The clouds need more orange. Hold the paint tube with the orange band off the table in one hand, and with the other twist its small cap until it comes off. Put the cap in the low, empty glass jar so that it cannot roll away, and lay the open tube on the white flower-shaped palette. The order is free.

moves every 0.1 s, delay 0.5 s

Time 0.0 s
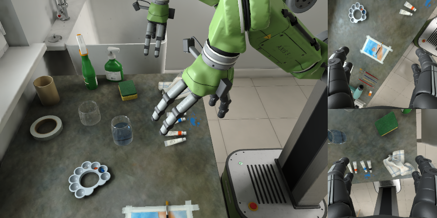C544 R490623466487599491515511598126t518426647i518574647m482574647r482426647e571587479 L512598350477597507586517547126t518574647i518426647m482426647r482574647e588577370

R501499501 L501499501
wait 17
L502500501500501500500t500499500i500501500m500501500r500499500
Rt500506500i500494500m500494500r500506500 L501504505498504500500t500494500i500506500m500506500r500494500
Rt500512500i500489500m500489500r500511500e499499500 L501510510496509500500t500488500i500512500m500512500r500488500e499512505
Rt500511500i500489500m500489500r500511500 L500516517494515500500t500489500i500512500m500512500r500488500
Rt500509499i500489499m500489499r500511499 L500520521493519500500t500491500i500511500m500511500r500489500
R501499500t500506500i500489500m500489500r500511500 L500524526491523499500t500494500i500511500m500511500r500489500
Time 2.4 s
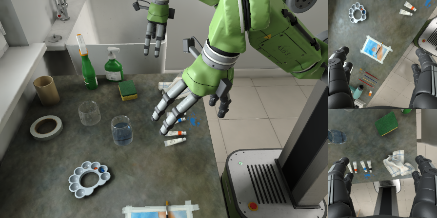C544 R490623466487599491515511598126t518426647i518574647m482574647r482426647e571587479 L512598350477597507586517547126t518574647i518426647m482426647r482574647e588577370

Rt500505500i500489500m500489500r500511500 L500528528490525499500t500495500i500511500m500511500r500489500
Rt500506500i500488500m500488500r500512500 L499529529490527498500t500495500i500511500m500511500r500489500
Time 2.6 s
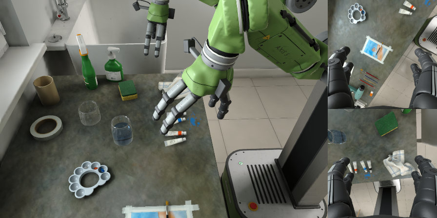C544 R491623466487599491515511598125t518430647i518570647m482570647r482430647e571587479 L512599351477597507588518544124t518570647i518430647m482430647r482570647e589577371

Rt500507500i500489498m500489498r500511498 L499530530491528498500t500493500i500511498m500511498r500489498
Rt500508500i500489494m500489494r500511494 L500530530491528497500t500492499i500511493m500511493r500489493
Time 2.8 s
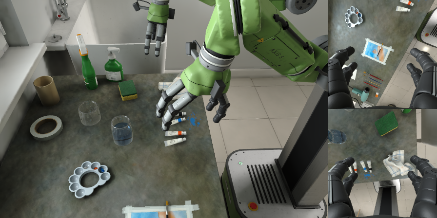C544 R491623466487599491515511598109t518438647i518562647m482562647r482438647e571587479 L512603355478597505593519532108t518562647i518438647m482438647r482562647e589581373

Rt500508500i500488488m500488488r500512488 L500530529491527497500t500492499i500512488m500512488r500488488
Rt500508498i500487486m500487486r500513486 L499529529491527497500t500491498i500513486m500513486r500487486
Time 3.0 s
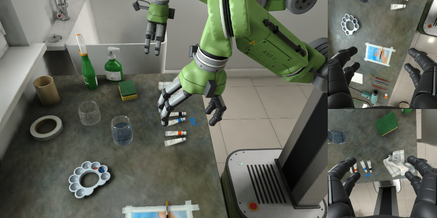C544 R491623466487599491515511598098t518442647i518556647m482556647r482444647e571586479 L512609361479598502597520514098t518558647i518444647m482444647r482556647e590584375

Rt500509494i500489489m500489489r500511489 L499530530491527496500t500491495i500511490m500511490r500489490e503507512
Rt500509491i500490494m500490494r500510494 L500530530492528496500t500491492i500511495m500511495r500489495e502504511
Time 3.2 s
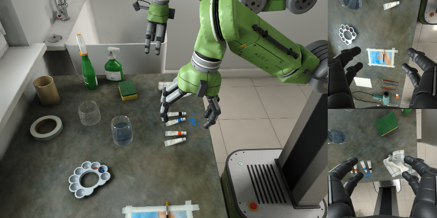C544 R491623466487599491515511598088t518445647i518549647m482549647r482451647e571586479 L511615367481598499598519492088t518555647i518451647m482451647r482549647e591587379

Rt500510488i500490498m500490498r500510498 L500530530492528496500t500490488i500510498m500510498r500490498
Rt500511489i500489500m500489500r500511500 L500530529492527495500t500489489i500506499m500506499r500494499
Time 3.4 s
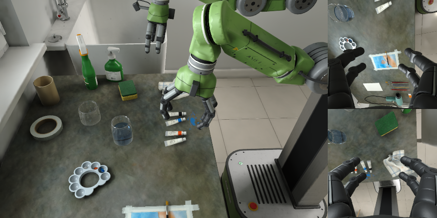C544 R491623466487599491515511598075t518450647i518541643m482541643r482459643e571586479 L511622373482598496595516472075t518550646i518459643m482459643r482541643e593590381

Rt500510493i500495500m500495500r500505500 L499529529492527495500t500490493i500505500m500505500r500495500
Rt500508497i500495500m500495500r500505500 L499529529493527494500t500492497i500503500m500503500r500497500
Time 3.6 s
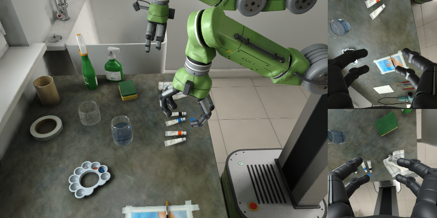C544 R491623466487599491515511598061t518455646i518533634m482533634r482467634e571586479 L511628379484598492587511452061t518544645i518467634m482467634r482533634e594593384

Rt500508499i500498500m500498500r500502500 L499531528493527494500t500493499
L499531527493527494500t500498499
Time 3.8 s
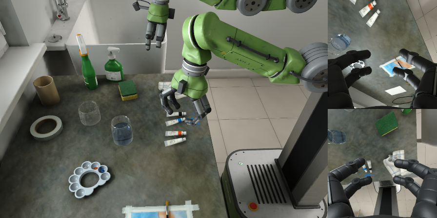C544 R491623466487599491515511598050t518462640i518527631m482527631r482473631e571586479 L511635385485598490576504435049t518538640i518473631m482473631r482527631e594594386

Rt500505500 L500532526493526493500t500496498i500506497m500506497r500494497
Rt500505500 L500532522494523494500t500498500i500501500m500501500r500499500
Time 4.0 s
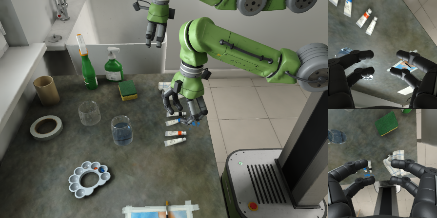C544 R491623466487599491515511598036t518469633i518521631m482521631r482479631e572586479 L510641391487598486562497421038t518531633i518477631m482477631r482523631e594595389

Rt500502499i500496498m500496498r500504498 L500532518496521494500t500498500i500503499m500503499r500497499
Rt500501500i500499500m500499500r500501500 L500529513497517495500t500498501i500497501m500497501r500503501
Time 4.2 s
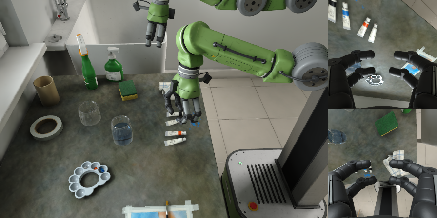C544 R491623466487599491515511598030t518474631i518519631m482519631r482481631e572586479 L510648397488598483544490411031t518526631i518479631m482479631r482521631e593596391

Rt500501500 L500525509498513497500i500498501m500498501r500502501
Ri500502501m500502501r500498501 L501519505498508498500
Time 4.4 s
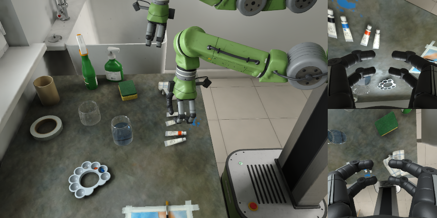C544 R490623466487599491515511598025t518478631i518518631m482518631r482482631e571586479 L510655403490597480525483405028t518524631i518480631m482480631r482520631e591598394

L501513502499505499500
L502507500
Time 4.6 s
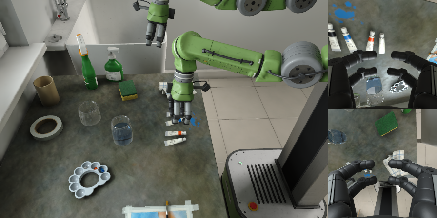C544 R491623466487599491515511598022t518481631i518518631m482518631r482482631e572586479 L510662407491597477509478403024t518522630i518482630m482482630r482518630e589599397

hold
hold
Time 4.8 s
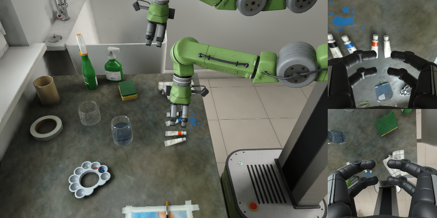C544 R491623466487599491515511598020t518481630i518516630m482516630r482484630e572586479 L509668410492597476496475403024t518521631i518482630m482482630r482518630e587600398

L500499500500500500500
hold
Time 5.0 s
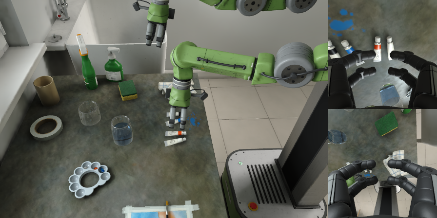C544 R490623466487599491515511598020t518482631i518517630m482517630r482483630e572586479 L509672411492596474491474404024t518520631i518480631m482480631r482519631e586601399

hold
hold
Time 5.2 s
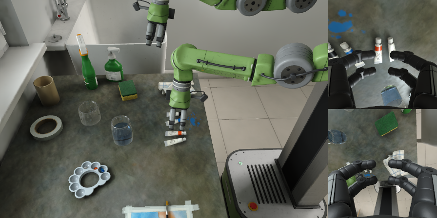C544 R491623466487599491515511598020t518482631i518518631m482518631r482482631e572586479 L510673411492596475489474404024t518520631i518480631m482480631r482520631e586601400

hold
R502498500 L502498499
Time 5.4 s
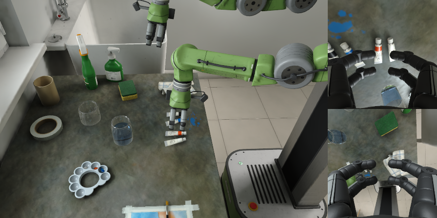C544 R491623466487599491515511598020t518482631i518518631m482518631r482482631e572586479 L510673411492596475490474404024t518520631i518480631m482480631r482520631e587601399

R503498500
hold
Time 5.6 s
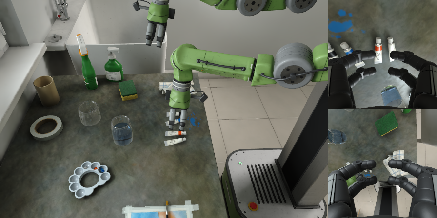C544 R491623466487599491515511598020t518482631i518518631m482518631r482482631e572586479 L509673411492596475489474404024t518520631i518480631m482480631r482520631e586601400

hold
hold
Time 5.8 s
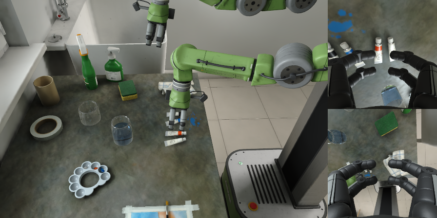C544 R490623466487599491515511598020t518482631i518518631m482518631r482482631e572586479 L509673411492596475489474404024t518520631i518480631m482480631r482520631e586601400

L501506499
R501499499 L501512499500499500500
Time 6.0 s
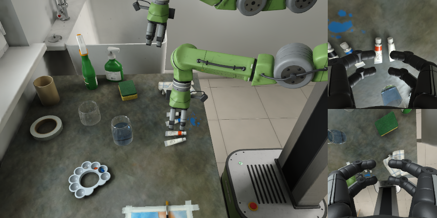C544 R491623466487599491515511598020t518482631i518518631m482518631r482482631e572586479 L510673411492596475489474404024t518520631i518480631m482480631r482520631e586601399

L501515500
L501515500500499500500
L501514499
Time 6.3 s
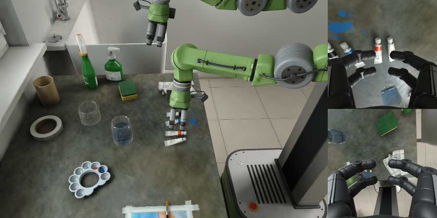C544 R491623466487599491515511598020t518482631i518518631m482518631r482482631e572586479 L510673411492596475489474404024t518520631i518480631m482480631r482520631e587601399

L501512499t500496500i500503500m500503500r500497500
L501509500t500494500i500505500m500505500r500495500
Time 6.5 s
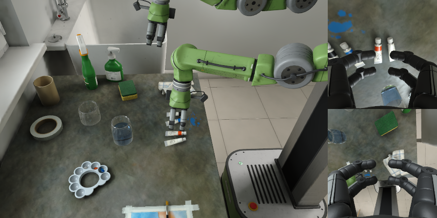C544 R491623466487599491515511598020t518482631i518518631m482518631r482482631e572586479 L510674411492596475489474404024t518520631i518480631m482480631r482520631e586601399

L501506500i500505500m500505500r500495500
Lt500496500i500505500m500505500r500495500
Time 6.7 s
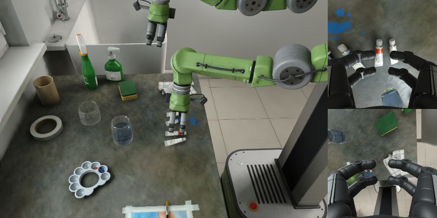C544 R491623466487599491515511598020t518482631i518518631m482518631r482482631e572586479 L510677410492596474490474404024t518520631i518480631m482480631r482520631e586602400

Lt500497500i500505500m500505500r500495500
hold
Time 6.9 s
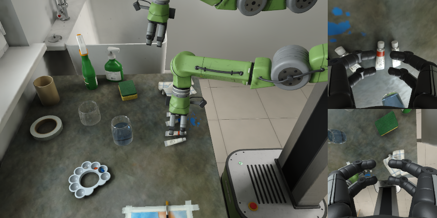C544 R491623466487599491515511598020t518482631i518518631m482518631r482482631e572586479 L510681410493596474491474404024t518520631i518480631m482480631r482520631e585603400

L500499500t500501499i500502499m500501499r500499499
L495500500t500499498i500504497m500503498r500497498
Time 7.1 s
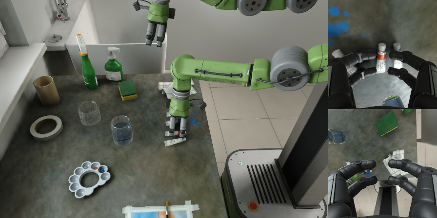C544 R491623466487599491515511598020t518482631i518518631m482518631r482482631e572586479 L510683410493596474491474404019t518517631i518482631m482482631r482518631e585604400

L489499500t500497496i500507495m500506496r500494496
L483499501t500495497i500507496
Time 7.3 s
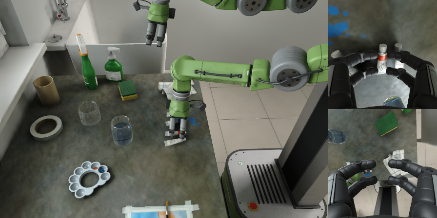C544 R491623466487599491515511598020t518482631i518518631m482518631r482482631e572586479 L510684410493596474491474404013t518514631i518485631m482485631r482515631e585604400

L480499502t500494497i500508496m500506497r500494497
L482499502m500504499r500496499
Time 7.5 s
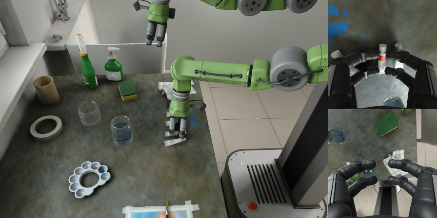C544 R491623466487599491515511598020t518482631i518518631m482518631r482482631e572586479 L510683410493596474491474404011t518514631i518487631m482488631r482512631e585604400

L486498501t500495498i500506497m500503499r500497499e482489504
L492499500502500500500t500499499i500502499m500501500r500499500e487491501
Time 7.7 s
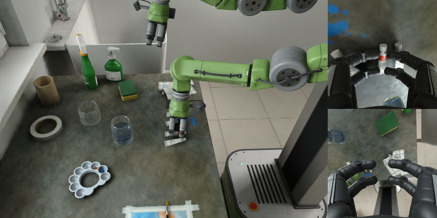C544 R491623466487599491515511598020t518482631i518518631m482518631r482482631e572586479 L509684411493596474491474404011t518515631i518487630m482489630r482511630e584604400

L496499500504499499500t500501500i500499500m500499500r500501500
L498499499508499496500t500502500m500498500r500502500
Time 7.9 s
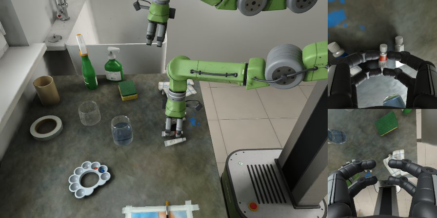C544 R491623466487599491515511598020t518482631i518518631m482518631r482482631e572586479 L505684411493596474491474404011t518515630i518488630m482493628r482507628e580602401

L498499499513499493500t500503500i500498500m500497500r500503500
L498500498515499491500t500503500i500497500m500497500r500503500
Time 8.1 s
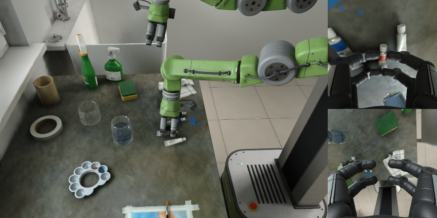C544 R491623466487599491515511598020t518482631i518518631m482518631r482482631e572586479 L501684411493596474491474404011t518514630i518488630m482494627r482506627e575600403

L497501498515499491500t500507500i500492500m500489501r500512501
L498500499510500494500t500508501i500490500m500486502r500514502
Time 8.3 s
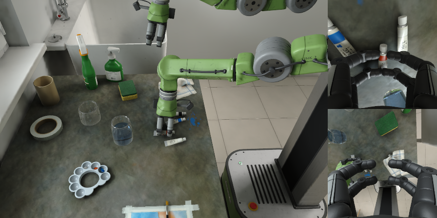C544 R491623466487599491515511598020t518482631i518518631m482518631r482482631e572586479 L499684412493597475491475404011t518514631i518488630m482494628r482506628e573598403

L501499500504500498500t500506501m500487502r500513502
L503498500
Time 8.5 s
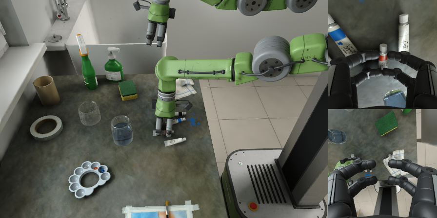C544 R491623466487599491515511598020t518482631i518518631m482518631r482482631e572586479 L498684412496598480491480403012t518515630i518487630m482492628r482507628e571597402

Lt500501500m500496501
hold
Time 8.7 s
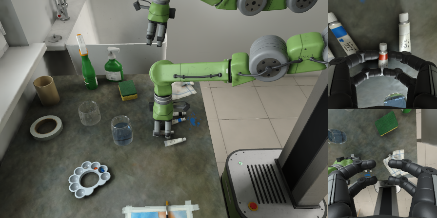C544 R491623466487599491515511598020t518482631i518518631m482518631r482482631e572586479 L498684412502600491491491401015t518517630i518486630m482491628r482509628e567595400

R501500500500501500500 L501500500t500492499i500502500m500502500r500498500
R503499502499506502500 L500501499500497500500i500505500m500505500r500496500
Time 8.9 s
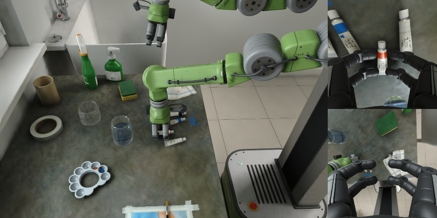C544 R491623466487599491515511598020t518482631i518518631m482518631r482482631e572586479 L497684412508600499491499400025t518522631i518481630m482484629r482517629e563593398

R506498503498512504500 L499502499500494500500
R510498505496519506500 L500501499500495500500i500504501m500504501r500496501
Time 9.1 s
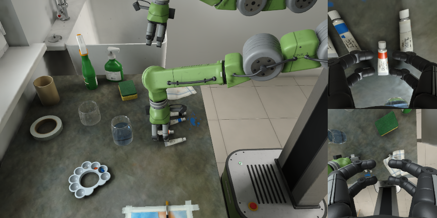C544 R491623466487599491515511598020t518482631i518518631m482518631r482482631e572586479 L497684412508600499491500400032t518525631i518477630m482477630r482523630e563593398

R512498506494525507500 Lt500499500i500505500m500504500r500496500
R513498507492529507500 Lt500499500i500505500m500504500r500496500
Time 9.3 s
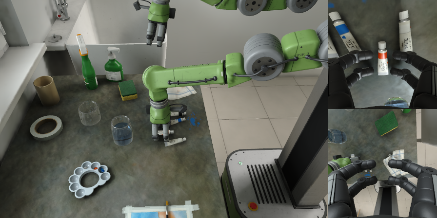C544 R491623466487599491515511598020t518482631i518518631m482518631r482482631e572586479 L497684412508600499491500400033t518525631i518476630m482476630r482524630e563593398

R514498507490530508500 Lt500498500i500505500m500505500r500495500
R514498507488531508500 Lt500497500i500505500m500505500r500495500
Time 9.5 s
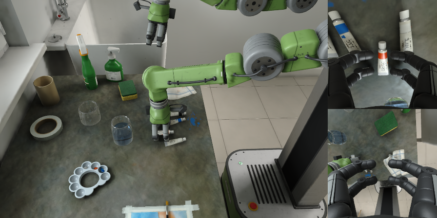C544 R491623466486599491518512598020t518482631i518518631m482518631r482482631e573587479 L497685412508600499492500400026t518519631i518478630m482478630r482522630e563593398

R514498506487531507500 Lt500497500i500505500m500499500r500501500
R514498505486530507500 Lt500501499i500501499m500502499r500499499
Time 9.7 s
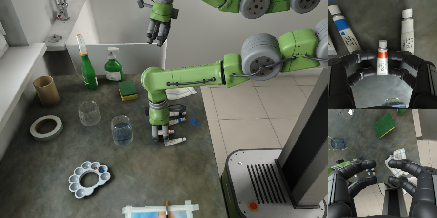C544 R493622467481598490530515594020t518482631i518518631m482518631r482482631e576590480 L496685412508600500497500400021t518517630i518481630m482481630r482520630e562593398

R514498504485530507500 Lt500499498i500504497m500505497r500495497
R514497504483530506500 Li500505497m500506498r500494498
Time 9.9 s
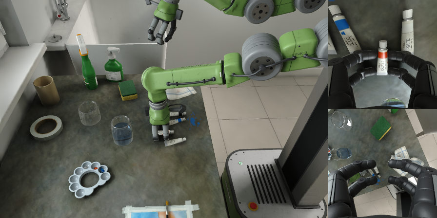C544 R495622469473596490548523585020t518482631i518518631m482518631r482482631e582595481 L497685412508600500497500400017t518516630i518483630m482483630r482518630e562593398

R515497503481529506500
R515497502480529506500 L502497500t500498499
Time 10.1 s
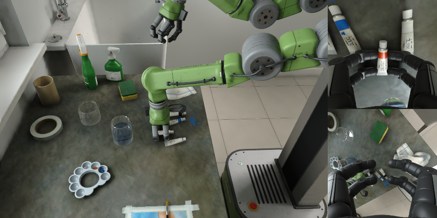C544 R498621470465593489563533570020t518482631i518518631m482518631r482482631e588600482 L497685412508600500497500400014t518515631i518485631m482484631r482517631e562593398

R515497501479528505500 L502493500i500503498
R515497500478528504500 L501488500m500504498
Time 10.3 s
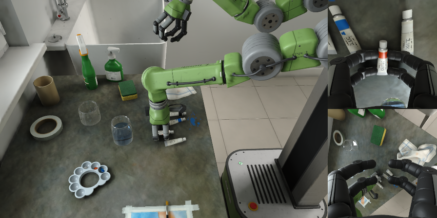C544 R500621471457590488575543551020t518482631i518518631m482518631r482482631e593605482 L497685412508600500497500400013t518515631i518486631m482484631r482517630e562593398

R516497499477527504500 L502484501501499500500
R517496498475527504500 L504480502501498500500i500503499
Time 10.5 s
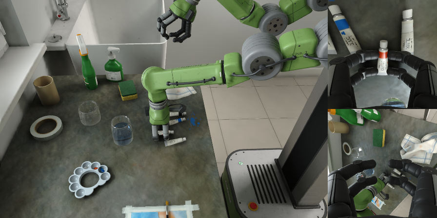C544 R503620472450586488581551528020t518482631i518518631m482518631r482482631e599609483 L497685412508600500497500400013t518515630i518487630m482485630r482516630e562593398

R517496497474526503500 L505477503502498499500r500494497
R517496495473525502500 L507474506503497498500
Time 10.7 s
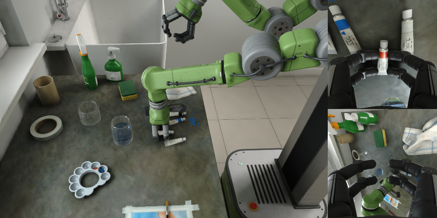C544 R506620473443581487582557503020t518482631i518518631m482518631r482482631e605612483 L497685412508600500497500400012t518515630i518487630m482485630r482516630e562593398

R517496492472525501500 L509471508504495498500
R518495490470525500500 L512469511506493497500i500503498
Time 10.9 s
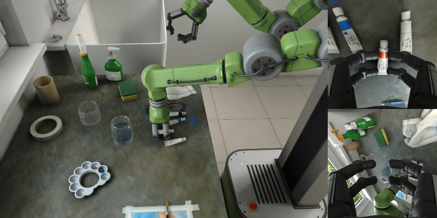C544 R508619473438577486578559477020t518482631i518518631m482518631r482482631e611615483 L497682412508600500497500400012t518515630i518487630m482485630r482516631e563593398

R519494487469524499500 L514467513507492496500
R519494484469524498500 L516465515508491495500
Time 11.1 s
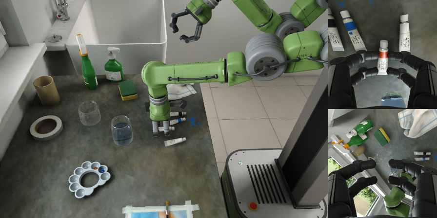C544 R512618473433573486569555452020t518482631i518518631m482518631r482482631e617617484 L497679412508600501498501400012t518515630i518487630m482485630r482516631e565593397

R519494481468523497500 L517464517509490493500
R519493479467523495500 L518463517510490492500
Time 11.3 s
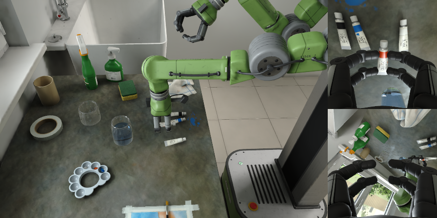C544 R515617472429568485557545431020t518482631i518518631m482518631r482482631e623619484 L498673413509600503500503400012t518515630i518487630m482485630r482516631e566592397

R519493477467522494500 L517463516510490491500
R517495476466522494500 L517463516509490490500
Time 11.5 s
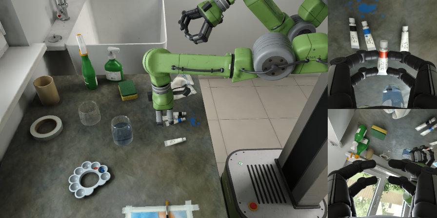C544 R518616470425565484543528414020t518482631i518518631m482518631r482482631e628620484 L501667416510599507505507400012t518515630i518487630m482485630r482516630e569592396

R515496476466522494500 L517463516509490489500t500499500
R512497476466521494500 L517464516509491488500
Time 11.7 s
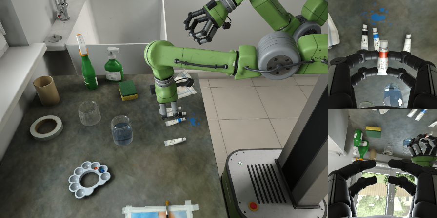C544 R522615466423562483527507404020t518482631i518518631m482518631r482482631e633620485 L504660419512598513512512401012t518515630i518487630m482485630r482516630e572591396

R508499477467520494500 L516466515509491488500
R503503480470518494500 L514469513508492489500
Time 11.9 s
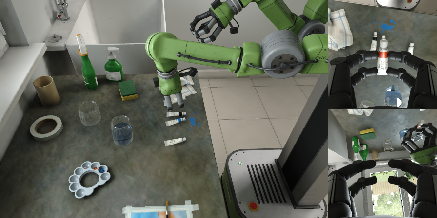C544 R526613462422560482510483402020t518482631i518518631m482518631r482482631e637620487 L508652423516596521520518404012t518515630i518487630m482485630r482516630e573589395

R498505483474516495500 L512474511507494491500
R494506487480512497500 L509480508505496493500
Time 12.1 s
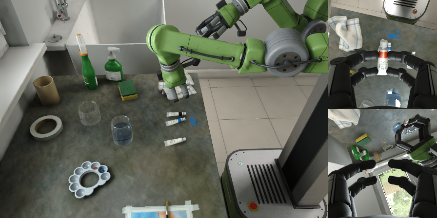C544 R530612457421558480494460408020t518482631i518518631m482518631r482482631e639620489 L511644426521594529528522407012t518515630i518487630m482485630r482516630e574587394

R492507491486508499500 L507486505503497495500
R495505495492504500500 L504492503502498497500
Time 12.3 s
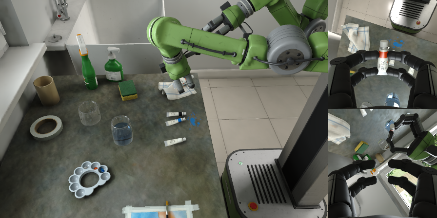C544 R532612452420556478479440423020t518482631i518518631m482518631r482482631e639621492 L515636430526590536536526410012t518515630i518487630m482485630r482516630e575585394

hold
R501499500
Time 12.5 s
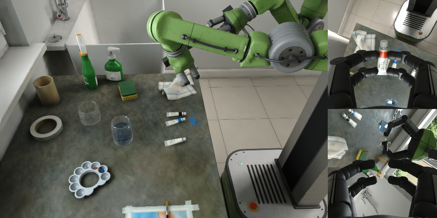C544 R532612447419554477467426442020t518482631i518518631m482518631r482482631e638621493 L518630433530585543544527414012t518515630i518487630m482485630r482516631e575583393

R501499500500500500500
R501499500
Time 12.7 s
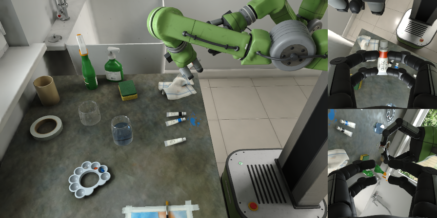C544 R531613445418553477460419457020t518482631i518518631m482518631r482482631e637622493 L520625435533582547548528417012t518515630i518487630m482485630r482516631e575582393

hold
R499501499498503499500
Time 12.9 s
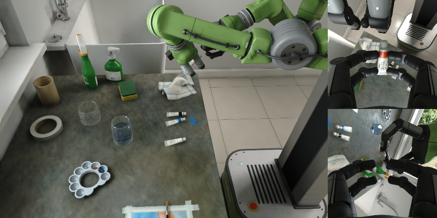C544 R529615443418551476458416464020t518482631i518518631m482518631r482482631e637623493 L521623436534581549550528418012t518515630i518487630m482485630r482516631e575581393

R497503498495505498500
R495505497494506497500
R494506497494506497500t500503500i500497500m500497500r500503500
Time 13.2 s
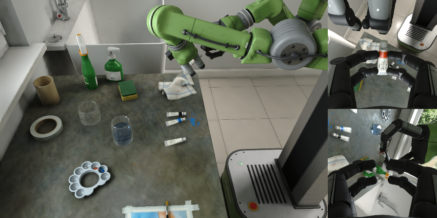C544 R529615443418551476458416465020t518482631i518518631m482518631r482482631e637623493 L521623436534580549550528418012t518515630i518487630m482485630r482516631e575581393

R494505497496505498500t500505500i500495500m500495500r500505500
R495504498498503499500t500505500
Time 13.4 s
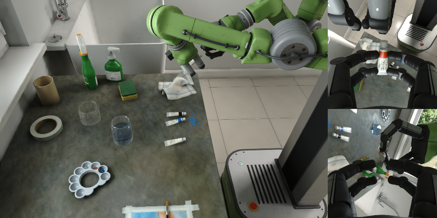C544 R529615443418551476458416465020t518482631i518518631m482518631r482482631e637623493 L521623436534580549550528418012t518515630i518487630m482485630r482516631e575581393

Rt500504500i500495500m500495500r500505500
R500500500t500503500i500495500m500495500r500505500
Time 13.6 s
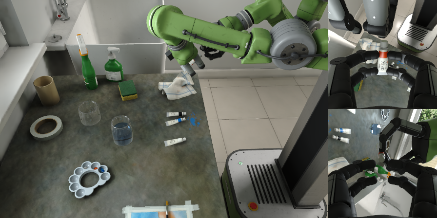C544 R528616443417552477455416471020t518482631i518518631m482518631r482482631e636623493 L521623436534580549550528418012t518515630i518487630m482485630r482516631e575581393

Rt500498500i500499500m500495500r500505500 Li500503499
Rm500495500r500505500
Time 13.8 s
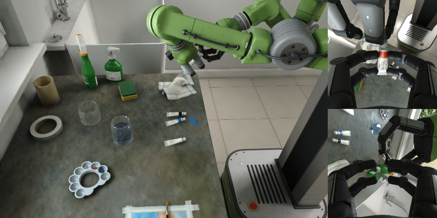C544 R527617442418553479452415476018t518483631i518517631m482517631r482483631e634623492 L521623436534580549550528418012t518515630i518487630m482485630r482516631e575581393

Rm500495500r500505500
Ri500501500m500495500r500505500 Lr500494496
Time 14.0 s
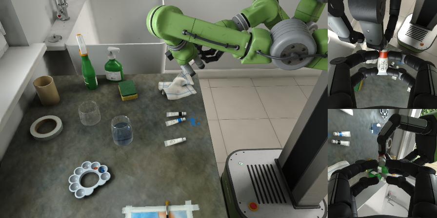C544 R525618442418553480451416478011t518487631i518514631m482514631r482486631e633624491 L521623436534580549550528418012t518515630i518487630m482485630r482516631e575581393

Rt500504498i500494497m500496497r500504497
R501499500501499500500t500509496i500488494m500491494r500509494
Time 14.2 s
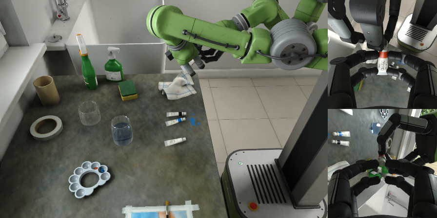C544 R525618442418553480451416478009t518487631i518513631m482511631r482489631e633624491 L521623436534580549550528418012t518515630i518487630m482485630r482516630e575581393

R501498499506495502500t500511495i500485492m500488491r500512491
R500497499514490505500 Li500503498r500494497
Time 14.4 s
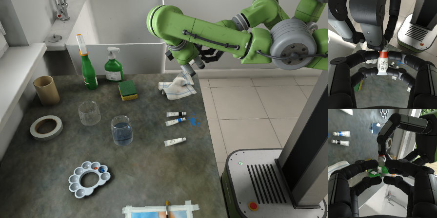C544 R525618442418553480451416478012t518485631i518513631m482508631r482492631e633624491 L521623436534580549550528418012t518515630i518487630m482485630r482516630e575581393

R499495497528482510500i500486492
R499494496539474515500
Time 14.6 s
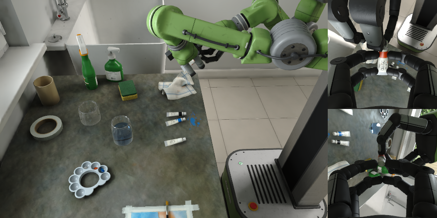C544 R525618442418553480451416478012t518485631i518513631m482507631r482493631e633624491 L521623436534580549550528418012t518515630i518487631m482485630r482516630e575581393

R499494494545470516500
R500494493546469516500
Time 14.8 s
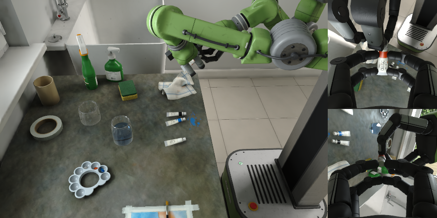C544 R525618442418553479452416476008t518487630i518511630m482506630r482494630e633624491 L521623436534580549550528418012t518515630i518487631m482485630r482516630e575581393

R501495492547468517500
R502497492547469517500
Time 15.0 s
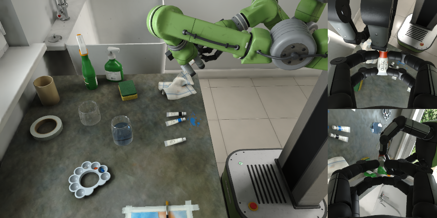C544 R525617442417552479458418461007t518488630i518511630m482506630r482494630e633624491 L521623436534580549550528418012t518515630i518487630m482485630r482516630e575581393

R504499492547469517500
R504500492546469517500
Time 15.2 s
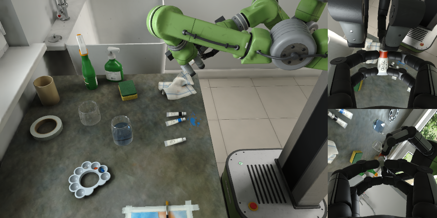C544 R524616441416549477478431431007t518488630i518511630m482506630r482494630e633623491 L521623436534580549550528418012t518516630i518487630m482485630r482516630e575581393

R505501493546469517500
R505502494546469517500
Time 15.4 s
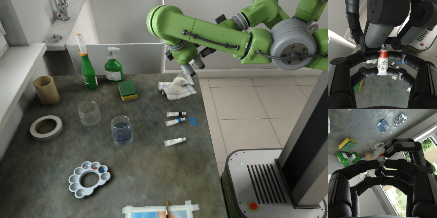C544 R524615439416548475503458409007t518488630i518511630m482506630r482494630e633623491 L521623436534580549550528418012t518515630i518487630m482485630r482516630e575581393

R506504495547469517500
R506505496547469517500
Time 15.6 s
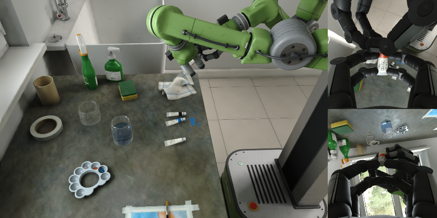C544 R525614437416547472527492404007t518488630i518511630m482506630r482494630e633622491 L521623436534580549550528418012t518515630i518487630m482485630r482516630e575581393

R506506497546469516500
R506506499546469516500
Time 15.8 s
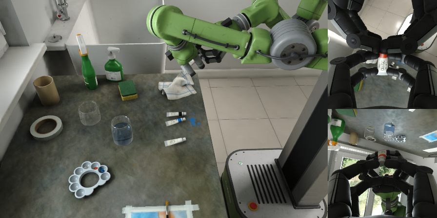C544 R525614435417547469547527416007t518488630i518511630m482506630r482494630e634622492 L521623436534580549550528418012t518515630i518487630m482485630r482516630e575581393

R505507501547469517500
R505506503547468517500
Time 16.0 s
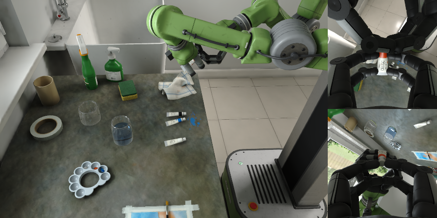C544 R526615434419549467558558442007t518488630i518511630m482506630r482494630e634621492 L521623436534580549550528418012t518515630i518487630m482485630r482516630e575581393

R504506505546468517500
R503505506546469517500
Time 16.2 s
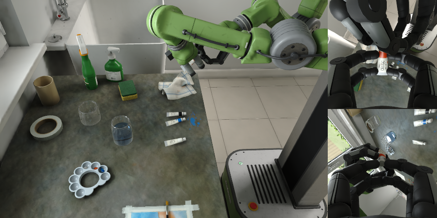C544 R528617433421551466559578479007t518488630i518511630m482506630r482494630e635620492 L521623436534580549550528418012t518515630i518487630m482485630r482516630e575581393

R502504507547469517500
R500503508547469517500
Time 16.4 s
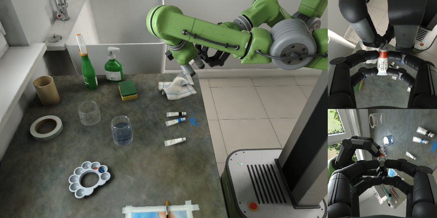C544 R529618433423554466550584519007t518488630i518511630m482506630r482494630e635620492 L521623436534580549550528418012t518515630i518487630m482485630r482516630e575581393

R499502508546469517500
R498500508546469516500
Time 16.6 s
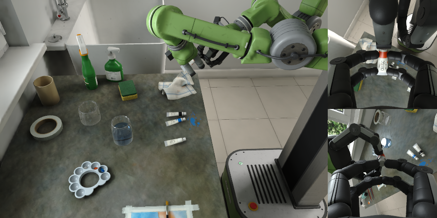C544 R530620434424556467532576557007t518488630i518511630m482506630r482494630e635619493 L521623436534580549550528418012t518515630i518487630m482485630r482516630e575581393

R498498508547469516500
R497497507547469517500
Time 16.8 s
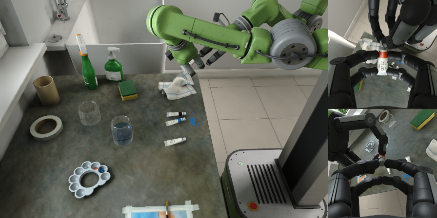C544 R530621436424558469508555583007t518488630i518511630m482506630r482494630e636618493 L521623436534580549550528418012t518515630i518487630m482485630r482516630e575581393

R496496506546469517500
R496495505544470516500t500506497i500489494m500491495r500509495
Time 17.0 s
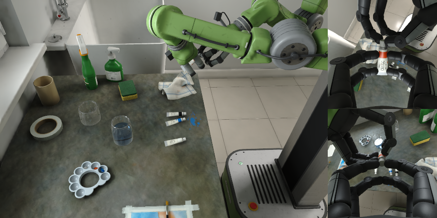C544 R530622437424559472482523596007t518488630i518511630m482506630r482494630e636617493 L521623436534580549550528418012t518515630i518487630m482485630r482516630e575581393

R497496503534477512500t500502499i500496498m500497498r500503498
R499497501522485508500t500499500i500501500m500501500r500499500
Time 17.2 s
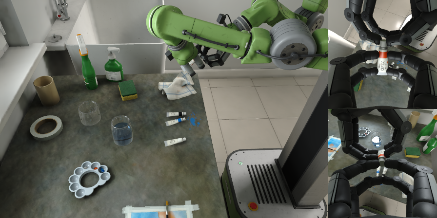C544 R529622439424560475460488591007t518488630i518511630m482506630r482494630e636616493 L521623436534580549550528418012t518515630i518487630m482485630r482516630e575581393

R500498500511493504500t500499500
Rt500498500i500502500m500502500r500498500
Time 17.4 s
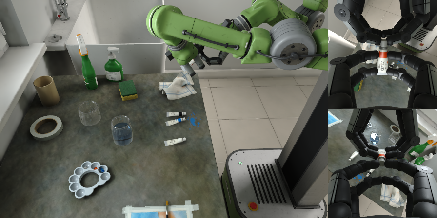C544 R528621441422558477445454570007t518488630i518511630m482506630r482494630e637615494 L521623436534580549550528418012t518515630i518487630m482485630r482516630e575581393

Rt500498500i500502500m500502500r500498500
R501499500500500500500t500494500i500506500m500507500r500493500
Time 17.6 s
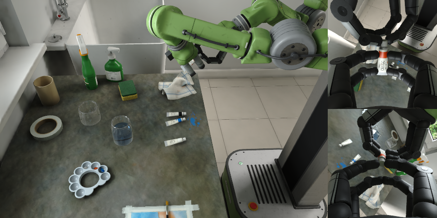C544 R527620442420557479440431540007t518488630i518511630m482506630r482494630e637613494 L521623436534580549550528418012t518515630i518487630m482485630r482516630e575581393

Rt500495500i500505500m500508501r500492501
Rt500498500i500502500m500507501r500493501
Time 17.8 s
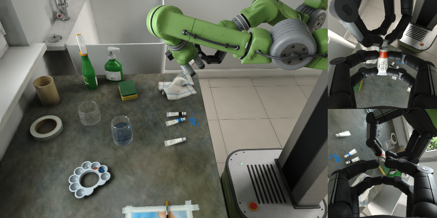C544 R527620442420556479440424526009t518487631i518512631m482507630r482493630e638613494 L521623436534580549550528418012t518515630i518487630m482485630r482516630e575581393

Rt500501500
R501500499497502499500t500502500m500502500r500498500
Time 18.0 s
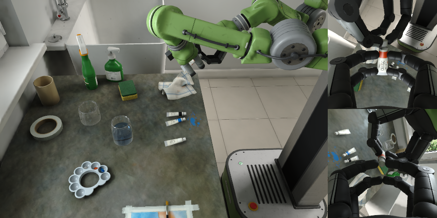C544 R527620442420556479440423524011t518486631i518513631m482508630r482492630e638613494 L521623436534580549550528418012t518515630i518487630m482485630r482516630e575581393

R502502499488508496500
R503504498478515492500m500501500r500499500
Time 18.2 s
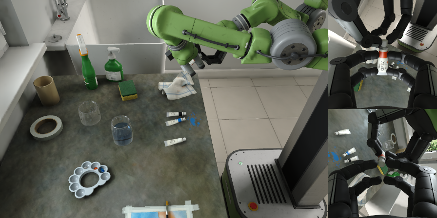C544 R527619442420556479440423524017t518483631i518516631m482511630r482489630e637613494 L521623436534580549550528418012t518515630i518487630m482485630r482516630e575581393

R505504496466523488500
R506504494457529485500
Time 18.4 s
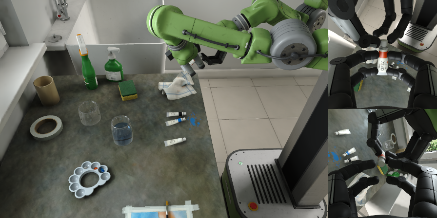C544 R527619442420556479440423524020t518481631i518517631m482515631r482485631e637613494 L521623436534580549550528418012t518515630i518487630m482485630r482516630e575581393

R506503493454531484500
R505502493454531483500 Li500502499m500503499r500495497
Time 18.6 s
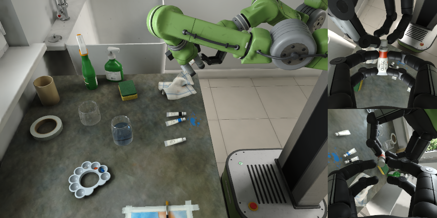C544 R527620442420556479440425528018t518483631i518517631m482516631r482484631e637613494 L521623436534580549550528418012t518515630i518487630m482485630r482516630e575581393

R504499492453531483500 Lt500500501
R503498491453531484500
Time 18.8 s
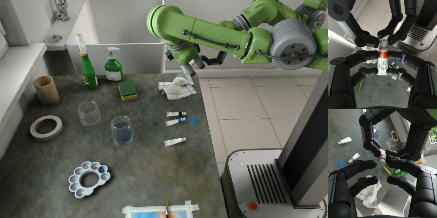C544 R527621442421557479441437549018t518483631i518517631m482517631r482483631e637613494 L521623436534580549550528418012t518515630i518487630m482485630r482516630e575581393

R502497491454531484500 Lr500496498
R502496492454531483500
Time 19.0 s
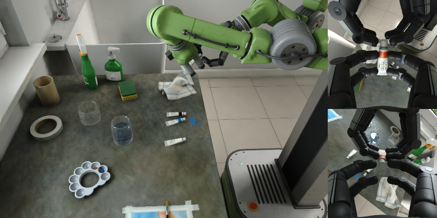C544 R529622440422559477449464578018t518483631i518517631m482517631r482483631e637614494 L521623436534580549550528418012t518515630i518487630m482485630r482516630e575581393

R501494493453531483500e500498500 Lt500500499i500501499e499501500
R499493494453531484500
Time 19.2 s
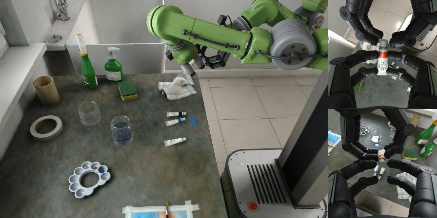C544 R529622439424560474467499594018t518483631i518517631m482517631r482483631e636616493 L521623436534580549550528418012t518515630i518487630m482485630r482516630e575581393

R498493496453531483500
R497492497453531483500 Li500502499r500497499
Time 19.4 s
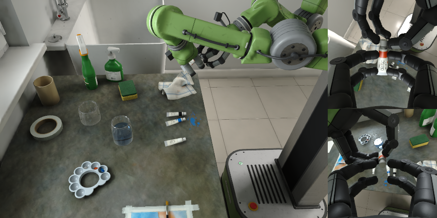C544 R530622437424559471490534594018t518483631i518517631m482517631r482483631e636617493 L521623436534580549550528418013t518515631i518487630m482485630r482516630e575581393

R496492499454532483500
R496492500454532484500
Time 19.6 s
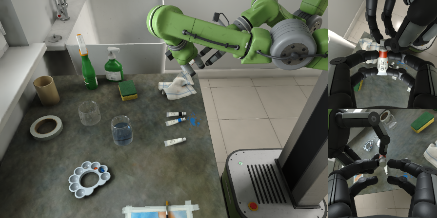C544 R530621435425558468516563576018t518483631i518517631m482517631r482483631e635618493 L521623436534580549550528418013t518515631i518487630m482485630r482516630e575581393

R496493502453531484500
R496493504453531484500 Lm500502499
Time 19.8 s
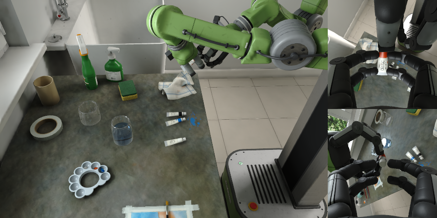C544 R529619434424555466538581545018t518483631i518517631m482517631r482483631e636617493 L521623436534580549550528418013t518515630i518487630m482485630r482516630e575582393

R496495506453531483500
R496496506453531483500
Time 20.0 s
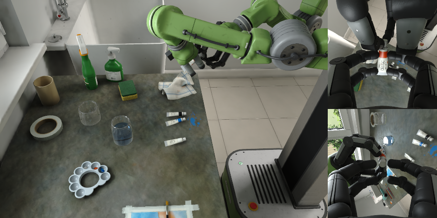C544 R528618433422553465554584506018t518483631i518517631m482517631r482483631e635618493 L521623436534580549550528418013t518515630i518487630m482485630r482516630e575582393

R497498507454531483500
R498500508454531483500
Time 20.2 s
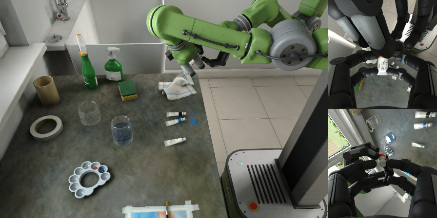C544 R527616433420550466560573466018t518483631i518517631m482517631r482483631e635619492 L521623436534580549550528418013t518516630i518487630m482485630r482516630e575582393

R499501508453532483500
R500502508453532484500
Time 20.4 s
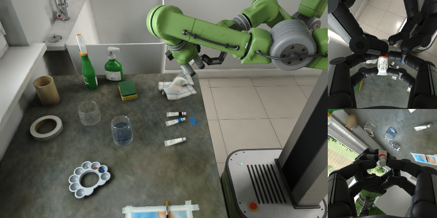C544 R526615435418548468555548432018t518483631i518517631m482517631r482483631e635620492 L521623436534580549550528418013t518516630i518487630m482485630r482516630e575582393

R502504508453532484500
R503504507456529484500
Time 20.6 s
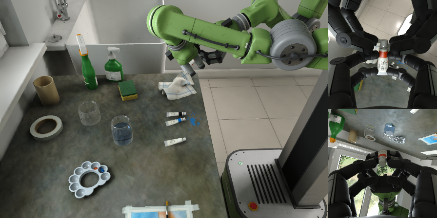C544 R525614436417547470541515410018t518483631i518517631m482517631r482483631e634620492 L521623436534580549550528418013t518516630i518487630m482485630r482516630e575582393

R503504504464524487500
R502503502475517491500
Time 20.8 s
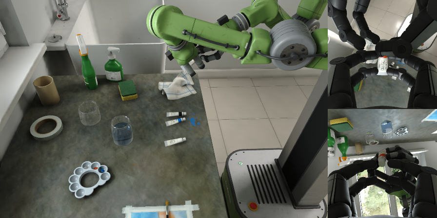C544 R524614438416547473519479404018t518483631i518517631m482517631r482483631e634621492 L521623436534580549550528418013t518516630i518487630m482485630r482516630e575582393

R501501501487509496500
hold
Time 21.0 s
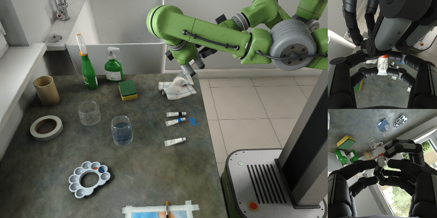C544 R524615440416548476494447415018t518483631i518517631m482517631r482483631e634622492 L521623436534580549550528418013t518516630i518487630m482485630r482516630e575582393

R501500500500500500500
hold
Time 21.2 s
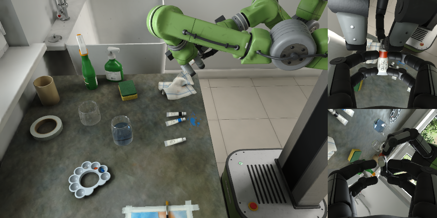C544 R525616441416550478472426439018t518483631i518517631m482517631r482483631e634622492 L521623436534580549550528418013t518516630i518487630m482485630r482516630e575582393

R502500500498502499500t500504500i500496500m500496500r500504500
R503502501489507496500t500505500i500495500m500495500r500505500
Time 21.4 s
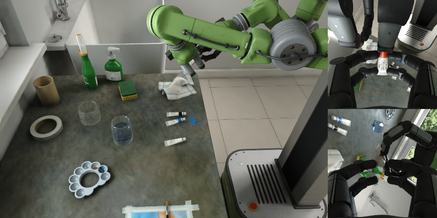C544 R525617442417551479462419455018t518483631i518517631m482517631r482483631e634622491 L521623436534580549550528418013t518516630i518487630m482485630r482516630e575582393

R503503501483511495500t500505500i500495500m500495500r500505500
R502502500488508497500t500504500i500495500m500495500r500505500
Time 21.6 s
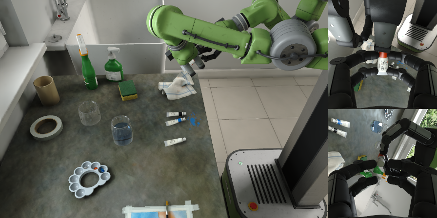C544 R525617442417551479461419456018t518483631i518517631m482517631r482483631e634622491 L521623436534580549550528418013t518516630i518487630m482485630r482516630e575582393

R502500500t500498500i500500499m500495500r500505500
R501499500499500500500m500495500r500505500
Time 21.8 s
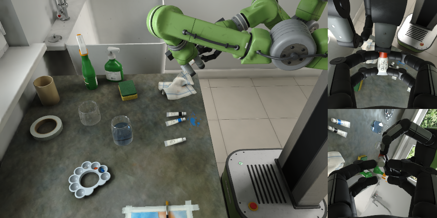C544 R525617442417551479461419456018t518483631i518517631m482517631r482483631e634622491 L521623436534580549550528418013t518516630i518487630m482485630r482516630e575582393

R501500500i500500499m500495500r500505500
Rt500502499i500498499m500499499r500501499
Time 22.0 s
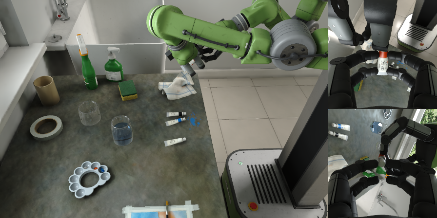C544 R525618442417552479456417467011t518487631i518514631m482513631r482487631e634622492 L521623436534580549550528418013t518516630i518487630m482485630r482516630e575582393

R501499499503498501500t500505498i500493498m500495497r500505497
R500497499512492504500t500508496i500489495m500492494r500508494
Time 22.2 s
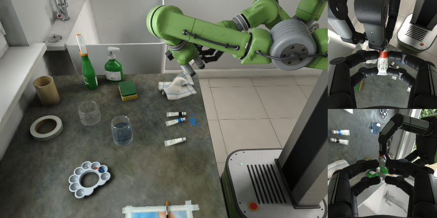C544 R525618442417552480453415475009t518488631i518513631m482511631r482489631e634623492 L521623436534580549550528418013t518516630i518487630m482485630r482516630e575582393

R500496498523485508500t500508496i500488494m500490494r500510494
R499494497535478512500t500508496i500488494m500490494r500510494
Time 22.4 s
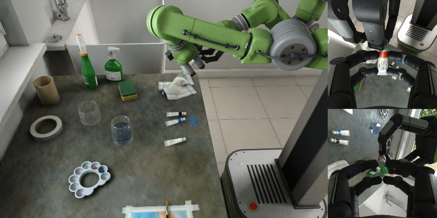C544 R525618442417552479453415476012t518485631i518513630m482508631r482492631e634623492 L521623436534580549550528418013t518516630i518487630m482485630r482516630e575582393

R499493495542472515500t500508496
R500493493546470517500
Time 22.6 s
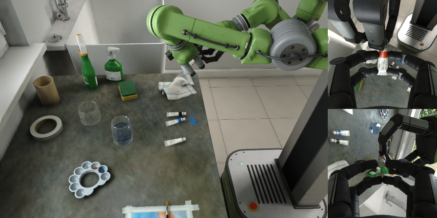C544 R525618442417552479453415475011t518486631i518513630m482507631r482493631e634623492 L521623436534580549550528418013t518516630i518487630m482485630r482516630e575582393

R501495492546469517500
R502496492547469517500
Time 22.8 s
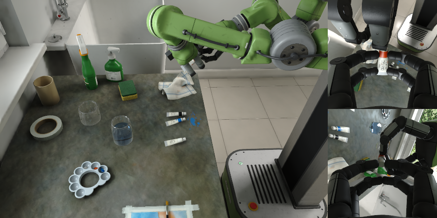C544 R525617442417551479459417462008t518487630i518511630m482506629r482494629e634622492 L521623436534580549550528418013t518516630i518487630m482485630r482516631e575582393

R503498492547469517500
R504499492547470517500
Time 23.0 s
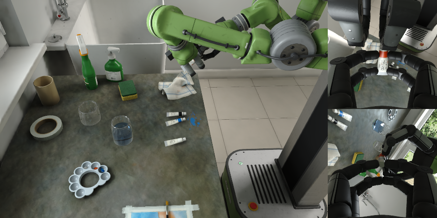C544 R525616441416550478475428435007t518488630i518511630m482506629r482494629e634622492 L521623436534580549550528418013t518516630i518487630m482485630r482516631e575582393

R505501492547470517500
R506502493546469517500
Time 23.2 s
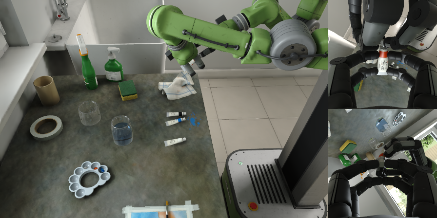C544 R525615439415547475499453412007t518488631i518511630m482506629r482494629e634622492 L521623436534580549550528418013t518516630i518487630m482485630r482516631e575582393

R506504494546469516500
R506505496547469516500
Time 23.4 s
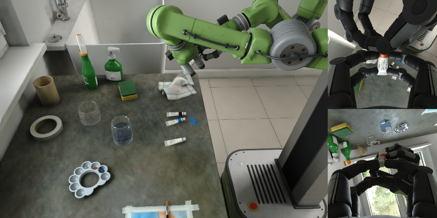C544 R525614438416546472524486404007t518488631i518511630m482506629r482494629e635621492 L521623436534580549550528418013t518516630i518487630m482485630r482516631e575582393

R506505497547469517500
R506506499546469517500
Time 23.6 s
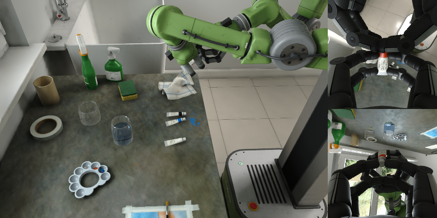C544 R525615436417547470544522413007t518488631i518511631m482506629r482494629e635621492 L521623436534580549550528418013t518516630i518487630m482485630r482516631e575582393

R506506500546469517500
R505507502547469517500
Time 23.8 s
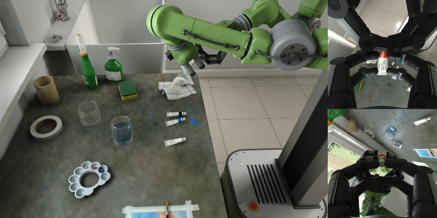C544 R527615434418548467557553437007t518488631i518511631m482506629r482494629e635620493 L521623436534580549550528418013t518516630i518487630m482485630r482516631e575582393

R504507504547470517500
R504506506547470517500
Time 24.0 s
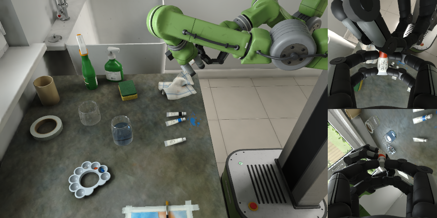C544 R528617433421550466559576473007t518488630i518511631m482506629r482494629e635619493 L521623436534580549550528418013t518516630i518487630m482485630r482516631e575582393

R503505507547469517500
R501503507547469517500
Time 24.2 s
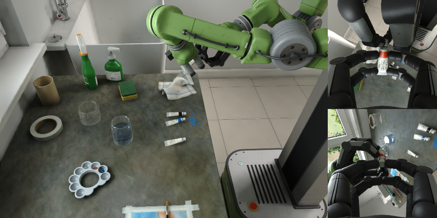C544 R529618433422552465552585513007t518488630i518511631m482506629r482494629e636619493 L521623436534580549550528418013t518516630i518487630m482485630r482516631e575582393

R500502508546469517500
R499501508546469516500
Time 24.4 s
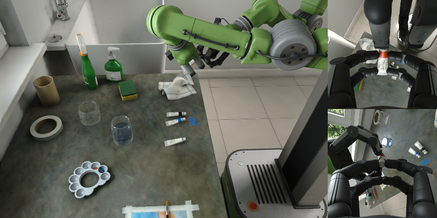C544 R530620434423555466534579551007t518488630i518511631m482506629r482494629e636618493 L521623436534580549550528418013t518516630i518487630m482485630r482516631e575582393

R498499508547470516500
R497497507547470517500
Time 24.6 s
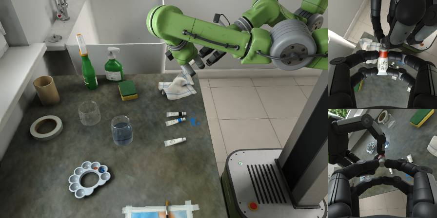C544 R530621435424557469512559580007t518488631i518511631m482506629r482494629e637617494 L521623436534580549550528418013t518516630i518487630m482485630r482516631e575582393

R497496506546470517500
R498495505540473515500
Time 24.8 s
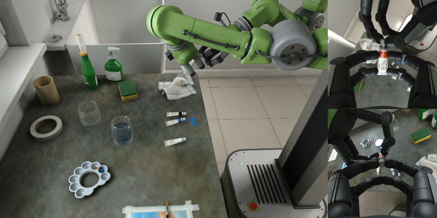C544 R530622437424558471486529595007t518488630i518511631m482506629r482494629e637616494 L521623436534580549550528418013t518516630i518487630m482485630r482516631e575582393

R500494504533478512500
R502494503525484509500
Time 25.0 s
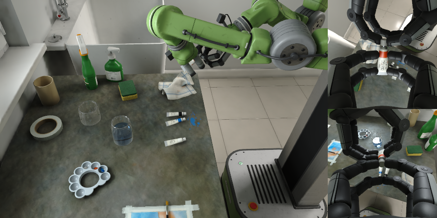C544 R530622439423559474464494593007t518488630i518511631m482506629r482494629e637615494 L521623436534580549550528418013t518516630i518487630m482485630r482516631e575582393

R504494503518489506500
R507493503511493504500
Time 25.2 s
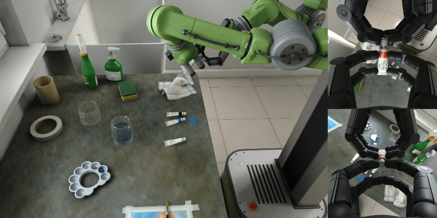C544 R529622440422558477448460575007t518488630i518511631m482506629r482494629e638614494 L521623436534580549550528418013t518516630i518487630m482485630r482516631e575582393

R509493502506496502500
R510493502503498501500
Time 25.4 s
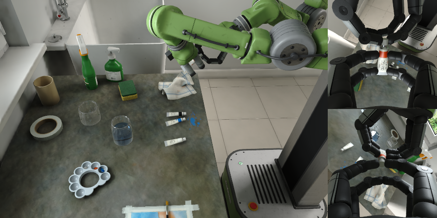C544 R528621442420556478441436550007t518488630i518511631m482506629r482494629e638613495 L521623436534580549550528418013t518516630i518487630m482485630r482516631e575582393

R508494502502499501500
hold
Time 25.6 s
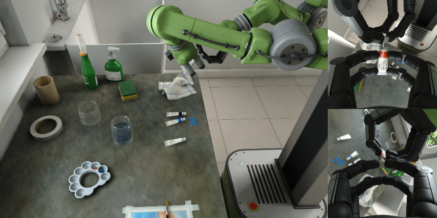C544 R528619442419555479441426532007t518488630i518511631m482506629r482494629e639612495 L521623436534580549550528418013t518516630i518487630m482485630r482516631e575582393

hold
hold
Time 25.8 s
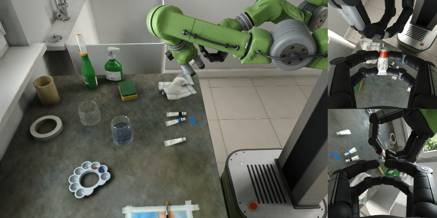C544 R530618443419555479441423524007t518488630i518511631m482506629r482494629e640611496 L521623436534580549550528418013t518516630i518487630m482485630r482516631e575582393

hold
R495498498493504498500 L496498495500502502500
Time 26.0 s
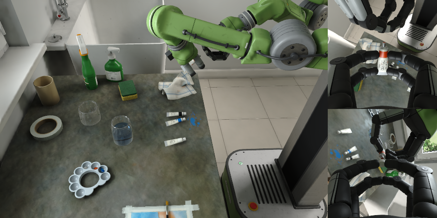C544 R532617443419555479441422522007t518488630i518511631m482506629r482494629e641610497 L521623436534580549550528418013t518516630i518487630m482485630r482516631e575582393

R487496498486509496500 L490497489500503504500
R478494497479515494500 L483496483501505507500
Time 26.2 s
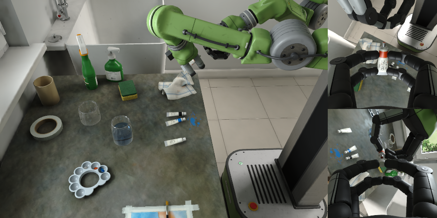C544 R532616444419555480442422521007t518488630i518511631m482506629r482494629e642610498 L521623436534580549550528418013t518516630i518487630m482485630r482516631e575582393

R471492495474519492500 L479496479501506509500
R467491495470522491500 L474494474500508511500
R466490495468524490500i500488492 L472493472500509512500
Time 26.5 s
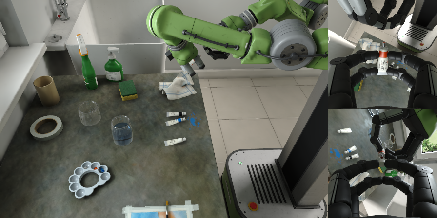C544 R532616443419555480442422522007t518488630i518511631m482506629r482494629e641610498 L521623436534580549550528418013t518516630i518487630m482485630r482516631e575582393

R466490495467525490500 L471493471500509512500
R465490495468525491500 L471493471500510513500
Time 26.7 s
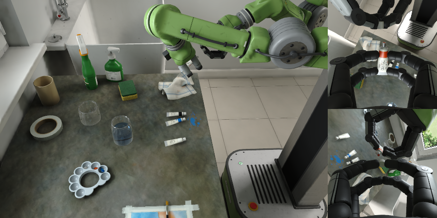C544 R528615443419555479441428537007t518488630i518511631m482506629r482494629e639611495 L518623433533581548547530417013t518516630i518487630m482485630r482516631e574580392

R465490495468524491500 L471492471499511513500
R465490495468524491500 L471492471498511513500
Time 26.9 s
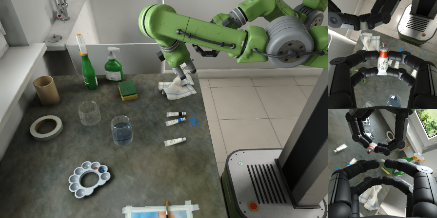C544 R521614442419556480445441559007t518488630i518511631m482506629r482494629e633612491 L512622429529583547540534415013t518516630i518487630m482485630r482516631e571579391

R466490495468525492500e478498490 L471492471498511513500e482495490
R466490495468526492500e465490486 L471492471498512514500
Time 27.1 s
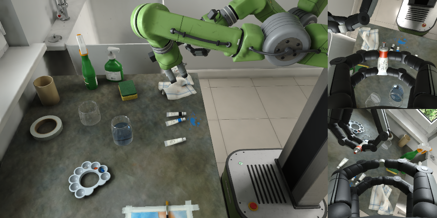C544 R514612441420557481453461580007t518488630i518511630m482506629r482494629e626613486 L506621422525585546531538413013t518516630i518487630m482485630r482516631e568576389

R465489495468525491500 L472492471497513514500
R464488495468525491500 L472492472496514514500
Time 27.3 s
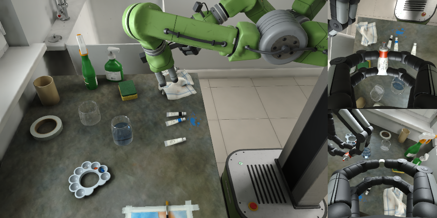C544 R506610440420558482468484593007t518488631i518511630m482506629r482494629e618613482 L499619416521587544521540411013t518516630i518487630m482485630r482516631e564573387

R465489495468526492500e478494492 L471491472495515514500e483487491
R465490496468526492500e484494495 L472491471494516514500e483487491
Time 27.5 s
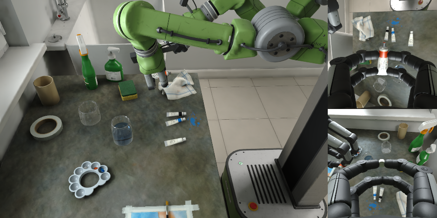C544 R498608439421559482484509598007t518488631i518511630m482506629r482494629e609613478 L492618410516589542510540409013t518516630i518487630m482485630r482516631e560570385

R464489496468526492500e483491496 L473491471493517514500e484485492
R464488495469526491500e482488495 L474491472492519514500e485486493
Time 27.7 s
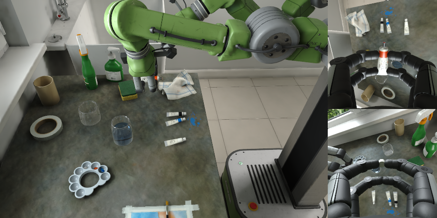C544 R491606438421559483504532595007t518488631i518511630m482506629r482494629e603611475 L486617404511591539497540408013t518516630i518487630m482485630r482516631e556569383

R463488494469526491500e481486494 L476491474491520513500e487486494
R462488495469526491500 L479491477490520512500
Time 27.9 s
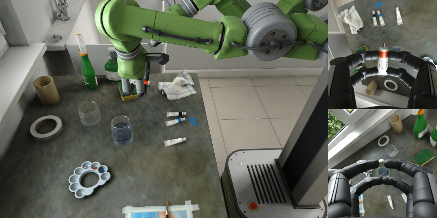C544 R483604437422560484523552582007t518488631i518511630m482506629r482494629e594608472 L479615398506593536484536408013t518516630i518487630m482485630r482516631e553566381

R462488495469527491500 L482492480489520511500
R463488495469527492500 L486493483488521510500
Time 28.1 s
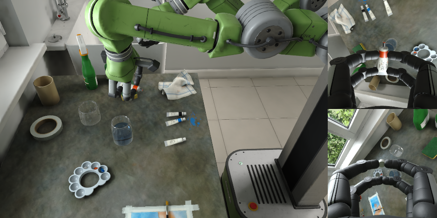C544 R475602436422560484540568562007t518488631i518511630m482506629r482494629e588605471 L473614391501595531469530410013t518516630i518487630m482485630r482516631e550563379

R463489495469527493500 L489494485487521508500
R463489496469527494500 L490494486487521508500
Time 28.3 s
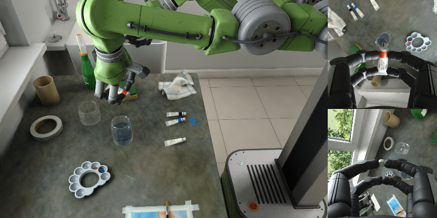C544 R467600435422561485553577536007t518488631i518511630m482506629r482494629e581601469 L467612385496596526454522414013t518516630i518487630m482485630r482516631e547560377

R465491496469528494500 L491496486487521507500
R466494496470528493500 L491498487486520506500
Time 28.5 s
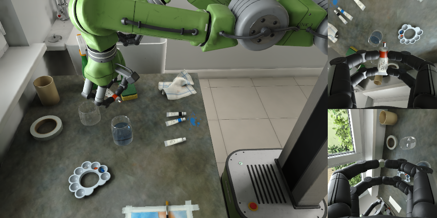C544 R459598434424563486562578507007t518488631i518511630m482506629r482494629e574596467 L462610380492598520440512421013t518516630i518487630m482485630r482516631e544557376

R467497495470528493500 L492501488486520505500
R470500496470527494500 L493505490487519504500
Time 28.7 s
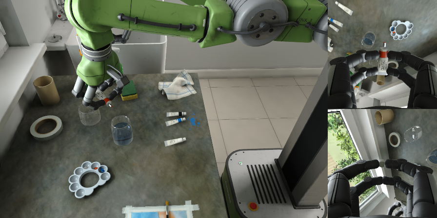C544 R451596433424564487565572477007t518488631i518511630m482506629r482494629e566590464 L458610376488598514428501431013t518516630i518487630m482485630r482516631e543554376

R476505497473525495500 L496508491489516503500
R482509498476522496500 L498509494490513503500
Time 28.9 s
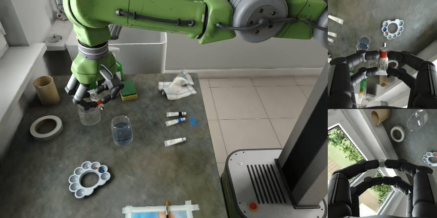C544 R442594432425565487561561449007t518488631i518511630m482506629r482494629e559584463 L455609373484599507418491443013t518516630i518487630m482485630r482516631e543553377

R490512499482517497500 L500512497493510503500
R497512500487512498500 L502511499495507502500
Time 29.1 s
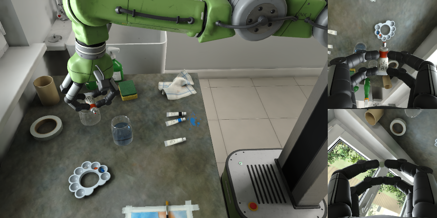C544 R435593431426566489551544426007t518488631i518511630m482506629r482494629e553577461 L453608370481598499412482457013t518516630i518487630m482485630r482516631e543552377

R501508500493507499500 L503506500
Re498494499 L503501501499501501500e498506501
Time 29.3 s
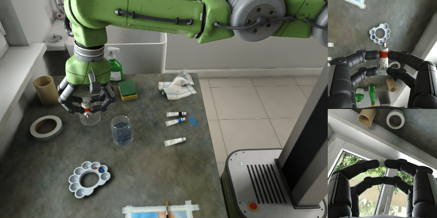C544 R428593430426567489536525410007t518488631i518511630m482506629r482494629e548570460 L451610367478597494407477471013t518516630i518487630m482485630r482516631e542553378

Le499504501
hold
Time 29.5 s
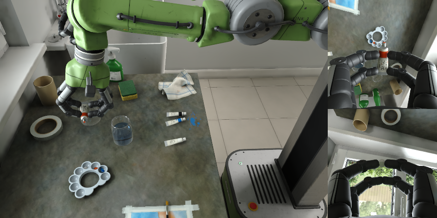C544 R424595430427567489522509403007t518488631i518511630m482506629r482494629e545564460 L450613366475596489405473481013t518516630i518487630m482485630r482516631e543555379

L503498501500500500500
hold
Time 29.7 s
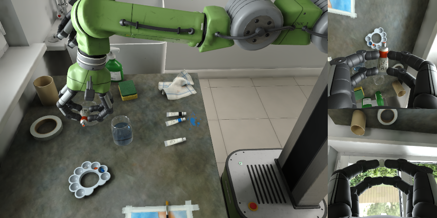C544 R423598430427568490515501401007t518488631i518511630m482506629r482494629e544562459 L449615365474596488405472486013t518516630i518487630m482485630r482516631e544558379

hold
R504499502
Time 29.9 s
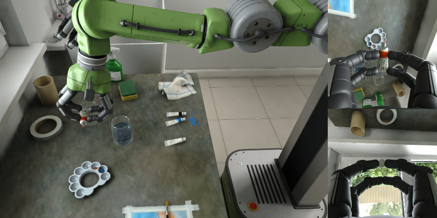C544 R423598430427567490513500401007t518488631i518511630m482506629r482494629e543561459 L449615365473596488405472487013t518516630i518487630m482485630r482516631e544560379

R505499503 L504499502
hold
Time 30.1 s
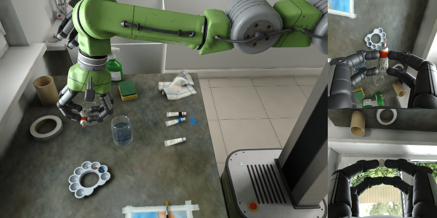C544 R423598429427567490514500401007t518488631i518511630m482506629r482494629e544561459 L449615366473595488405471487013t518516630i518487630m482485630r482516631e544561379

hold
L503498501
hold
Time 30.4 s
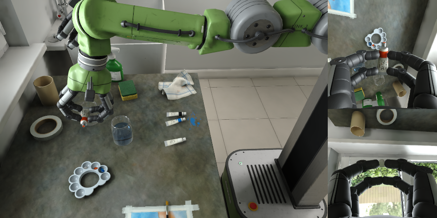C544 R423598429427567490514500401007t518488631i518511630m482506629r482494629e544561459 L449615366473596488405472487013t518516630i518487630m482485630r482516631e544560379

R503500501 L503499501
R503503502 L503502501
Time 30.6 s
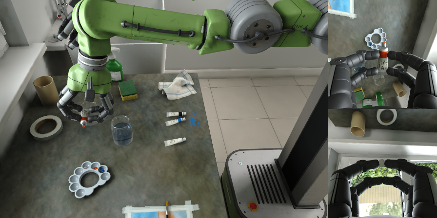C544 R424598430427567490514500401007t518488631i518511630m482506629r482494629e544562459 L450615366473596488405472487013t518516630i518487630m482485630r482516631e544561379

R503508502e498510500 L503507501e498508500
R503513502e498516500 L503513501e498514500
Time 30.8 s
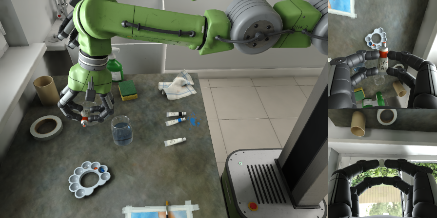C544 R424598430427567490514500401007t518488631i518511630m482506629r482494629e544562459 L450615366473596488405472487013t518516630i518487630m482485630r482516631e544561379

R503517501e498518500 L503518501e498517500
R502518501e498517500 L502519500e498518500
R502525501e498521500 L503525501e498523500
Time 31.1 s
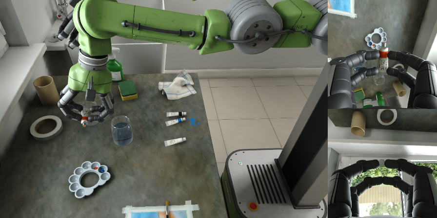C544 R424598430427567490514500401007t518488631i518511630m482506629r482494629e544562459 L450615366473596488405472487013t518516630i518487630m482485630r482516631e544561379

R502528501e499523500 L503528501e498525500
R503528501e499522501 L503528501e498524500
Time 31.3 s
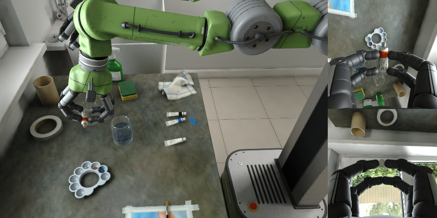C544 R424600430427567490514500401007t518488631i518511630m482506629r482494629e544565459 L450617366473596488405472487013t518516630i518487630m482485630r482516631e544562379

R503523501e499519501 L503523501e498520500
R503520501e499517500 L503519501e498518500
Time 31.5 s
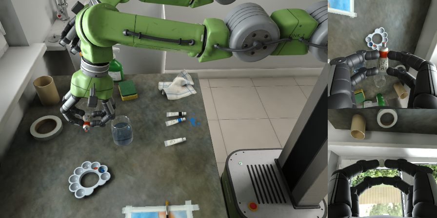C544 R424604430427567490514500401007t518488631i518511630m482506629r482494629e544569459 L450621366473596488405472487013t518516630i518487630m482485630r482516631e544567379

R503517501e498516500 L503518501e498517500
R503520502e499517501 L503520501e498518500
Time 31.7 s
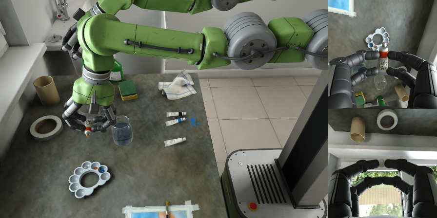C544 R424610430427567490514500401007t518488631i518511630m482506629r482494629e544574459 L450626366473596488405472487013t518516630i518487630m482485630r482516631e544572379

R503519502e499517501 L502519501e498518500
R503519502e499516501 L502518501e498517500
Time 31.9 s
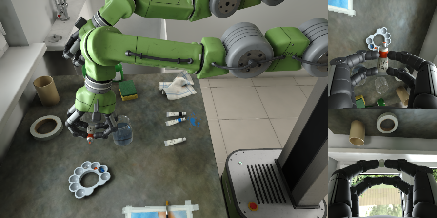C544 R424616430427567490514500401007t518488631i518511630m482506629r482494629e544580459 L450633366473596488405472487013t518516630i518487630m482485630r482516631e544578379

R502518501e498515500 L502517501e498516500
R502519501e498517500 L503520501e498518500
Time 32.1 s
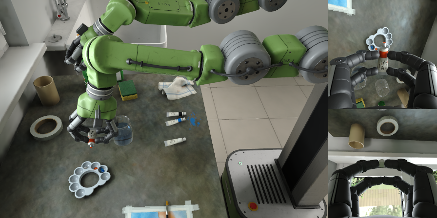C544 R424620430427567490514500401007t518488631i518511630m482506629r482494629e544584459 L450637366473596488405472487013t518516630i518487630m482485630r482516631e544582379

R503521501e499519500 L503521500e498520500
R503520501e499517500 L503520500e498519500
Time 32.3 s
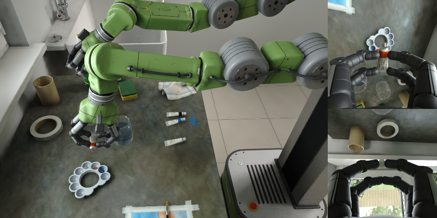C544 R424624430427567490514500401007t518488631i518511630m482506629r482494629e544589459 L450641366473596488405472487013t518516630i518487630m482485630r482516631e544587379

R503518501e499515500 L503517501e498516500
R502516501e498514500 L503517501e498515500
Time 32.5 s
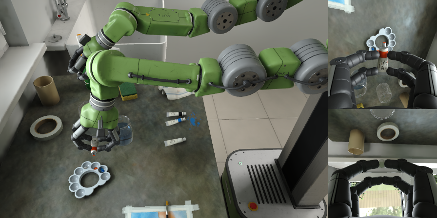C544 R424629430427567490514500401007t518488631i518511630m482506629r482494629e544593459 L450646366473596488405472487013t518516630i518487630m482485630r482516631e544591379

R502517501e498516500 L503518501e498516500
R503520501e499518501 L502520501e498519500
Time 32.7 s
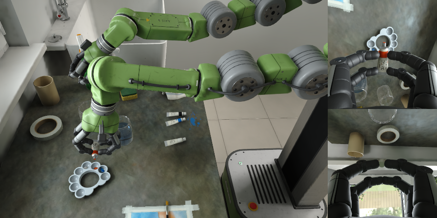C544 R424633430427567490514500401007t518488631i518511630m482506629r482494629e544597459 L450650366473596488405472487013t518516630i518487630m482485630r482516631e544595379

R503520501e499517501 L502519501e498518500
R502518501e499515501 L502516501e498516500
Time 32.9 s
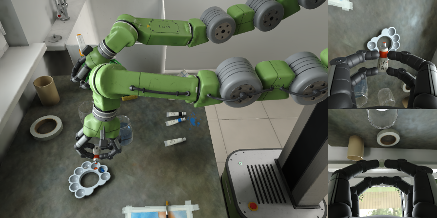C544 R424638430427567490514500401007t518488631i518511630m482506629r482494629e544602459 L450654366473596488405472487013t518516630i518487630m482485630r482516631e544600379

R502518501e499516501 L503518501e498517500
R503518502e499517501 L503519500e498517500
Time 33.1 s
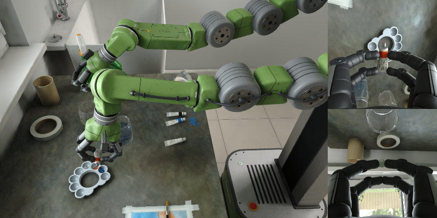C544 R424641430427567490514500401007t518488631i518511630m482506629r482494629e544606459 L450658366473596488405472487013t518516630i518487630m482485630r482516631e544603379

R503518502e499516501 L503518500e498516500
R502514501e499513500 L502514501e498514500
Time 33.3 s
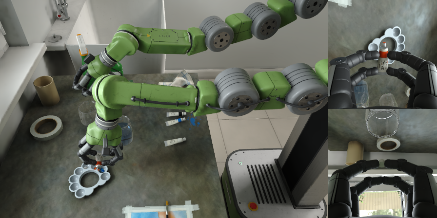C544 R424646430427567490514500401007t518488631i518511630m482506629r482494629e544610459 L450663366473596488405472487013t518516630i518487630m482485630r482516631e544608379

R502511501e498512500 L502511501e498513500
R502505501 L502505501e498508500
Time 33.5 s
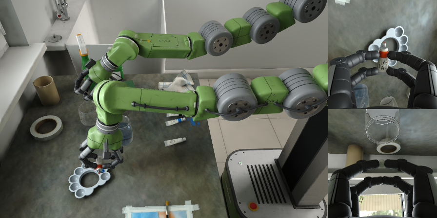C544 R424650430427567490514500401007t518488631i518511630m482506629r482494629e544614459 L450667366473596488405472487013t518516630i518487630m482485630r482516631e544612379

hold
hold
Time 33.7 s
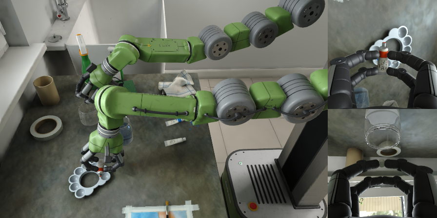C544 R424654430427567490514500401007t518488631i518511630m482506629r482494629e544618459 L450671366473596488405472487013t518516630i518487630m482485630r482516631e544616379

hold
hold
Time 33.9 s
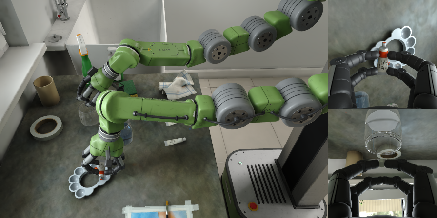C544 R424658430427567490514500401007t518488631i518511630m482506629r482494629e544622459 L450674366473596488405472487013t518516630i518487630m482485630r482516631e544620379

hold
R500505499 L501505500
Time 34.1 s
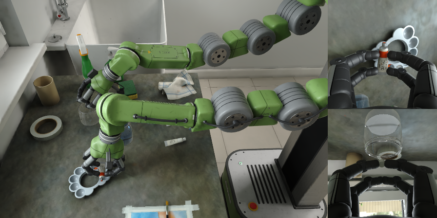C544 R424659430427567490514500401007t518488631i518511630m482506629r482494629e544625459 L450676366473596488405472487013t518516630i518487630m482485630r482516631e544622379

R499509498t500505497i500491495m500493496r500507496 L501510500r500498499
R500509498t500502499i500497499m500497499r500503499 L502511500i500501500m500501500r500499500
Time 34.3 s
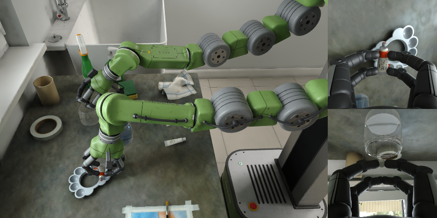C544 R424659430427567490514500401007t518488631i518511630m482506629r482494629e544625459 L450676366473596488405472487013t518516630i518487630m482485630r482516631e544622379

R502507500t500499500i500501500m500501500r500499500 L502507500t500501500i500499500m500499500r500501500
Rt500499500 L502504501t500502500i500498500m500498500r500502500
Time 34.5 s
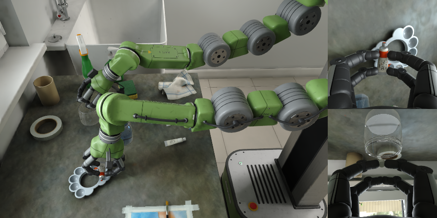C544 R424659430427567490514500401007t518488631i518511630m482506629r482494629e544625459 L450676366473596488405472487013t518516630i518487630m482485630r482516631e544622379

R503500501t500498500i500502500m500502500r500498500 L502500501t500503500i500497500m500497500r500503500
Rt500498500m500502500r500498500 Lt500503500i500497500m500497500r500503500
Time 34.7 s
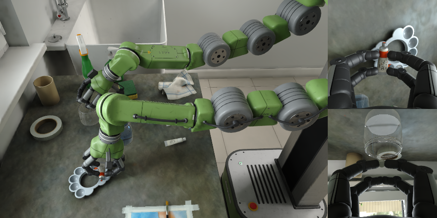C544 R423660430427567490514500401007t518488631i518511630m482506629r482494629e543624459 L450677366473596488405472487013t518516630i518487630m482485630r482516631e544622379

Rt500494500i500505500m500507500r500493500 Lt500506500i500492500m500494500r500506500
Rt500494499i500507499m500510500r500490500 Li500492500m500494500
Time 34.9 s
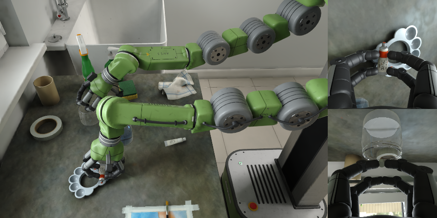C544 R423662429427567490514500401008t518488631i518511630m482506630r482494629e543622459 L449679366473596488405472487013t518516630i518487630m482485630r482516631e544623379

Rt500497500i500505500m500509501r500491501
Rm500506501r500494501 Lm500496501
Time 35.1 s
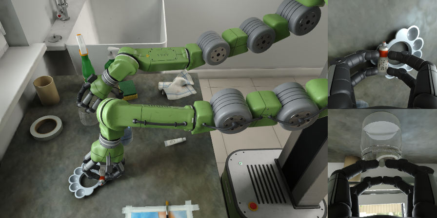C544 R423664429427567490514500401010t518487631i518513631m482507630r482493630e543622459 L449680366473596488405472487014t518516630i518487630m482484630r482517631e544623379

Lt500501501
hold
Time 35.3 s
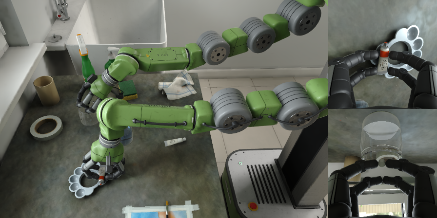C544 R423664429427567490514500401012t518485631i518513631m482508630r482492630e543622459 L449680366473596488405472487018t518518630i518485630m482482630r482519631e544623379

R503494502m500501500r500499500 L503494501i500499501
R504488502 L503488501
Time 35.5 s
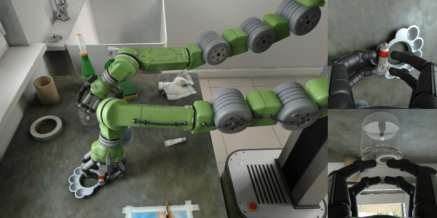C544 R423664429427567490514500401019t518481631i518517631m482513630r482487630e543622459 L449680366473596488405472487026t518522630i518480630m482479630r482522631e544623379

R507480503 L505480501499500503500
R513474504 L509472501499500505500
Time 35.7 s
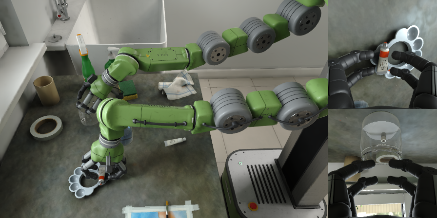C544 R423664429427567490514500401022t518481631i518519631m482517630r482483630e543622459 L449680366473596488405472487030t518523630i518477630m482477630r482524631e544623379

R520468506t500494500i500505500m500506500r500494500 L513468502499501509500t500506500i500494500m500495500r500506500
R528467508t500489500i500511500m500511500r500489500 L517466502498501513500t500510503i500489504m500489504r500512504
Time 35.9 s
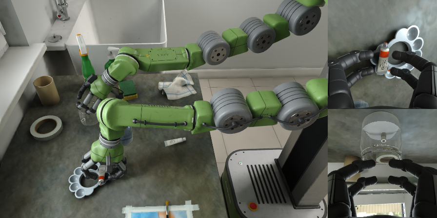C544 R423663429427567490514500401022t518481631i518519631m482518631r482482631e543622459 L449680366473596488405472487031t518524631i518477630m482476631r482524631e544623379

R530471509t500485503i500516505m500516505r500484505 L518473503498500513500t500513508i500487508m500487508r500513508
R527478508t500487507i500515508m500515508r500485508 L515480503498500511500t500509507r500510507
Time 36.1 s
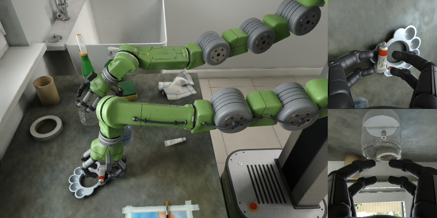C544 R423661429427567490514500401022t518481631i518519631m482519631r482481631e543622459 L449677366473595488405471487032t518524631i518476631m482476631r482524631e544623379

R518488505 L509489502499501507500i500495504
R508496503 L504496501500500503500m500499501
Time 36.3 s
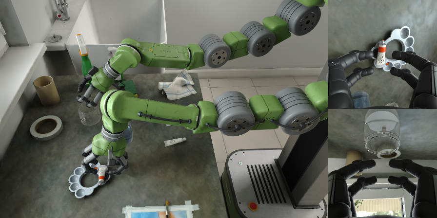C544 R426655430427567490514500401022t518481631i518519631m482519631r482481631e544625459 L451671366468594487407467487032t518524631i518476631m482476631r482524631e546626379

L501499500500500501500t500501501
hold
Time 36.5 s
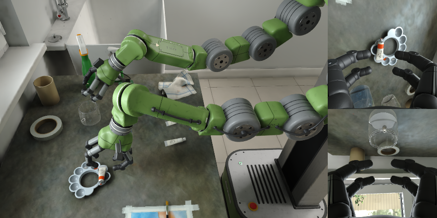C544 R432648432426567490514500401036t518474631i518525631m482525631r482475631e547630460 L454664366458590486411457488046t518531633i518469633m482469633r482531633e552633380

hold
Lt500500499
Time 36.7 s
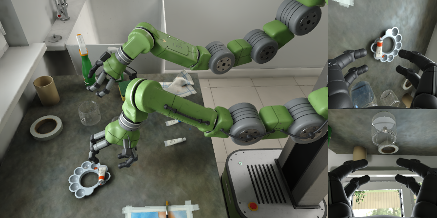C544 R437644433426567490514500401055t518465636i518536637m482535637r482465637e549634461 L457661367452586485414450489059t518537638i518463638m482462638r482538638e556638381

R501498500t500499500
R499499500 L500499500
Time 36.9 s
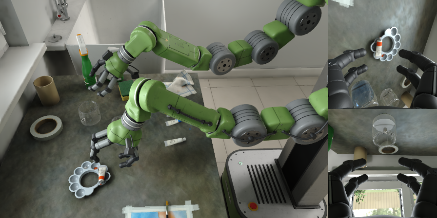C544 R438643433427567490514500401059t518463638i518538639m482538639r482462639e550635461 L457660367451586485415449489060t518538639i518462639m482462639r482538638e558640381

R499499500
hold
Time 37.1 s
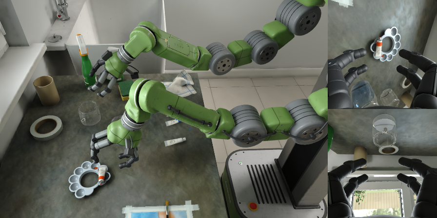C544 R438644433427567490514500401059t518463638i518538639m482538639r482462639e550635461 L457661367450586485415449489060t518538639i518462639m482462639r482538639e558640381

hold
hold
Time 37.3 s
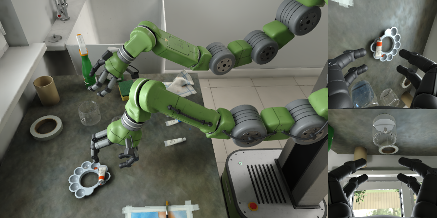C544 R438643433427567490514500401059t518463638i518538639m482538639r482462639e550635461 L457660367450586485415449489060t518538639i518462639m482462639r482538639e558640381

hold
hold
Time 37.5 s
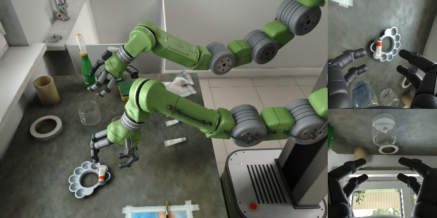C544 R437643433427567490514500401060t518462638i518538639m482538639r482462639e550634461 L457660366451586485415449489060t518538638i518462639m482462639r482538639e558640381

hold
hold
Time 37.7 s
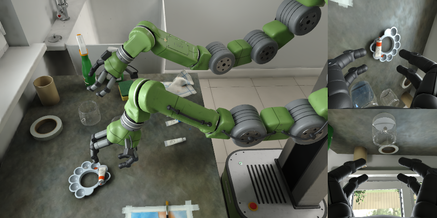C544 R437643433427567490514500401060t518462638i518538639m482538639r482462639e550634461 L457660366451586485415449489060t518538638i518462639m482462639r482538639e558640380

hold
hold
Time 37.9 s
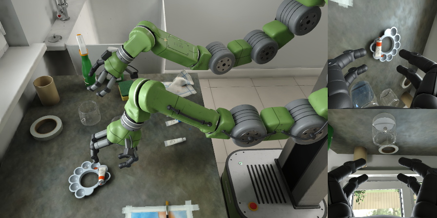C544 R437643433427567490514500401060t518462638i518538639m482538639r482462639e550634461 L457660366451586485415449489060t518538638i518462639m482462639r482538639e558640380

hold
hold
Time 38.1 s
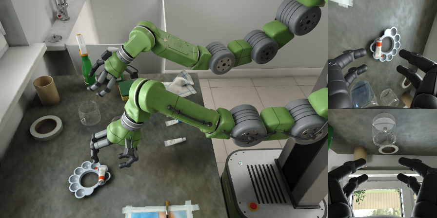C544 R437643433427567490514500401060t518462638i518538639m482538639r482462639e550634461 L457660366451586485415449489060t518538638i518462639m482462639r482538639e558640380

hold
hold
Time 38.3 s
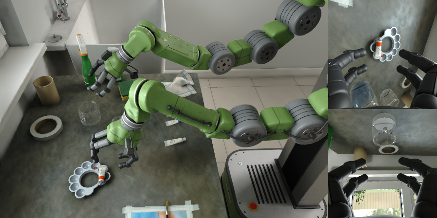C544 R437643433427567490514500401060t518462638i518538639m482538639r482462639e550634461 L457660366451586485415449489060t518538638i518462639m482462639r482538639e558640380

done
